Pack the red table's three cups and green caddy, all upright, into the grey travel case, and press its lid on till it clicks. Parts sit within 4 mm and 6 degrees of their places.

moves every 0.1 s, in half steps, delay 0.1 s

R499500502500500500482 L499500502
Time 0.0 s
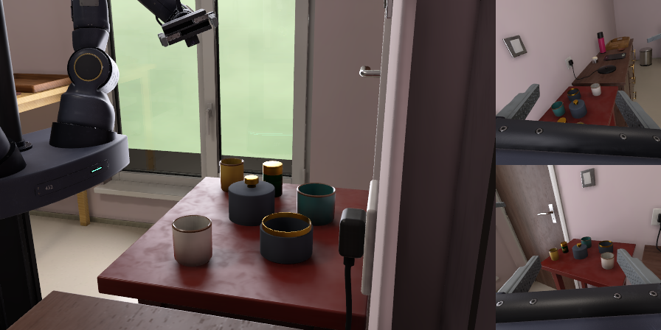C518 R397530427596507529528507404110e337462455 L465513539519507402407534484110e394458599

R508502503
R520506507499500502500
R543512512498502506500
R570520519496502509500
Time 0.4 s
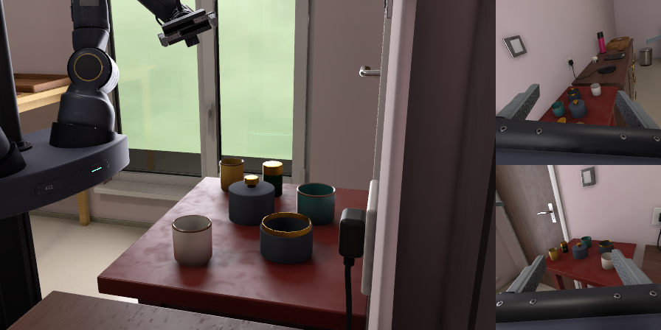C518 R400531428595508529528507404092e337462455 L464513539519507402407534484110e394458599

R590526526496502512500
R602530527495502514500
R604532526495504514500
R606532527495504514500
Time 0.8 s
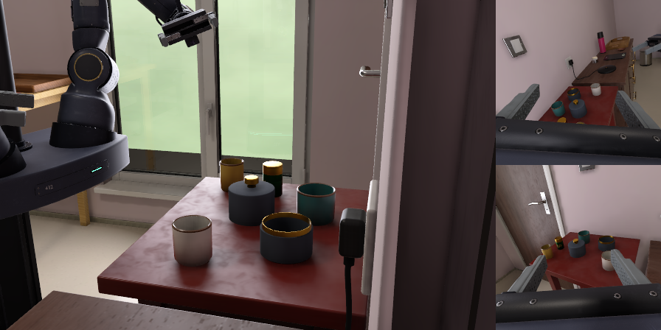C518 R419536432595517527526506404092e338462454 L465513539519507402407534484110e394458599

R607532530494504515500
R608534529494504515500
R608534529495504514500
R606532527497504515500
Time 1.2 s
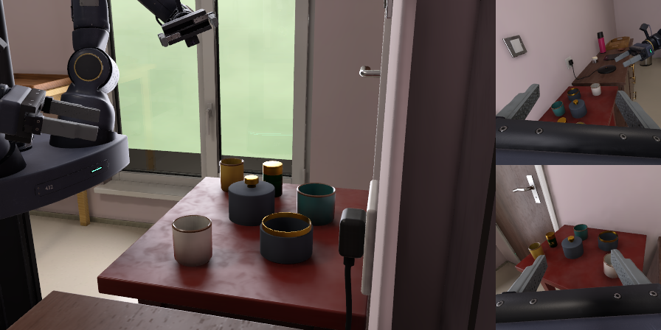C518 R442544438593528524524505403092e343465445 L465513539519507402407534484110e394458599

R606530527495504514500
R611532528494504515500
R608534529494504515500
R608532529495504514500
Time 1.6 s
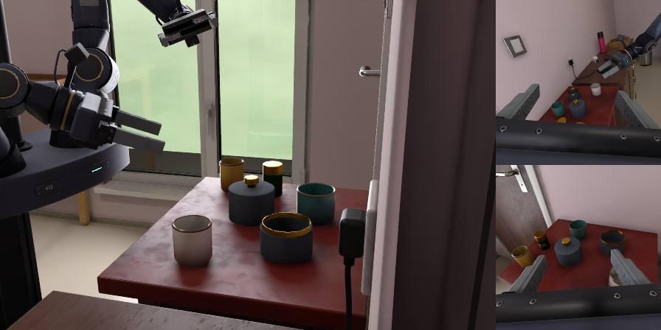C518 R462550443591537522521504402092e355472434 L465513539519507402407534484110e394458599

R606532527495504514500
R608532529495504514500
R603530528495502514500
R606530527495502514500
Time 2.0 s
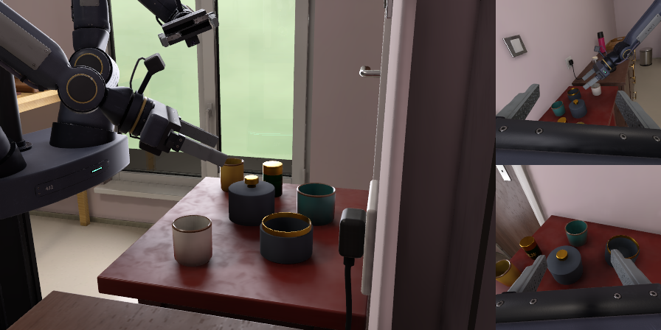C518 R488558450586547518519503402092e375479431 L465514539519507402407534484110e394458599

R607532526495504514500
R609532527495504514500
R601528524495504514500
R594526521495504511500
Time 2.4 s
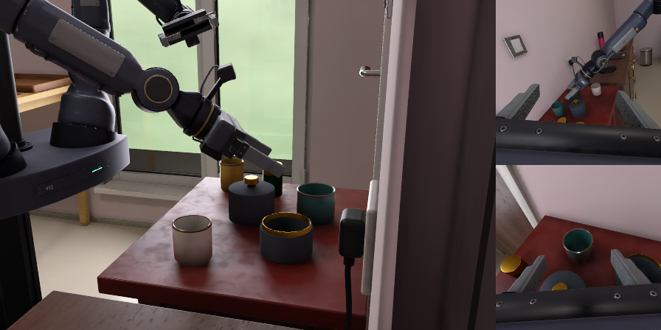C518 R508564456582556516517502402092e395489434 L465514539519507402407534484110e394458599

R574520517496504509500
R549514511
R526506504498502503500
hold
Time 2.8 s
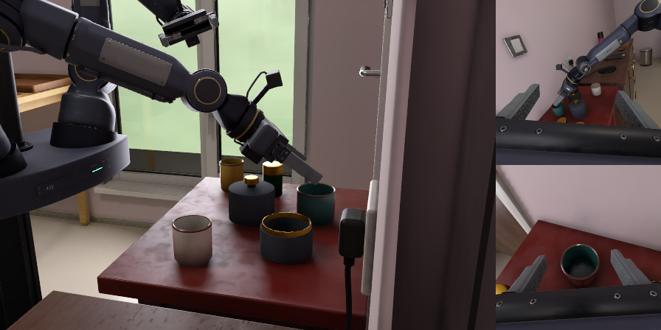C518 R525569459577562512515501401092e408501437 L465514539519507402407534484110e394458599

hold
hold
L498498499
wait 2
R496496499
hold
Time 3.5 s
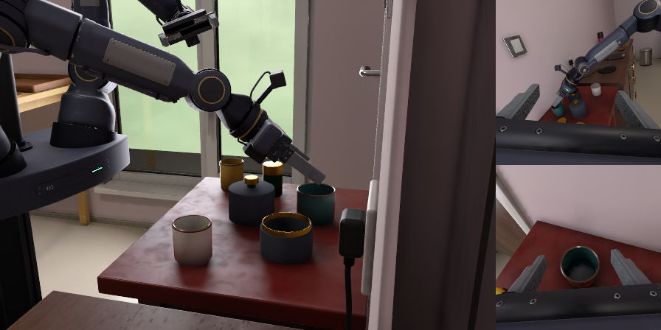C518 R525569460577563512515500401092e410501437 L465513539519507402407534484110e394458599

hold
hold
R502508501
R504518501e511510505
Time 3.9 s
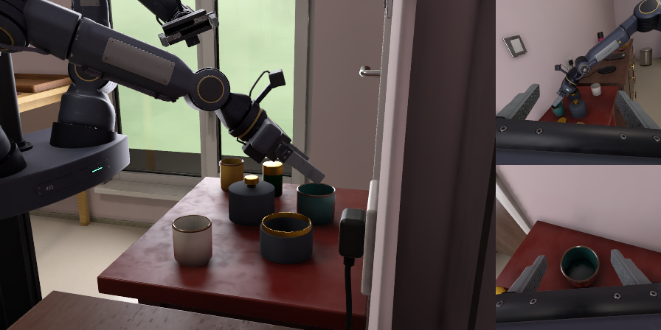C518 R525569459577563512515500401092e409501437 L465513539519507402407534484110e394458599

R509530501e517518507
R510536503e520524507
R510534503e518526506
R508522503e512518504
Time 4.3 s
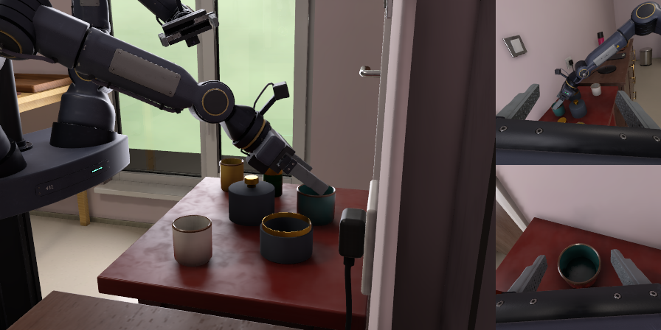C518 R527575460577563512515500401092e412504439 L465513539519507402407534484110e394458599

Re506510502
R500500500
hold
hold
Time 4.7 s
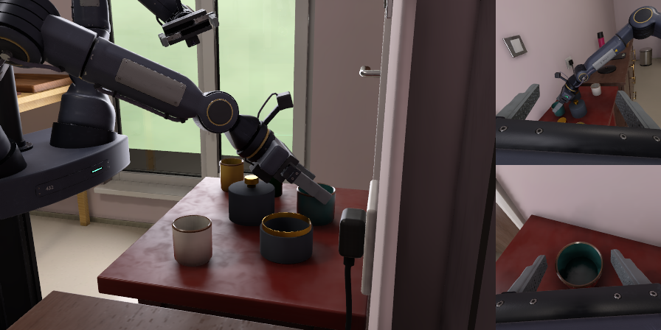C518 R528578460577563512515500401092e414507439 L465513539519507402407534484110e394459599

R497500500500500500466
hold
hold
hold
hold
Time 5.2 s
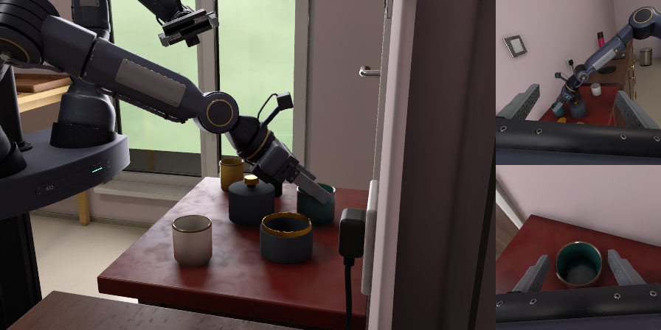C518 R528578460577563512515500401076e414507439 L465513539519507402407534484110e394459599

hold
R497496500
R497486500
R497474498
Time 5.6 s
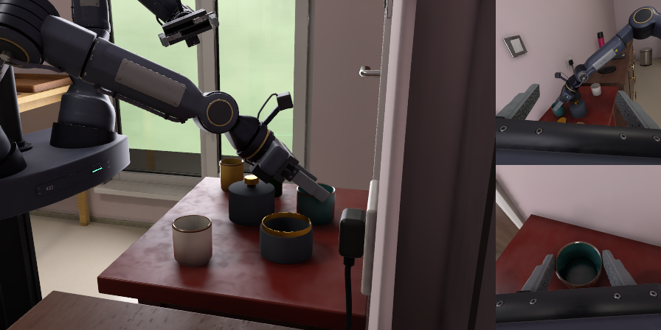C518 R528578460577563512515500401068e414507439 L465513539519507402407534484110e394459599

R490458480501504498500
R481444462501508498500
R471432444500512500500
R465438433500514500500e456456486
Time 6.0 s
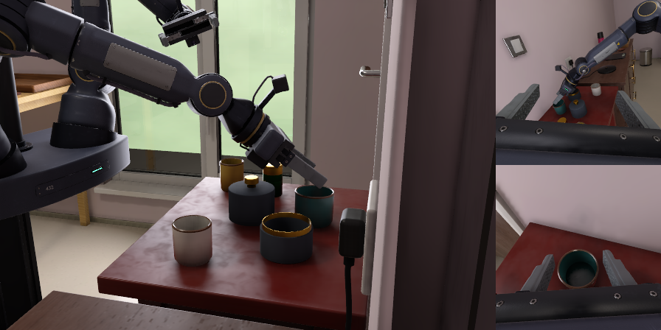C518 R527570456578562510512500401069e410503437 L465513539519507402407534484110e394459599

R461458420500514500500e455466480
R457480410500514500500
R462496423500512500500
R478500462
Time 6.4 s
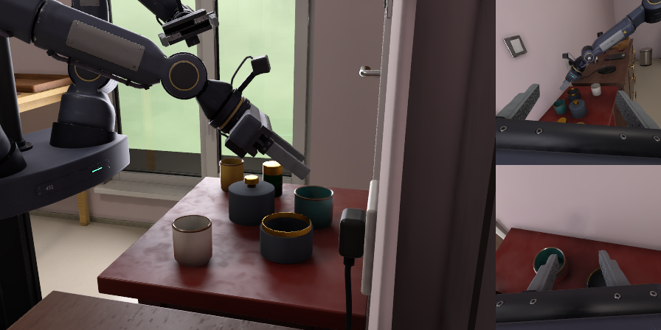C518 R519561440578562502502500400058e400495433 L465513539519507402407534484110e394458599

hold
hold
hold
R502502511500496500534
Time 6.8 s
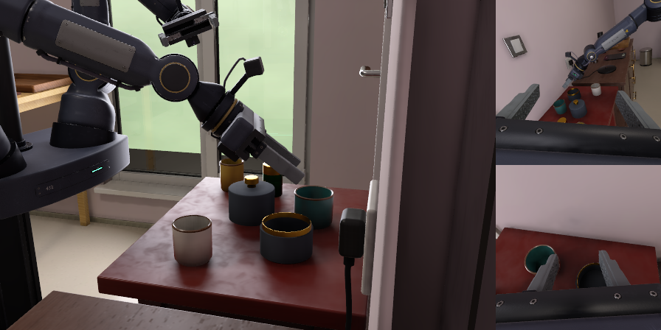C518 R516562435578562500499500400058e398494431 L465513539519507402407534484110e394458599

R505506524501490498500
R514516545500484497500
R520520564500476497500
R524524576501472496500
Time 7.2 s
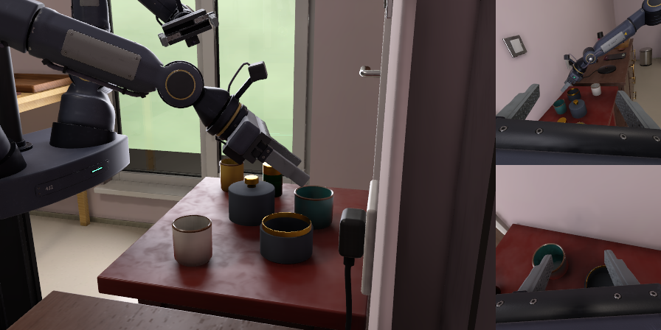C518 R519564441579561506508500400081e399498430 L465513539519507402407534484110e394458599

R521524570501474496500
R516518553500480497500
R508508533500486497500
R502502514
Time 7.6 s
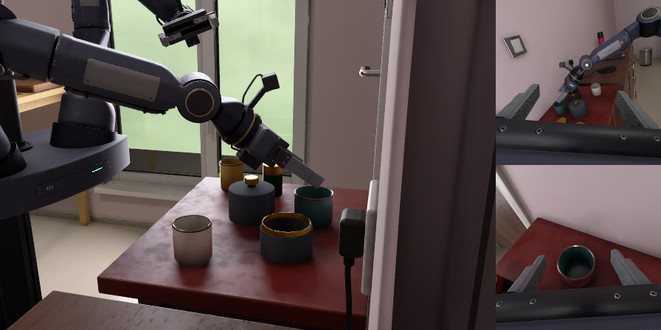C518 R523569454578560520525500403092e404509427 L465513539519507402407534484110e394458599

R498502506
R499498502
hold
hold
R502506501
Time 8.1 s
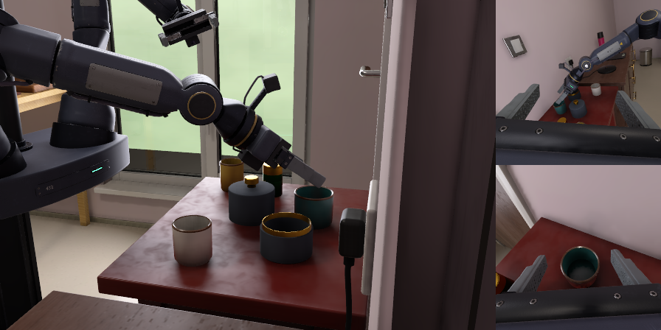C518 R523569456578559521526500404092e405511426 L465513539519507402407534484110e394458599

R505516504
R509530504
R512538504
R512534504
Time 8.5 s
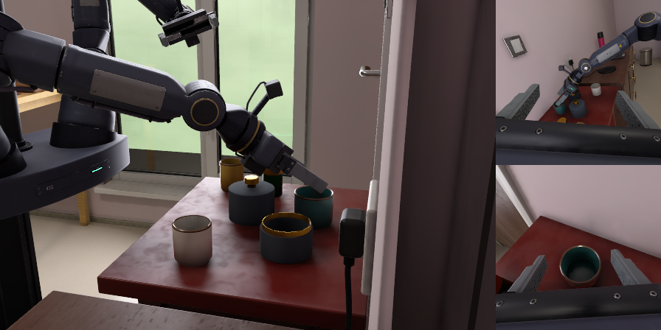C518 R525573456578559521526500404092e406513427 L465513539519507402407534484110e394458599

R508522503
R502510501
R499502502
hold
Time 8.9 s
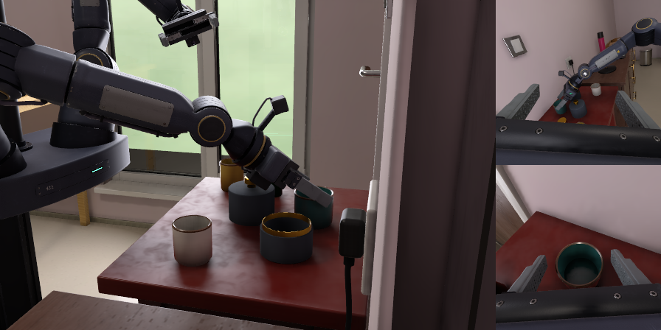C518 R527578457578559521527500404092e409517428 L465513539519507402407534484110e394458599

hold
hold
R498498499500500500466
hold
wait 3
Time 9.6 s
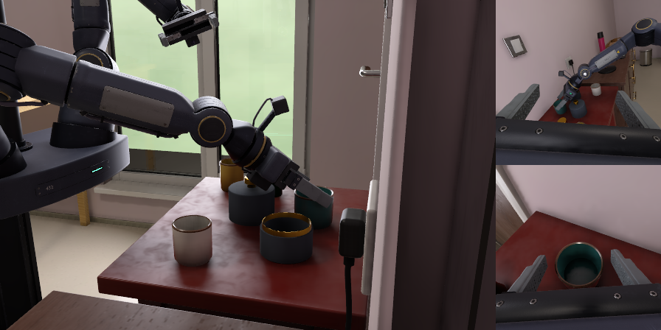C518 R527578456578559521526500404092e409518428 L465513539519507402407534484110e394458599

hold
hold
hold
R497496500
R497484500
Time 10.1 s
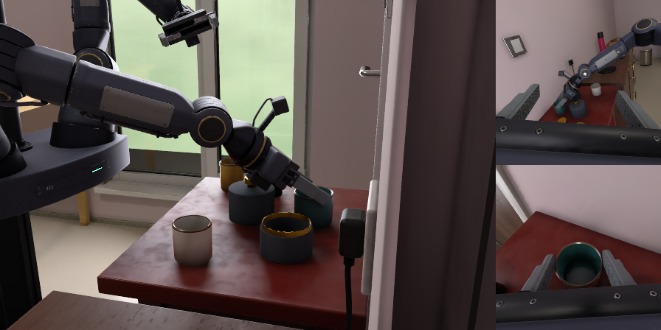C518 R527578456578559521526500404068e409518428 L465513539519507402407534484110e394458599

R496466495500502500500
R488440476500510500500
R475422452500520500500e469420509
R466422431500526500500e460412511
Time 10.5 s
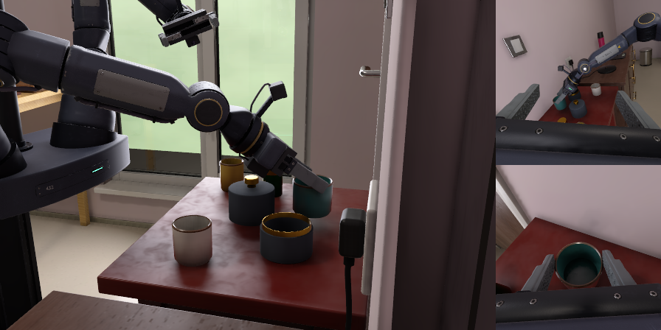C518 R526572454578560519524500403068e407513428 L465513539519507402407534484110e394458599

R460442419500526500500e458430507
R455474408500526500500
R456500411500524500500
R464510430500518500500
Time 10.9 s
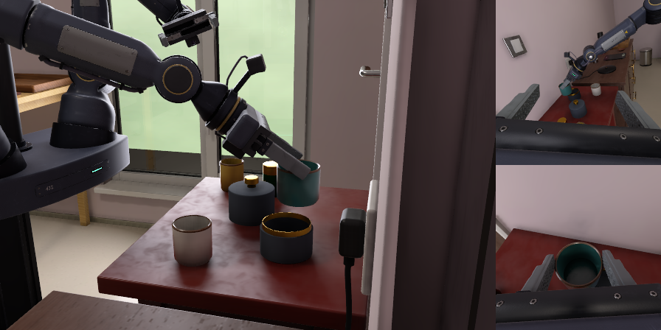C518 R518560438580560504505500400068e398497429 L465513539519507402407534484110e394459599

R476508458500512500500
R487504481
hold
hold
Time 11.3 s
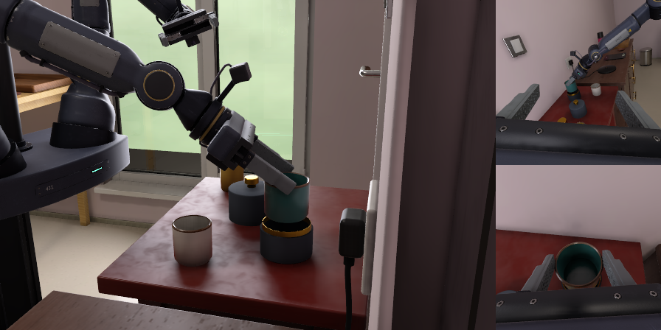C518 R513562427580560496495500400068e395494429 L465513539519507402407534484110e394459599

hold
hold
R499498502
R500498503
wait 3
R497506500
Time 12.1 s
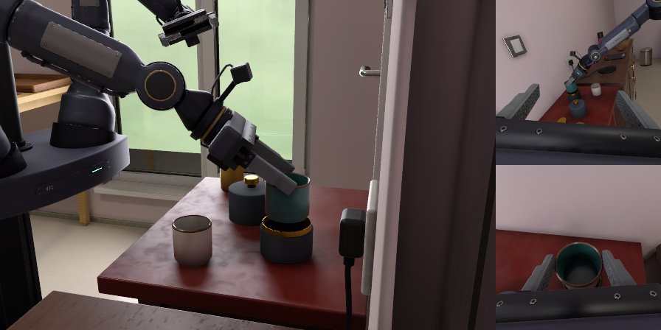C518 R513562428580560496495500400068e395494429 L465513539519507402407534484110e394459599

R497516500
R499520502
R497520500
R497526500
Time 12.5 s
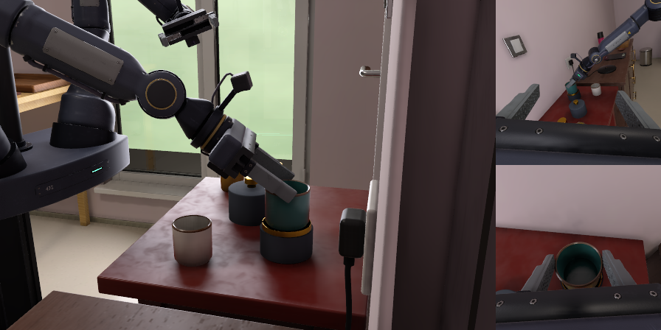C518 R513566428580560496495500400068e396495430 L465513539519507402407534484110e394459599

R497532500
R499536502
R499534502
R497526500
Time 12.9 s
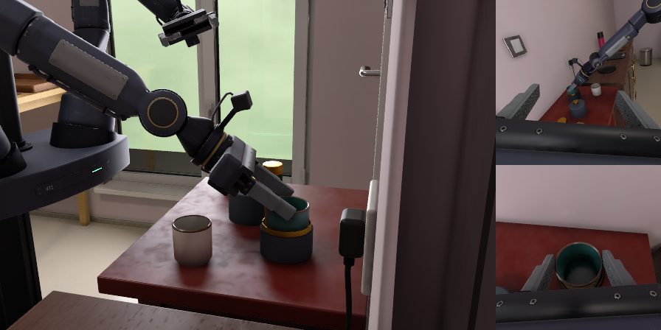C518 R513573428580560496495500400068e399496431 L465513539519507402407534484110e394459599

R497518500
hold
hold
hold
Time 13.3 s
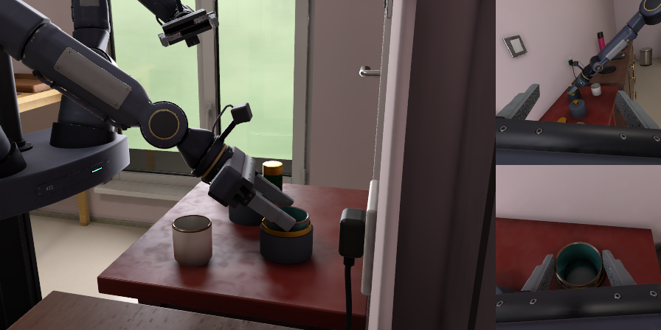C518 R513577428580560496495500400068e401497432 L465513539519507402407534484110e394459599

R498500499500500500515
hold
hold
hold
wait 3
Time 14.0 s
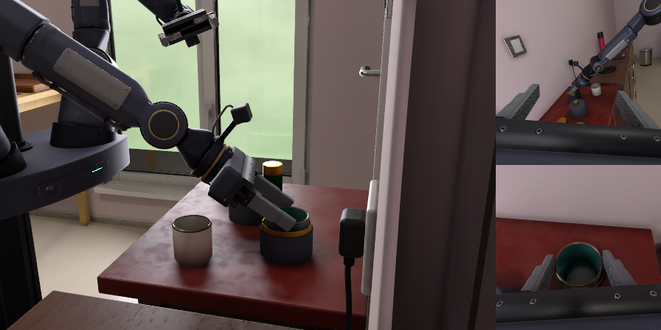C518 R513577428580560497495500400068e401497431 L465513539519507402407534484110e394459599

hold
R499498502
hold
R499490502
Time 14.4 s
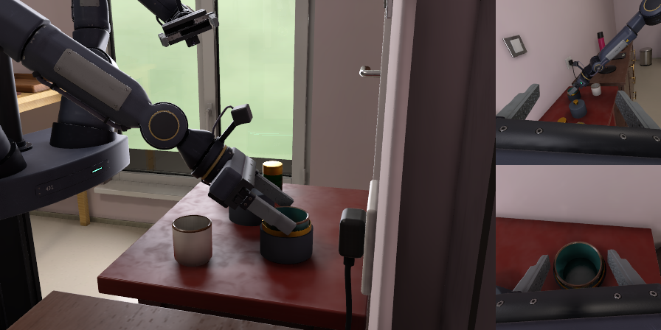C518 R513577428580560496495500400083e401498432 L465513539519507402407534484110e394459599

R497478500
R487472498498502499500
R470472498
R447474499500504500500
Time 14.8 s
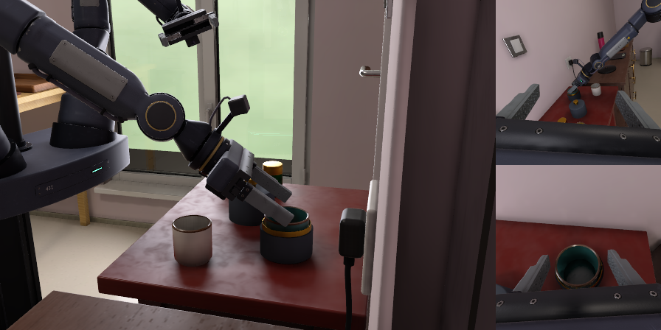C518 R511573427580560495495500400083e400495432 L465513539519507402407534484110e394459599

R423478494502508501500
R407482492502508501500
R394486490500510503500
R392492489500510503500e451444534
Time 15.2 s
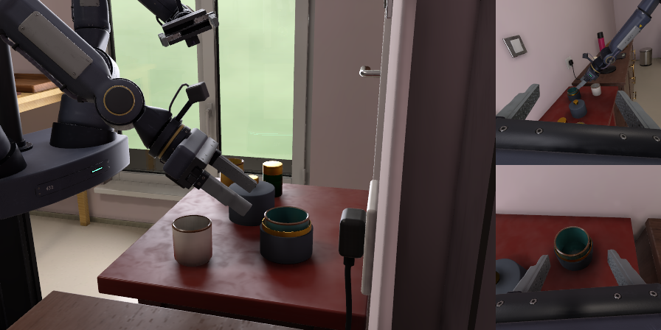C518 R495569426580560492490500401083e393482439 L465513539519507402407534484110e394459599

R398494491500508503500
R420500491499506502500
R446502496499504502500
R468502499
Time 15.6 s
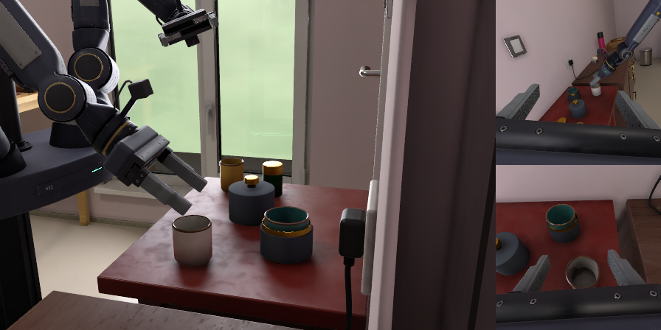C518 R476568424578561487484500401083e383472445 L465513539519507402407534484110e394458599

R487502498
R496500499
hold
hold
R503506500500502500500
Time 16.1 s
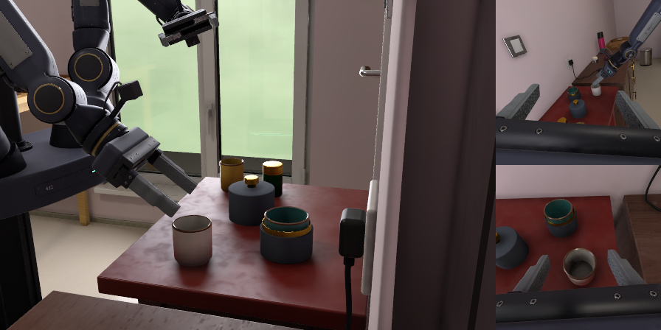C518 R473568423578561487483500401083e381471446 L465513539519507402407534484110e394458599

R506516499
R510528500
R512538497
R511534498
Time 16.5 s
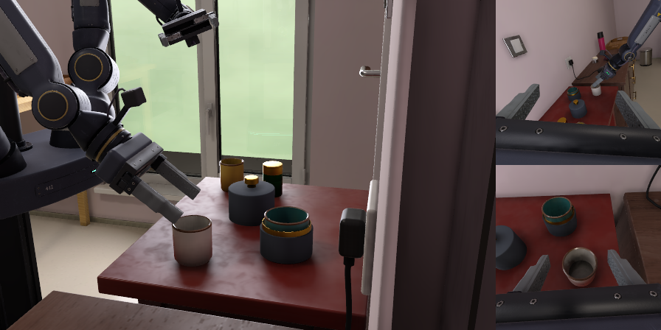C518 R475572423578561486483500402083e385472446 L465513539519507402407534484110e394458600

R508524499
hold
hold
R497498500
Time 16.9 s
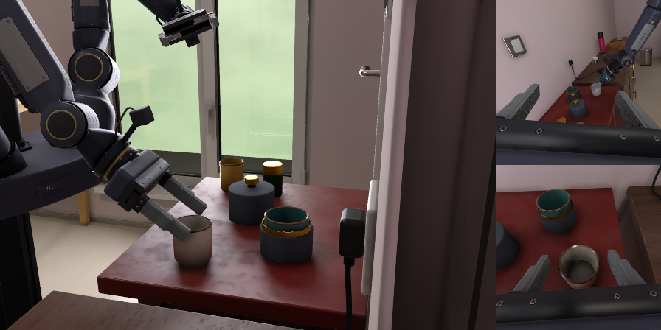C518 R477577423578561486483500402083e391476446 L465513539519507402407534484110e394458599

hold
hold
hold
R499498502500500500466
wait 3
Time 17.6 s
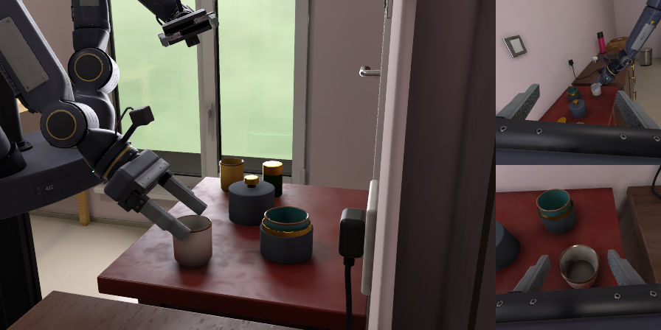C518 R477577423578561486483500402082e391476446 L465513539519507402407534484110e394458599

hold
hold
R498492499
R500480500
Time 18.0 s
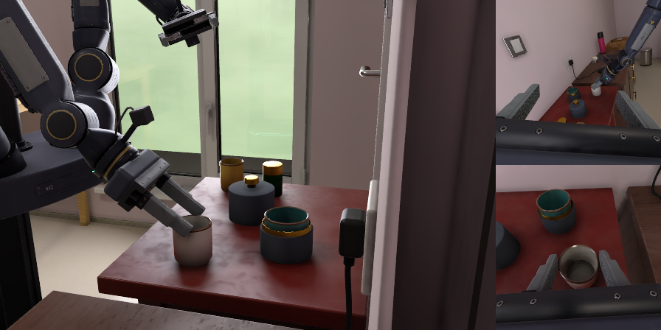C518 R477577423578561486483500402059e391476446 L465513539519507402407534484110e394458599

R510462503500498500500
R528446506500496500500
R549432508501494498500
R562426510501492498500
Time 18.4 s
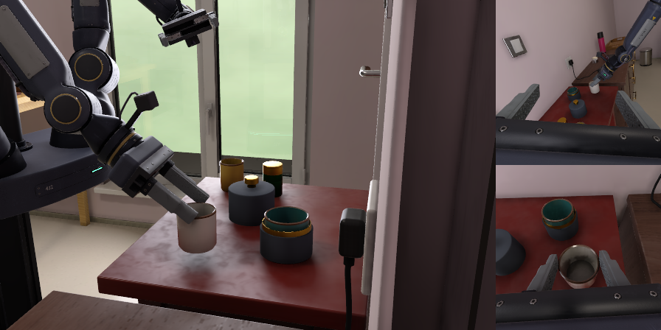C518 R479572423578562487484500401059e387474445 L465513539519507402407534484110e394458599

R575436510498492499500
R587458509498492499500e515554442
R595482515501490498500e543564454
R588496514501492498500e553564471
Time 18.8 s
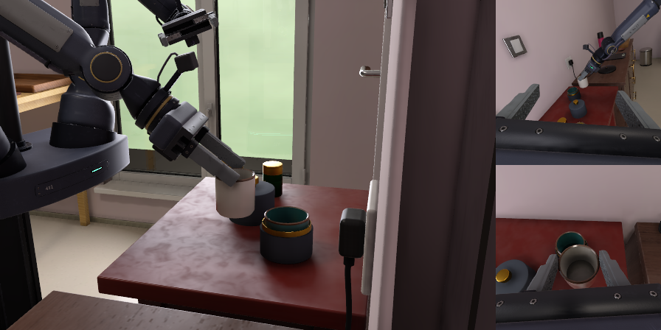C518 R496558425578562491490499401059e384480434 L465513539519507402407534484110e394458600

R574500514501494498500e549554484
R547500510500496497500
R524498508
R509500504
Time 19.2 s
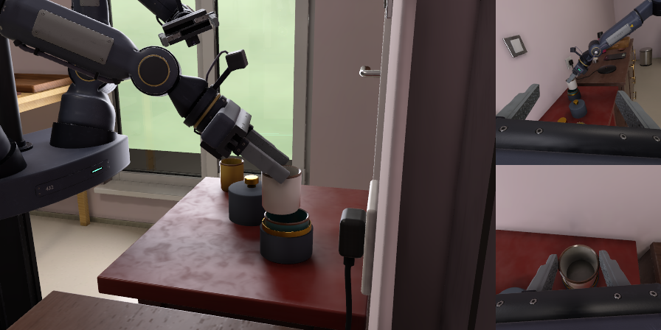C518 R511558427579562495494500400059e393491429 L465513539519507402407534484110e394458599

hold
hold
hold
R498506503
R498514503
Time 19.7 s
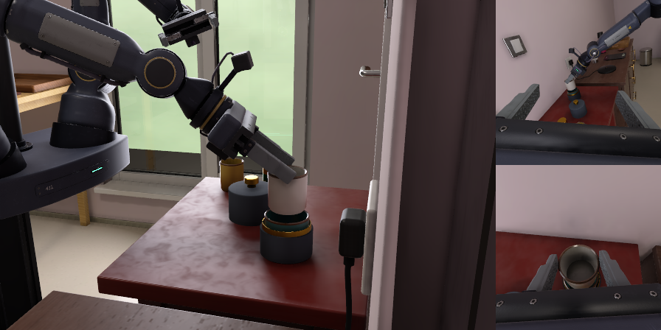C518 R513559427579561496494500400059e394492430 L465513539519507402407534484110e394458599

R499522502
R497524500
R497528500
R497536500
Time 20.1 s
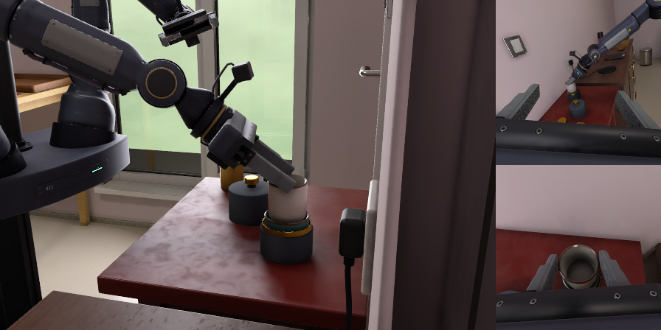C518 R513562428579561496494500400059e396493430 L465513539519507402407534484110e394458599

R499540502
R499538502
R497528500
R497518500
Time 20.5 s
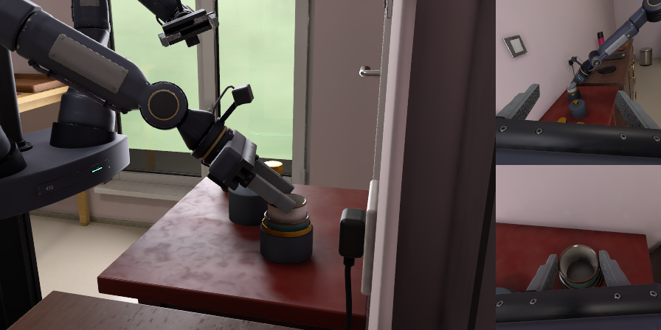C518 R513571428579561496494500400059e399495431 L465513539519507402407534484110e394458599

hold
R499502502
hold
hold
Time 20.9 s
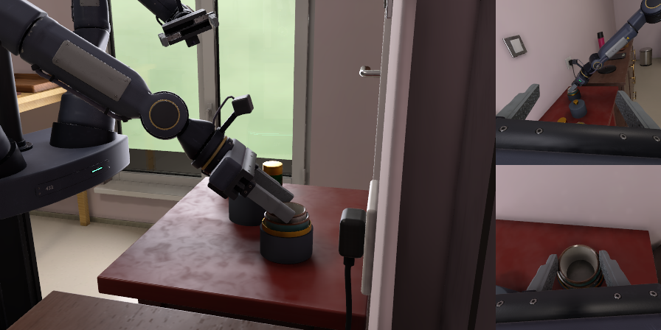C518 R513574428579561496494500400059e400496432 L465513539519507402407534484110e394458599

R497500500500500500515
hold
hold
hold
hold
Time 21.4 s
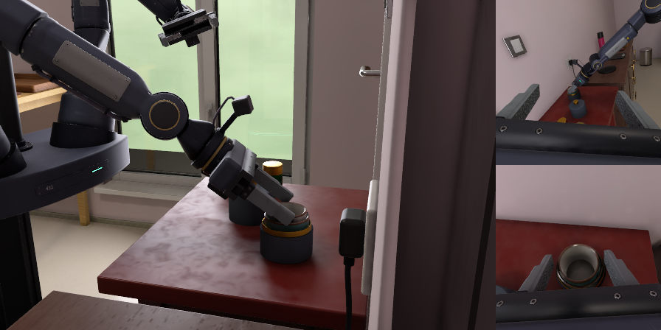C518 R513574428579561496494500400074e400496432 L465513539519507402407534484110e394458599

hold
R497490500
R499480502
R495474511500498500500
R488476531500494500500
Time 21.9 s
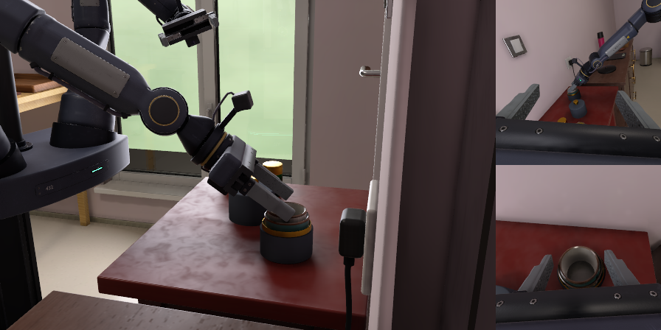C518 R513573428579561496494500400074e400495432 L465513539519507402407534484110e394458599

R478480558500490500500
R469484581500486500500
R462486596500482500500
R462490601500480500500
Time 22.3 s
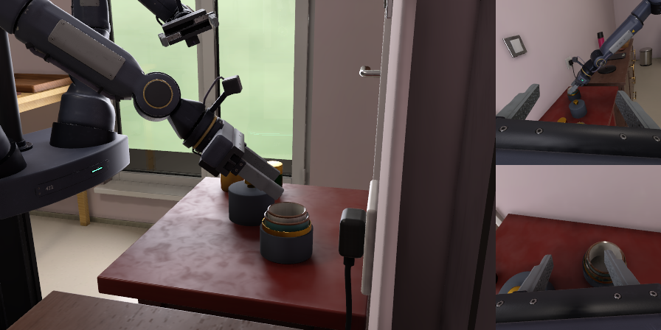C518 R508568441579561502503500400074e397489436 L465513539519507402407534484110e394458599

R461492605500480500500
R458494606500480500500
R459496604500482500500
R461498602500482503500e498472550
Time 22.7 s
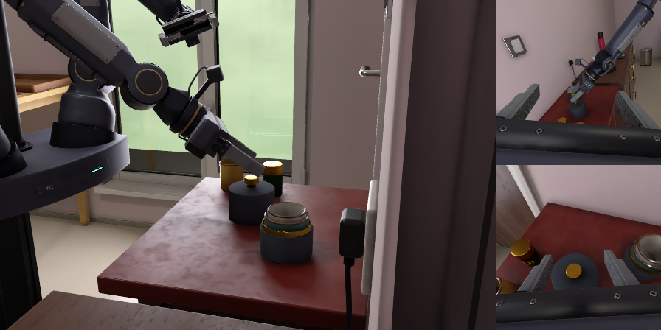C518 R500567463578561513517500401074e396479447 L465513539519507402407534484110e394458599

R458498606499480502500e497476545
R457502604500480500500
R460502600500482500500
R466502589500484500500
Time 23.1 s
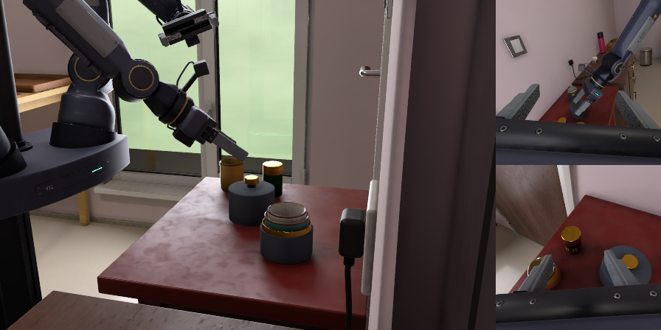C518 R491567485575561524531500405074e396473459 L465513539519507402407534484110e394458599

R471502571500486500500
R479504546
R487502525502496501500
hold
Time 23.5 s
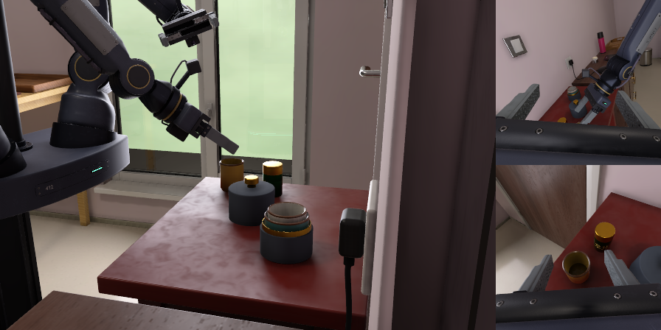C518 R486568498573562530538500407074e396470468 L465513539519507402407534484110e394458599

hold
hold
R499498502
R500502503
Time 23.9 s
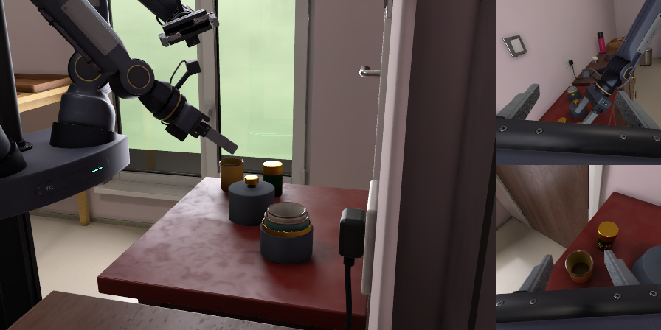C518 R486568498573562530538500408074e396470467 L465513539519507402407534484110e394458599

R503510502
R506522502
R509536504
R511536505
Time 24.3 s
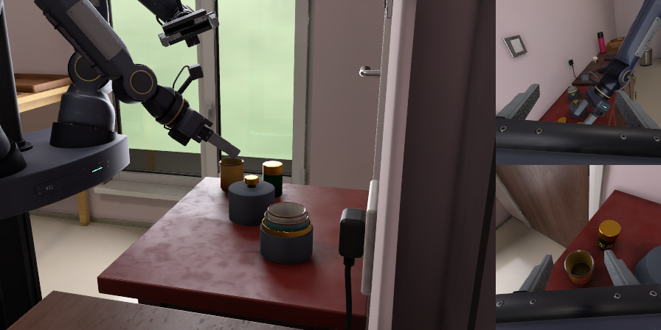C518 R487570499573562530538500408074e399471469 L465513539519507402407534484110e394458599

R509528504
R505514504
hold
R498500499
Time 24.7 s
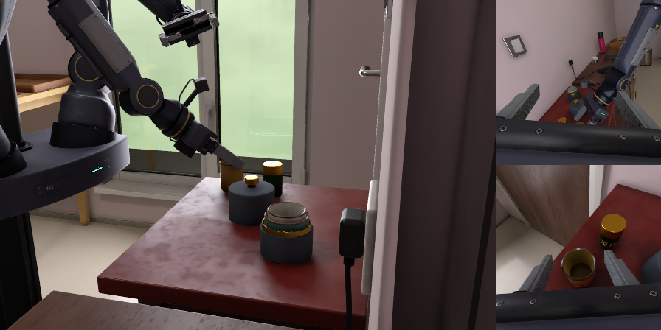C518 R489577500573562530538500408074e405475472 L465513539519507402407534484110e394458599

hold
hold
R497498500
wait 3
R497498498500500500466
hold
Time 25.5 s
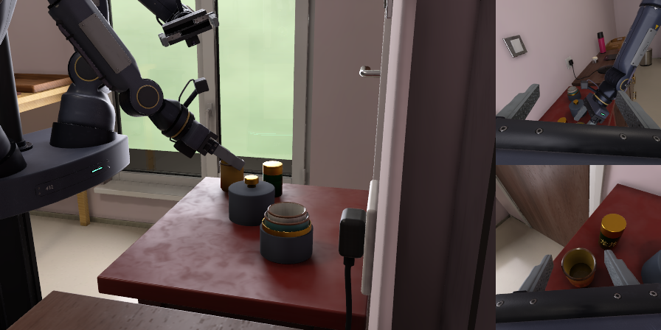C518 R489577500573562530538500408074e405475472 L465513539519507402407534484110e394458600

hold
hold
hold
hold
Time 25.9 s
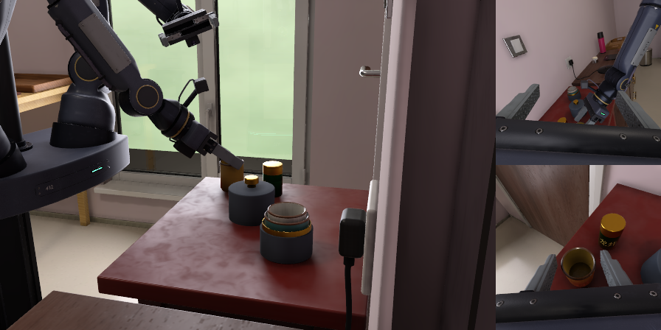C518 R489577500572562530538500408055e405475472 L465513539519507402407534484110e394458600

hold
hold
R497492500
R498480499
R503464485500502497500
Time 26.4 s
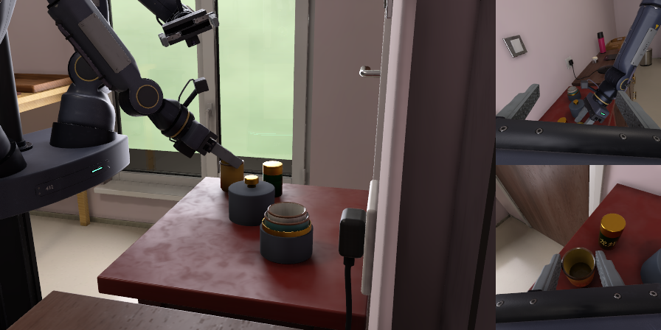C518 R489577500572562530538500408049e404475472 L465513539519507402407534484110e394458600

R511452461500508500500
R517438438500512500500
R522430425500516500500
R525430417501516498500
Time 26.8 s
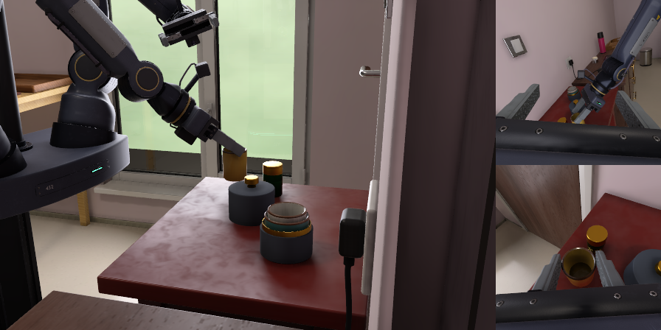C518 R491569495573562527535500406049e398472465 L465513539519507402407534484110e394458599

R530432408501518498500
R529446402500518500500
R531462399498518499500
R533478396500518497500e495528452
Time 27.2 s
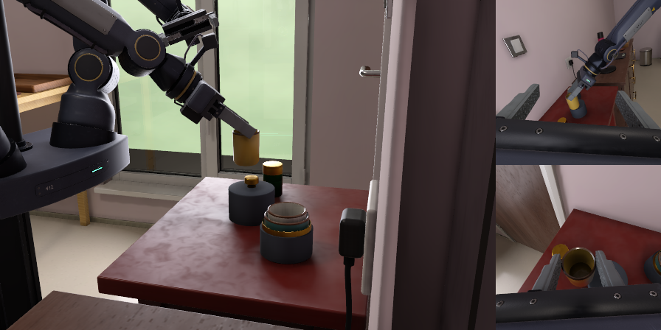C518 R498554474577562517521500402049e389474447 L465513539519507402407534484110e394458599

R536492393501518498500e503532458
R534502391500518500500
R531508392500518500500
R532512395500518500500
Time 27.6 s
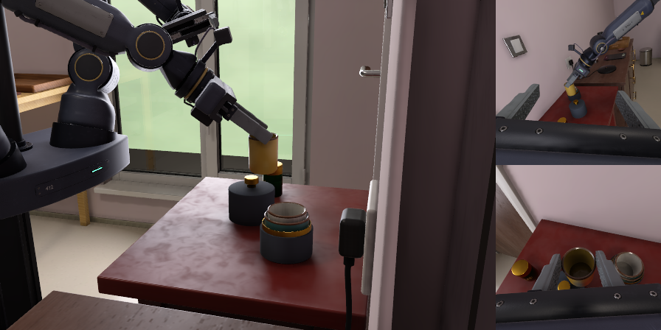C518 R505552451578562507509500400049e390481437 L465513539519507402407534484110e394458599

R529516402498516499500
R523514423498512499500
R515508449501508498500
R506502475501506498500
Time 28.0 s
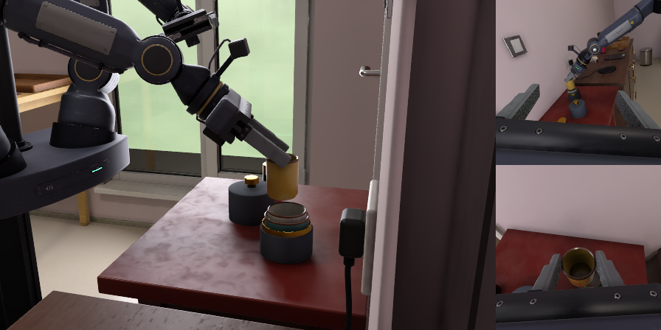C518 R512555431579562498497500400049e393490431 L465513539519507402407534484110e394458599

hold
hold
hold
hold
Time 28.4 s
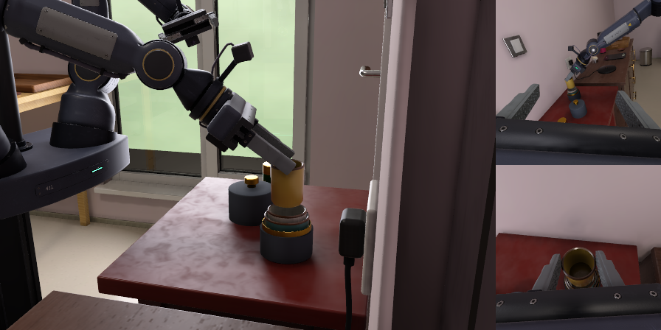C518 R513556428579561496495500400049e393491430 L465513539519507402407534484110e394458599

R499506502
R499516502
R499522502
R497526500
R497530500
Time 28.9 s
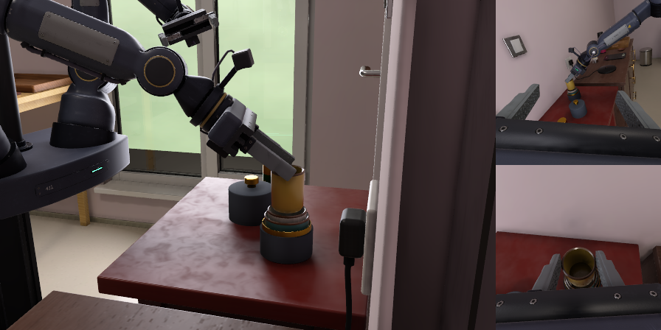C518 R513559428579561496495500400049e394492430 L465513539519507402407534484110e394458599

R497536500
R499540502
R499540502
R497530500
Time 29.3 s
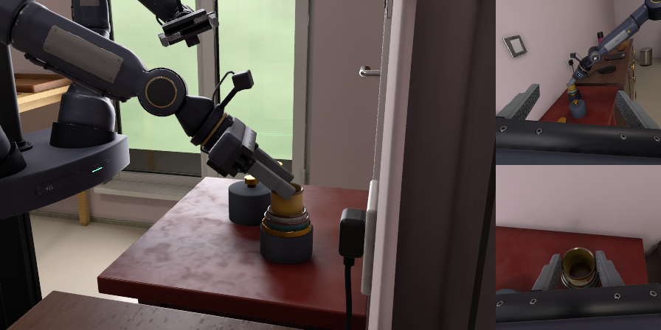C518 R513565428579561496495500400049e397494430 L465513539519507402407534484110e394458599

R497520500
R497510500
hold
hold
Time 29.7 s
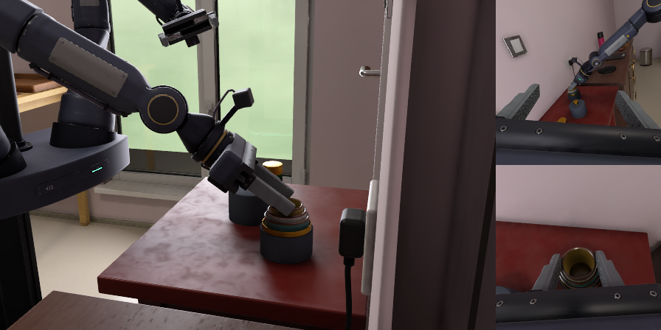C518 R513572428579561496495501400049e399496431 L465513539519507402407534484110e394458599

R497498500500500500514
hold
hold
hold
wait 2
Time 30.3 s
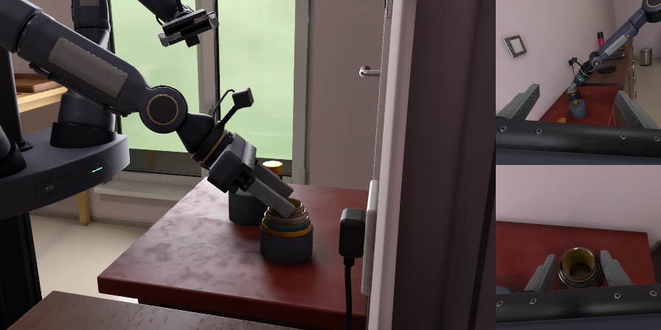C518 R513572428579561496495500400062e399495431 L465513539519507402407534484110e394458599

R500492500
R499482502
R496474512498498499500
R495474531500494500500
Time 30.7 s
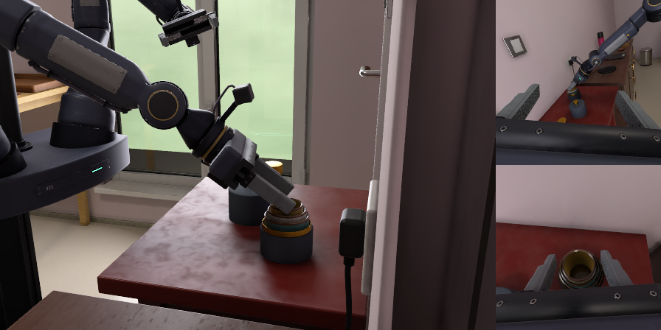C518 R513570428579561496495500400063e398495431 L465513539519507402407534484110e394458599

R495480558500490500500
R492490583500486500500
R489494603498482499500
R487498607500480500500
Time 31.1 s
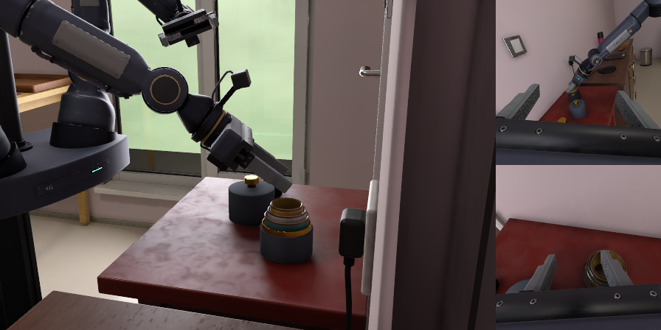C518 R512566439579561501502500400063e398491434 L465513539519507402407534484110e394458599

R489498608500480500500
R489500608501480498500
R488500612501480498500
R486500608500482500500
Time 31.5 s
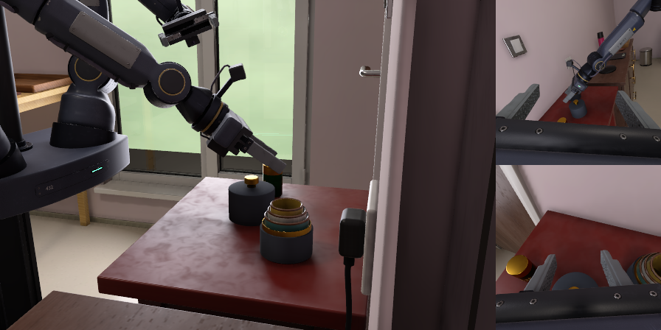C518 R510566464578561514518500402063e401485443 L465513539519507402407534484110e394458599

R487502604500482500500
R488502595500484500500
R490504575500486500500
R491504550500490500500
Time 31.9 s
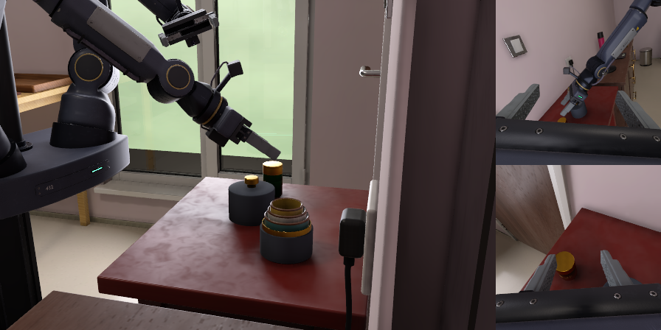C518 R507567486576561524530500405063e404481454 L465513539519507402407534484110e394458599

R495502524
hold
hold
hold
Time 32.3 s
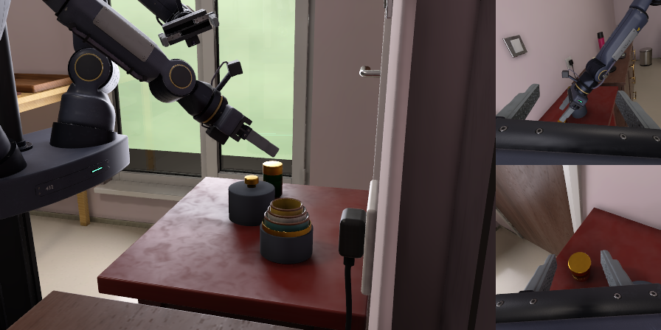C518 R507567490575561526533500405063e406481458 L465513539519507402407534484110e394458599

R497498500
R497500500
R500506500e506506499
R504516501e513512502
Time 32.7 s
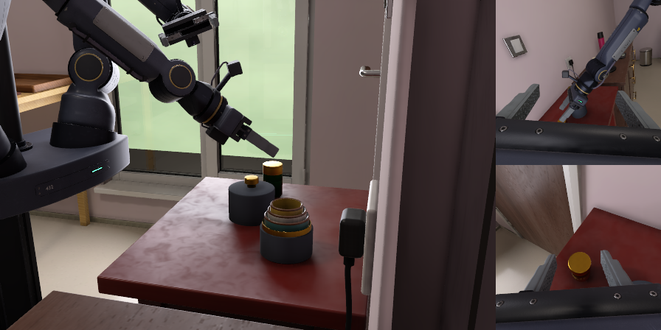C518 R507568490575561526533500405063e406481458 L465513539519507402407534484110e394458599

R509528504e523516512
R513536507e529520518
R511534505e525520516
R506524502e517516510
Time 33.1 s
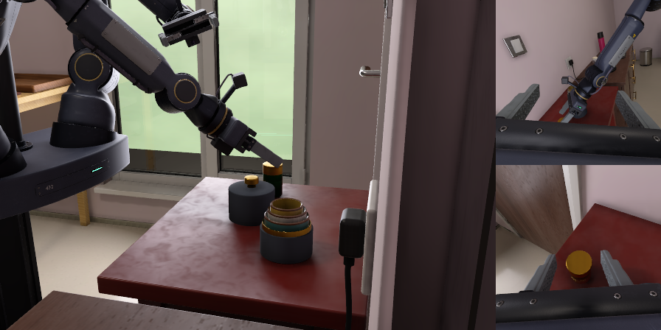C518 R509573491575561526533500405063e410484460 L465513539519507402407534484110e394458599

R502508501
hold
R498498499
hold
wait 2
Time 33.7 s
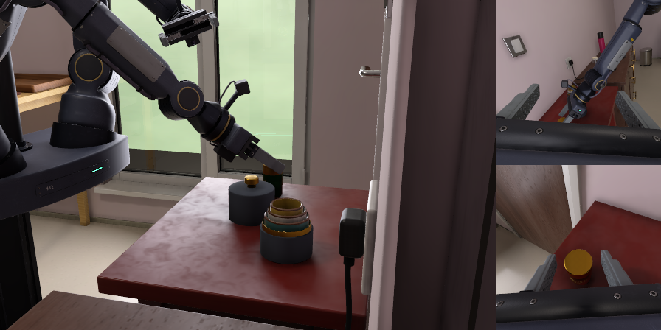C518 R510576491575561526533500405063e412486461 L465513539519507402407534484110e394458599

R497498500500500497466
hold
R497498500500500500500
hold
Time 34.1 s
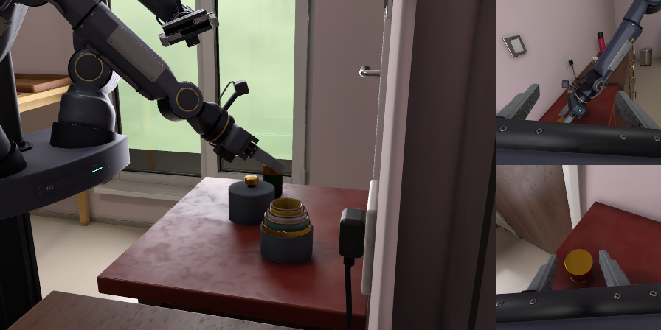C518 R510576492576560526533499405052e412485462 L465513539519507402407534484110e394458599

hold
hold
R497492500
R498480499
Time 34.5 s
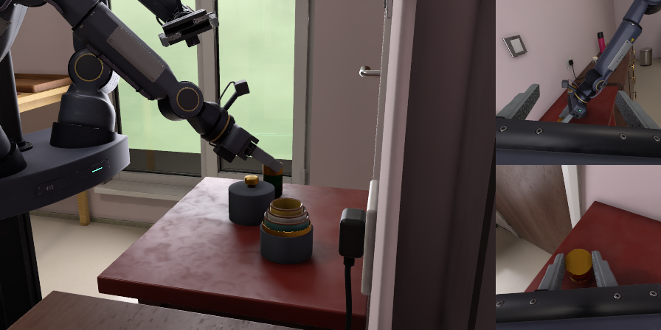C518 R510576491575560526532500405038e412486462 L465513539519507402407534484110e394458599

R498462486500502500500
R500444463500508500500
R502430440500512500500
R501426424500516500500
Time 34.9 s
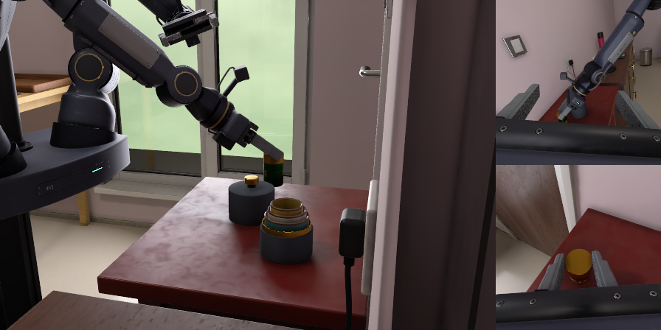C518 R510568487576560523529500404038e408483458 L465513539519507402407534484110e394458599

R501430410501518498500
R502442402501518498500
R502458395500518500500
R503474391500518500500
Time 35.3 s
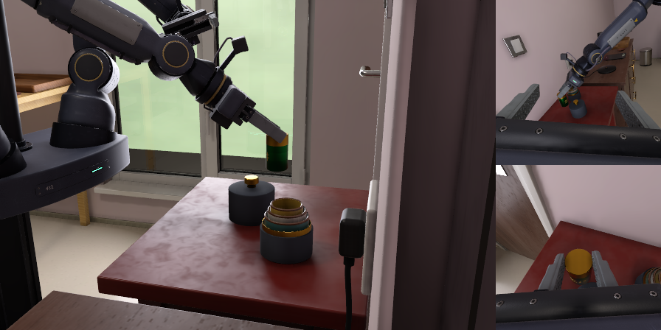C518 R511556470579560514518500402038e399481446 L465513539519507402407534484110e394458599

R503486386500518500500e482516460
R503492384500518500500
R501498392500516500500
R503502401500516497500
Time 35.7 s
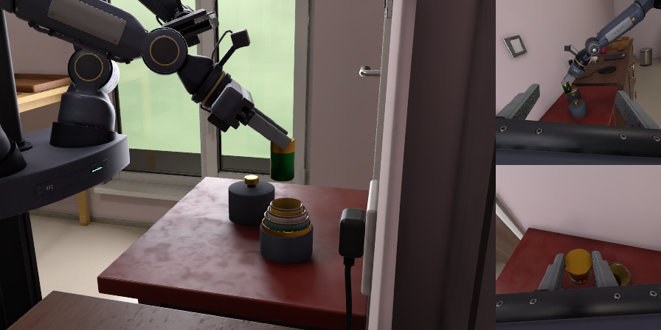C518 R512552443579561503504500400038e394485437 L465513539519507402407534484110e394458599

R501504420500514497500
R500502446500510500500
R500500473
hold
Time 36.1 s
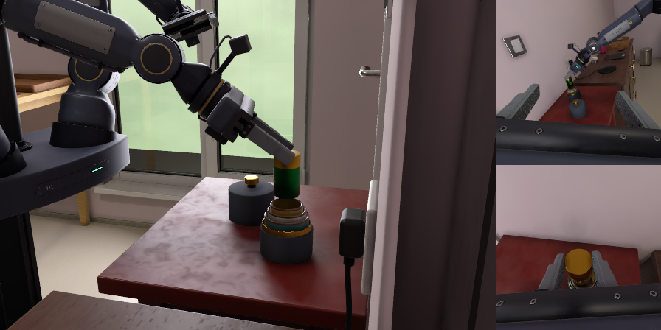C518 R513553428580560496495500400038e393489431 L465513539519507402407534484110e394458599

R498498499498500499500
hold
hold
R497508500
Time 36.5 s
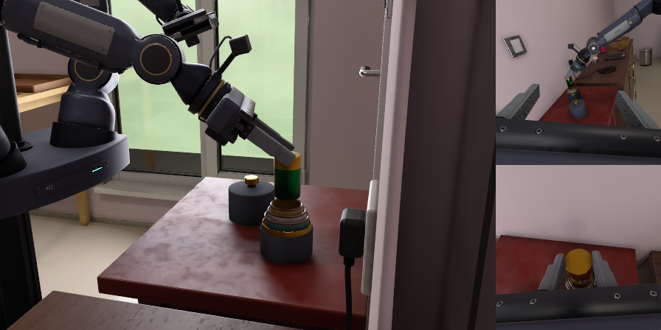C518 R513553428580560496495500400038e393489431 L465513539519507402407534484110e394458599

R494518501
R496524502
R499524502
R499530502
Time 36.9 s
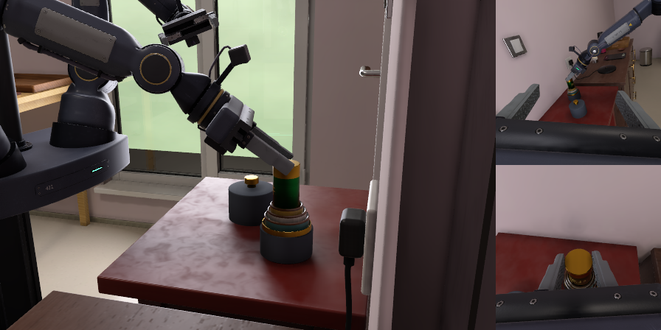C518 R512557428580560496495500400038e393490431 L465513539519507402407534484110e394458599

R497538500
R497542500
R497540500
R497530500
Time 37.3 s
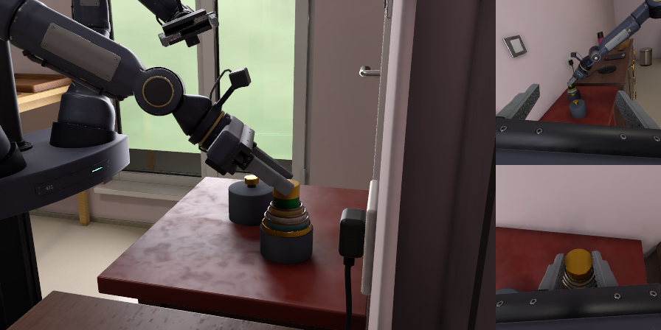C518 R512565428580560496495500400038e396492431 L465513539519507402407534484110e394458599

R497522500
hold
R499502502
hold
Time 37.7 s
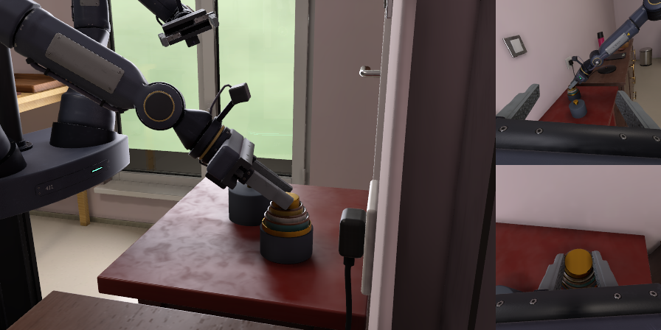C518 R512570428580560496495500400038e398494432 L465513539519507402407534484110e394458599

hold
R497498500500500500517
hold
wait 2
R500496500
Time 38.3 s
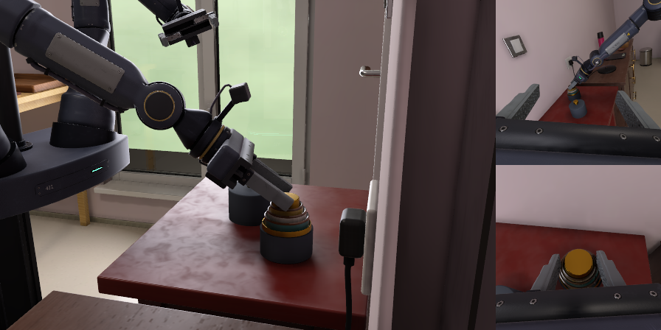C518 R512570428580560496495500400055e398494432 L465513539519507402407534484110e394458599

R499488502
R496478505
R490472517500498500500
R481474536500494500500
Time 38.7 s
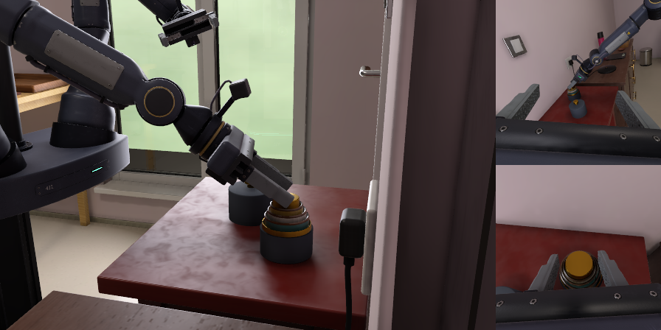C518 R512568428580560496495500400055e397493432 L465513539519507402407534484110e394458599

R470480562500490500500
R460488582500488500500
R455496593500486500500
R452500596500484500500
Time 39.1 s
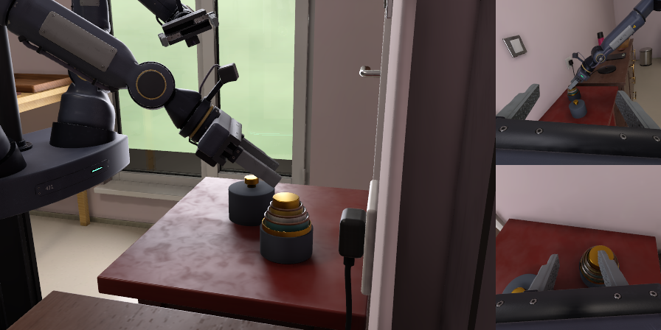C518 R507564439580560501501500400055e394485437 L465513539519507402407534484110e394458599

R457506587502486501500
R463508575502488501500e501476540
R474508553500492500500e500486527
R483506534500494500500e502492518
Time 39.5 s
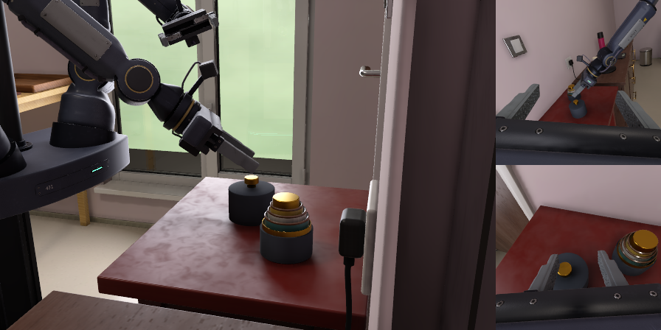C518 R498565458579560509511500401055e394476448 L465513539519507402407534484110e394458599

R491502516e503496507
hold
hold
hold
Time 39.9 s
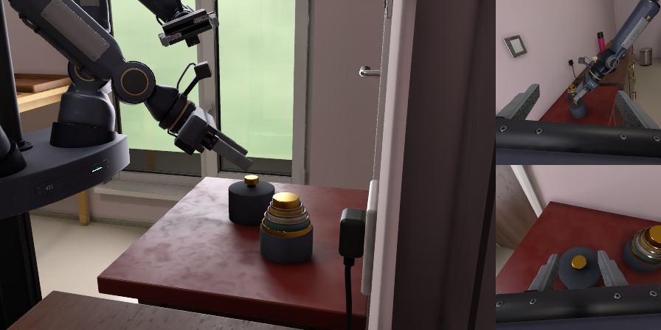C518 R496565462579560511514500401055e394475451 L465513539519507402407534484110e394458599

R502508501
R504518501
R510530503
R513534502
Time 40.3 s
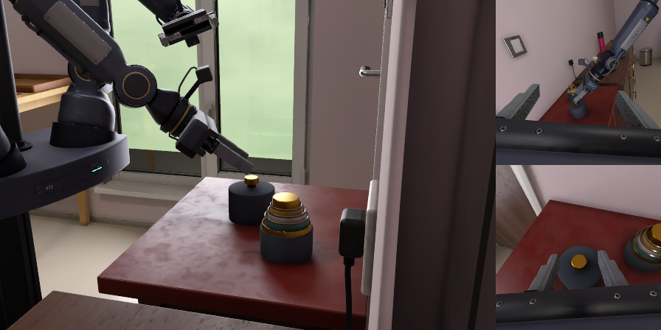C518 R497568462579561511514500401055e396476451 L465513539519507402407534484110e394458599

R510532503
R506522502
R502510501
R500502500
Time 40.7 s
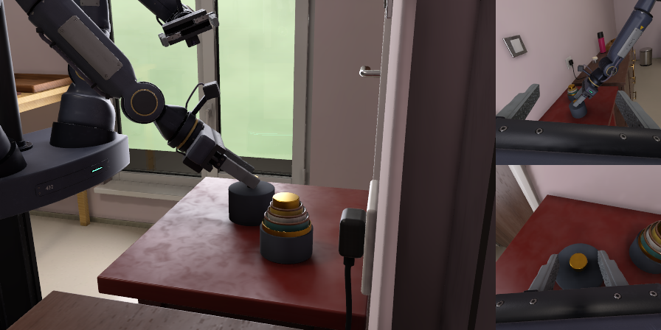C518 R499574463579561511514500401055e402479453 L465513539519507402407534484110e394458599

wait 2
R498498499500500500460
R497498500500500500460
R497498500500500500460
R499498502500500500460
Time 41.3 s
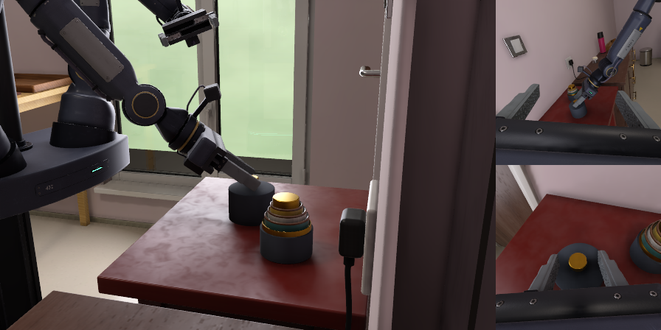C518 R499575463579561511514500401054e402480453 L465513539519507402407534484110e394458599

hold
hold
hold
hold
R498494499
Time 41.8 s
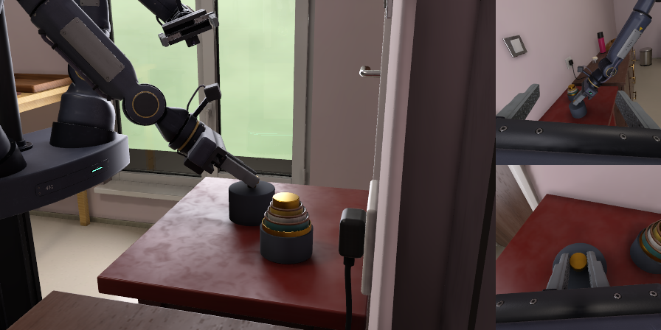C518 R500575463579561511514500401024e402480453 L465513539519507402407534484110e394458599

R498484499
R500464493
R504444481498504499500
R509428467498508499500
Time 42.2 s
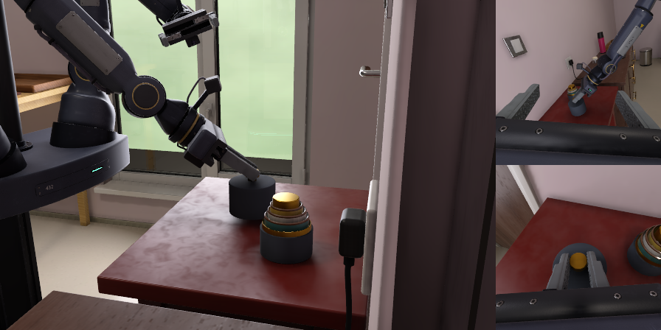C518 R500571462579561511514500401024e400478452 L465513539519507402407534484110e394458599

R514418461500510500500
R518414448500512500500
R518424444500510500500
R525442432501510498500
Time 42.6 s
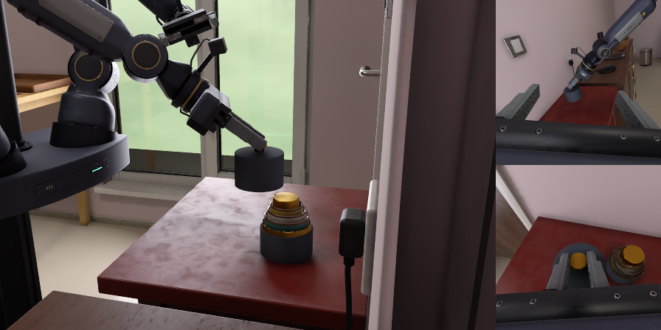C518 R503553452579561504506499400024e391476445 L465513539519507402407534484110e394458599

R530470418501510498500
R531490413500510500500e512538467
R528500417500510500500e516536475
R522502439500508497500e514530481
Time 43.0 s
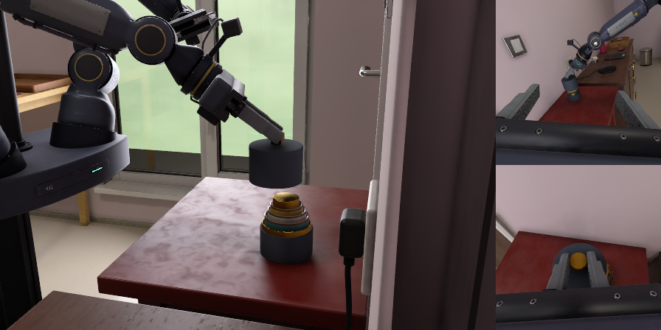C518 R509548437579561500500500400024e389483435 L465513539519507402407534484110e394458600

R514502456498506499500
R506500477
hold
hold
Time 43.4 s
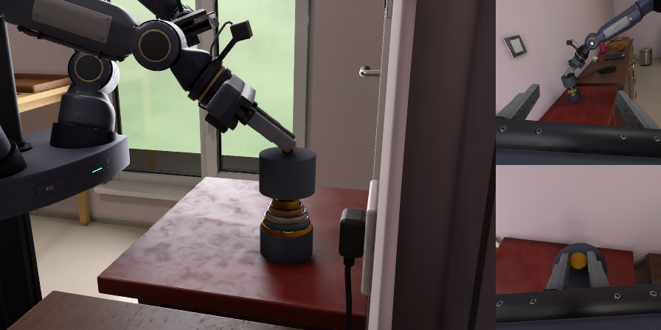C518 R513549427579561496495500400024e392488432 L465513539519507402407534484110e394459599

hold
hold
R499498502
hold
R500498503
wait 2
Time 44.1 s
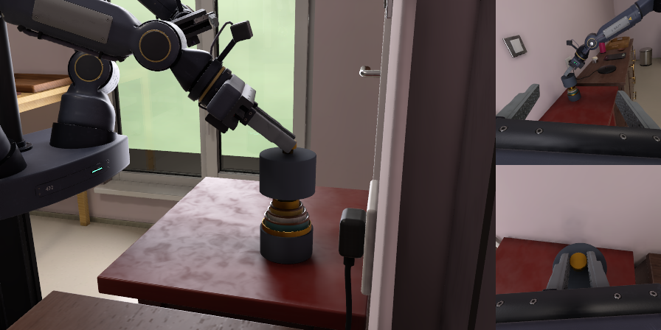C518 R513548427579561496495500400024e392488432 L465513539519507402407534484110e394459599

hold
R496508499
R496520499
R496534499
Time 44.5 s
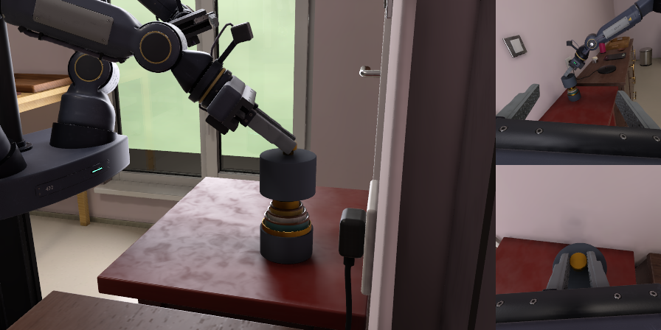C518 R513549428579561496495500400024e392488432 L465513539519507402407534484110e394459599

R497540500
R499540502
R499534502
R497524500
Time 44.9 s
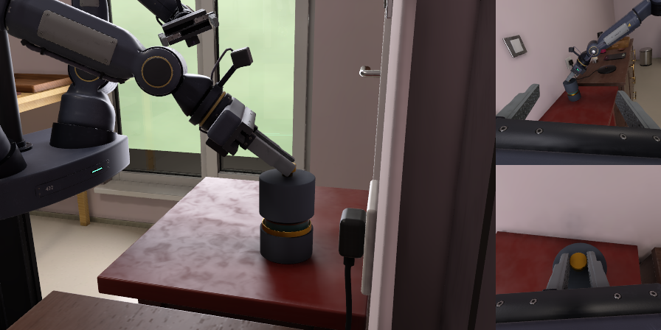C518 R513558427579561496495500400024e394490431 L465513539519507402407534484110e394459599

R497520500
R497518500
R499516502
R499514502
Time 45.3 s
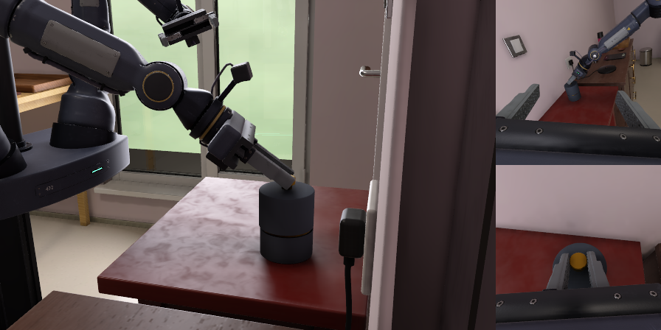C518 R513562427579561496495500400024e396492431 L465513539519507402407534484110e394459599

R497516500
R497522500
R497526500
R497526500
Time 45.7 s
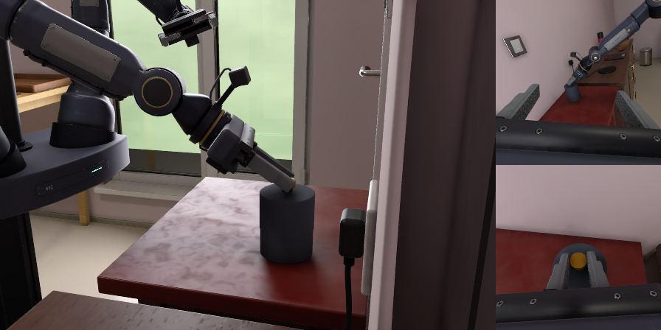C518 R513564427581559496495500400024e396492432 L465513539519507402407534484110e394459599

R497524500
R497516500
R497506500
R497500500
R497496500
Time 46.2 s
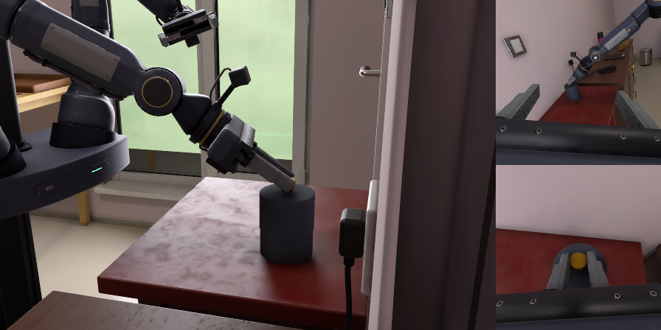C518 R513564427580560496495499400024e396492432 L465514539519507402407534484110e394459600

hold
R497494500
hold
hold
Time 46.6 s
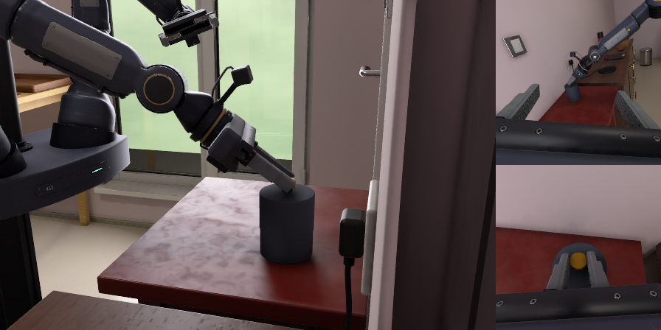C518 R513564427579561496495499400024e396492431 L465513539519507402407534484110e394459599

R499496502501502498528
hold
R496490502
R493476503
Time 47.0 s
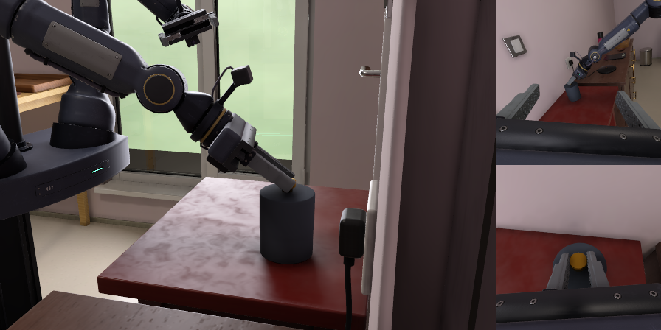C518 R513564427579561496495500400024e396492432 L465513539519507402407534484110e394459599

R482454502
R466444503
R446440503
R429442503
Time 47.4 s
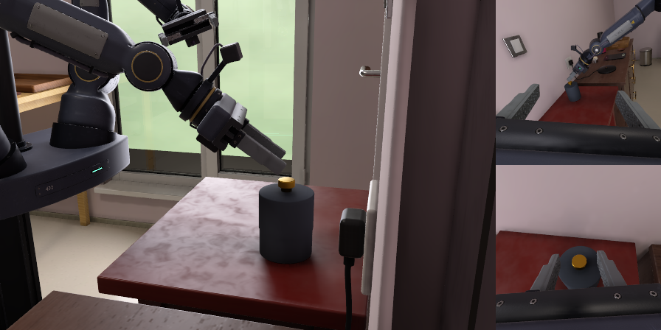C518 R509556428580560496495500400052e391488432 L465513539519507402407534484110e394459599

R425450505
R435458505
R453470503
R472482502e475484504
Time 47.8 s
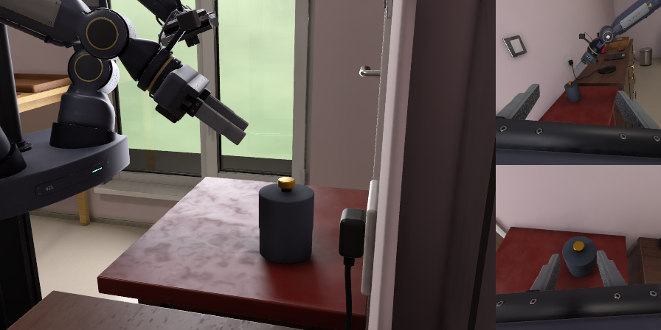C518 R494544428580560495494500400052e376478433 L465513539519507402407534484110e394459599

R486492502
hold
hold
hold
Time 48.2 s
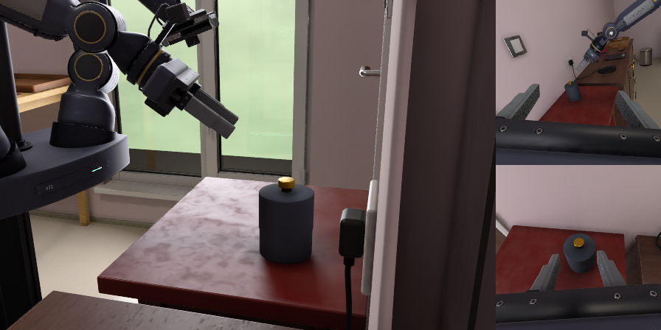C518 R491542429579561496495500400052e373476433 L465513539519507402407534484110e394458600

hold
hold
hold
hold
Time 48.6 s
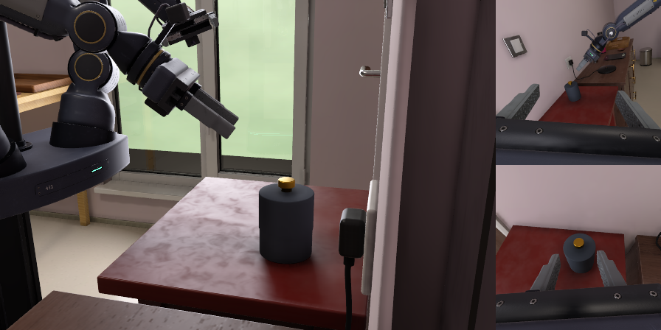C518 R491542429579561496495500400052e373476433 L465513539519507402407534484110e394458599

hold
hold
hold
hold
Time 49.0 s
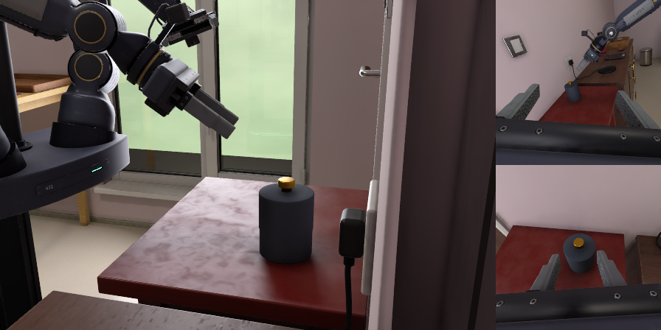C518 R491542429579561496495500400052e373476433 L465513539519507402407534484110e394458599

done
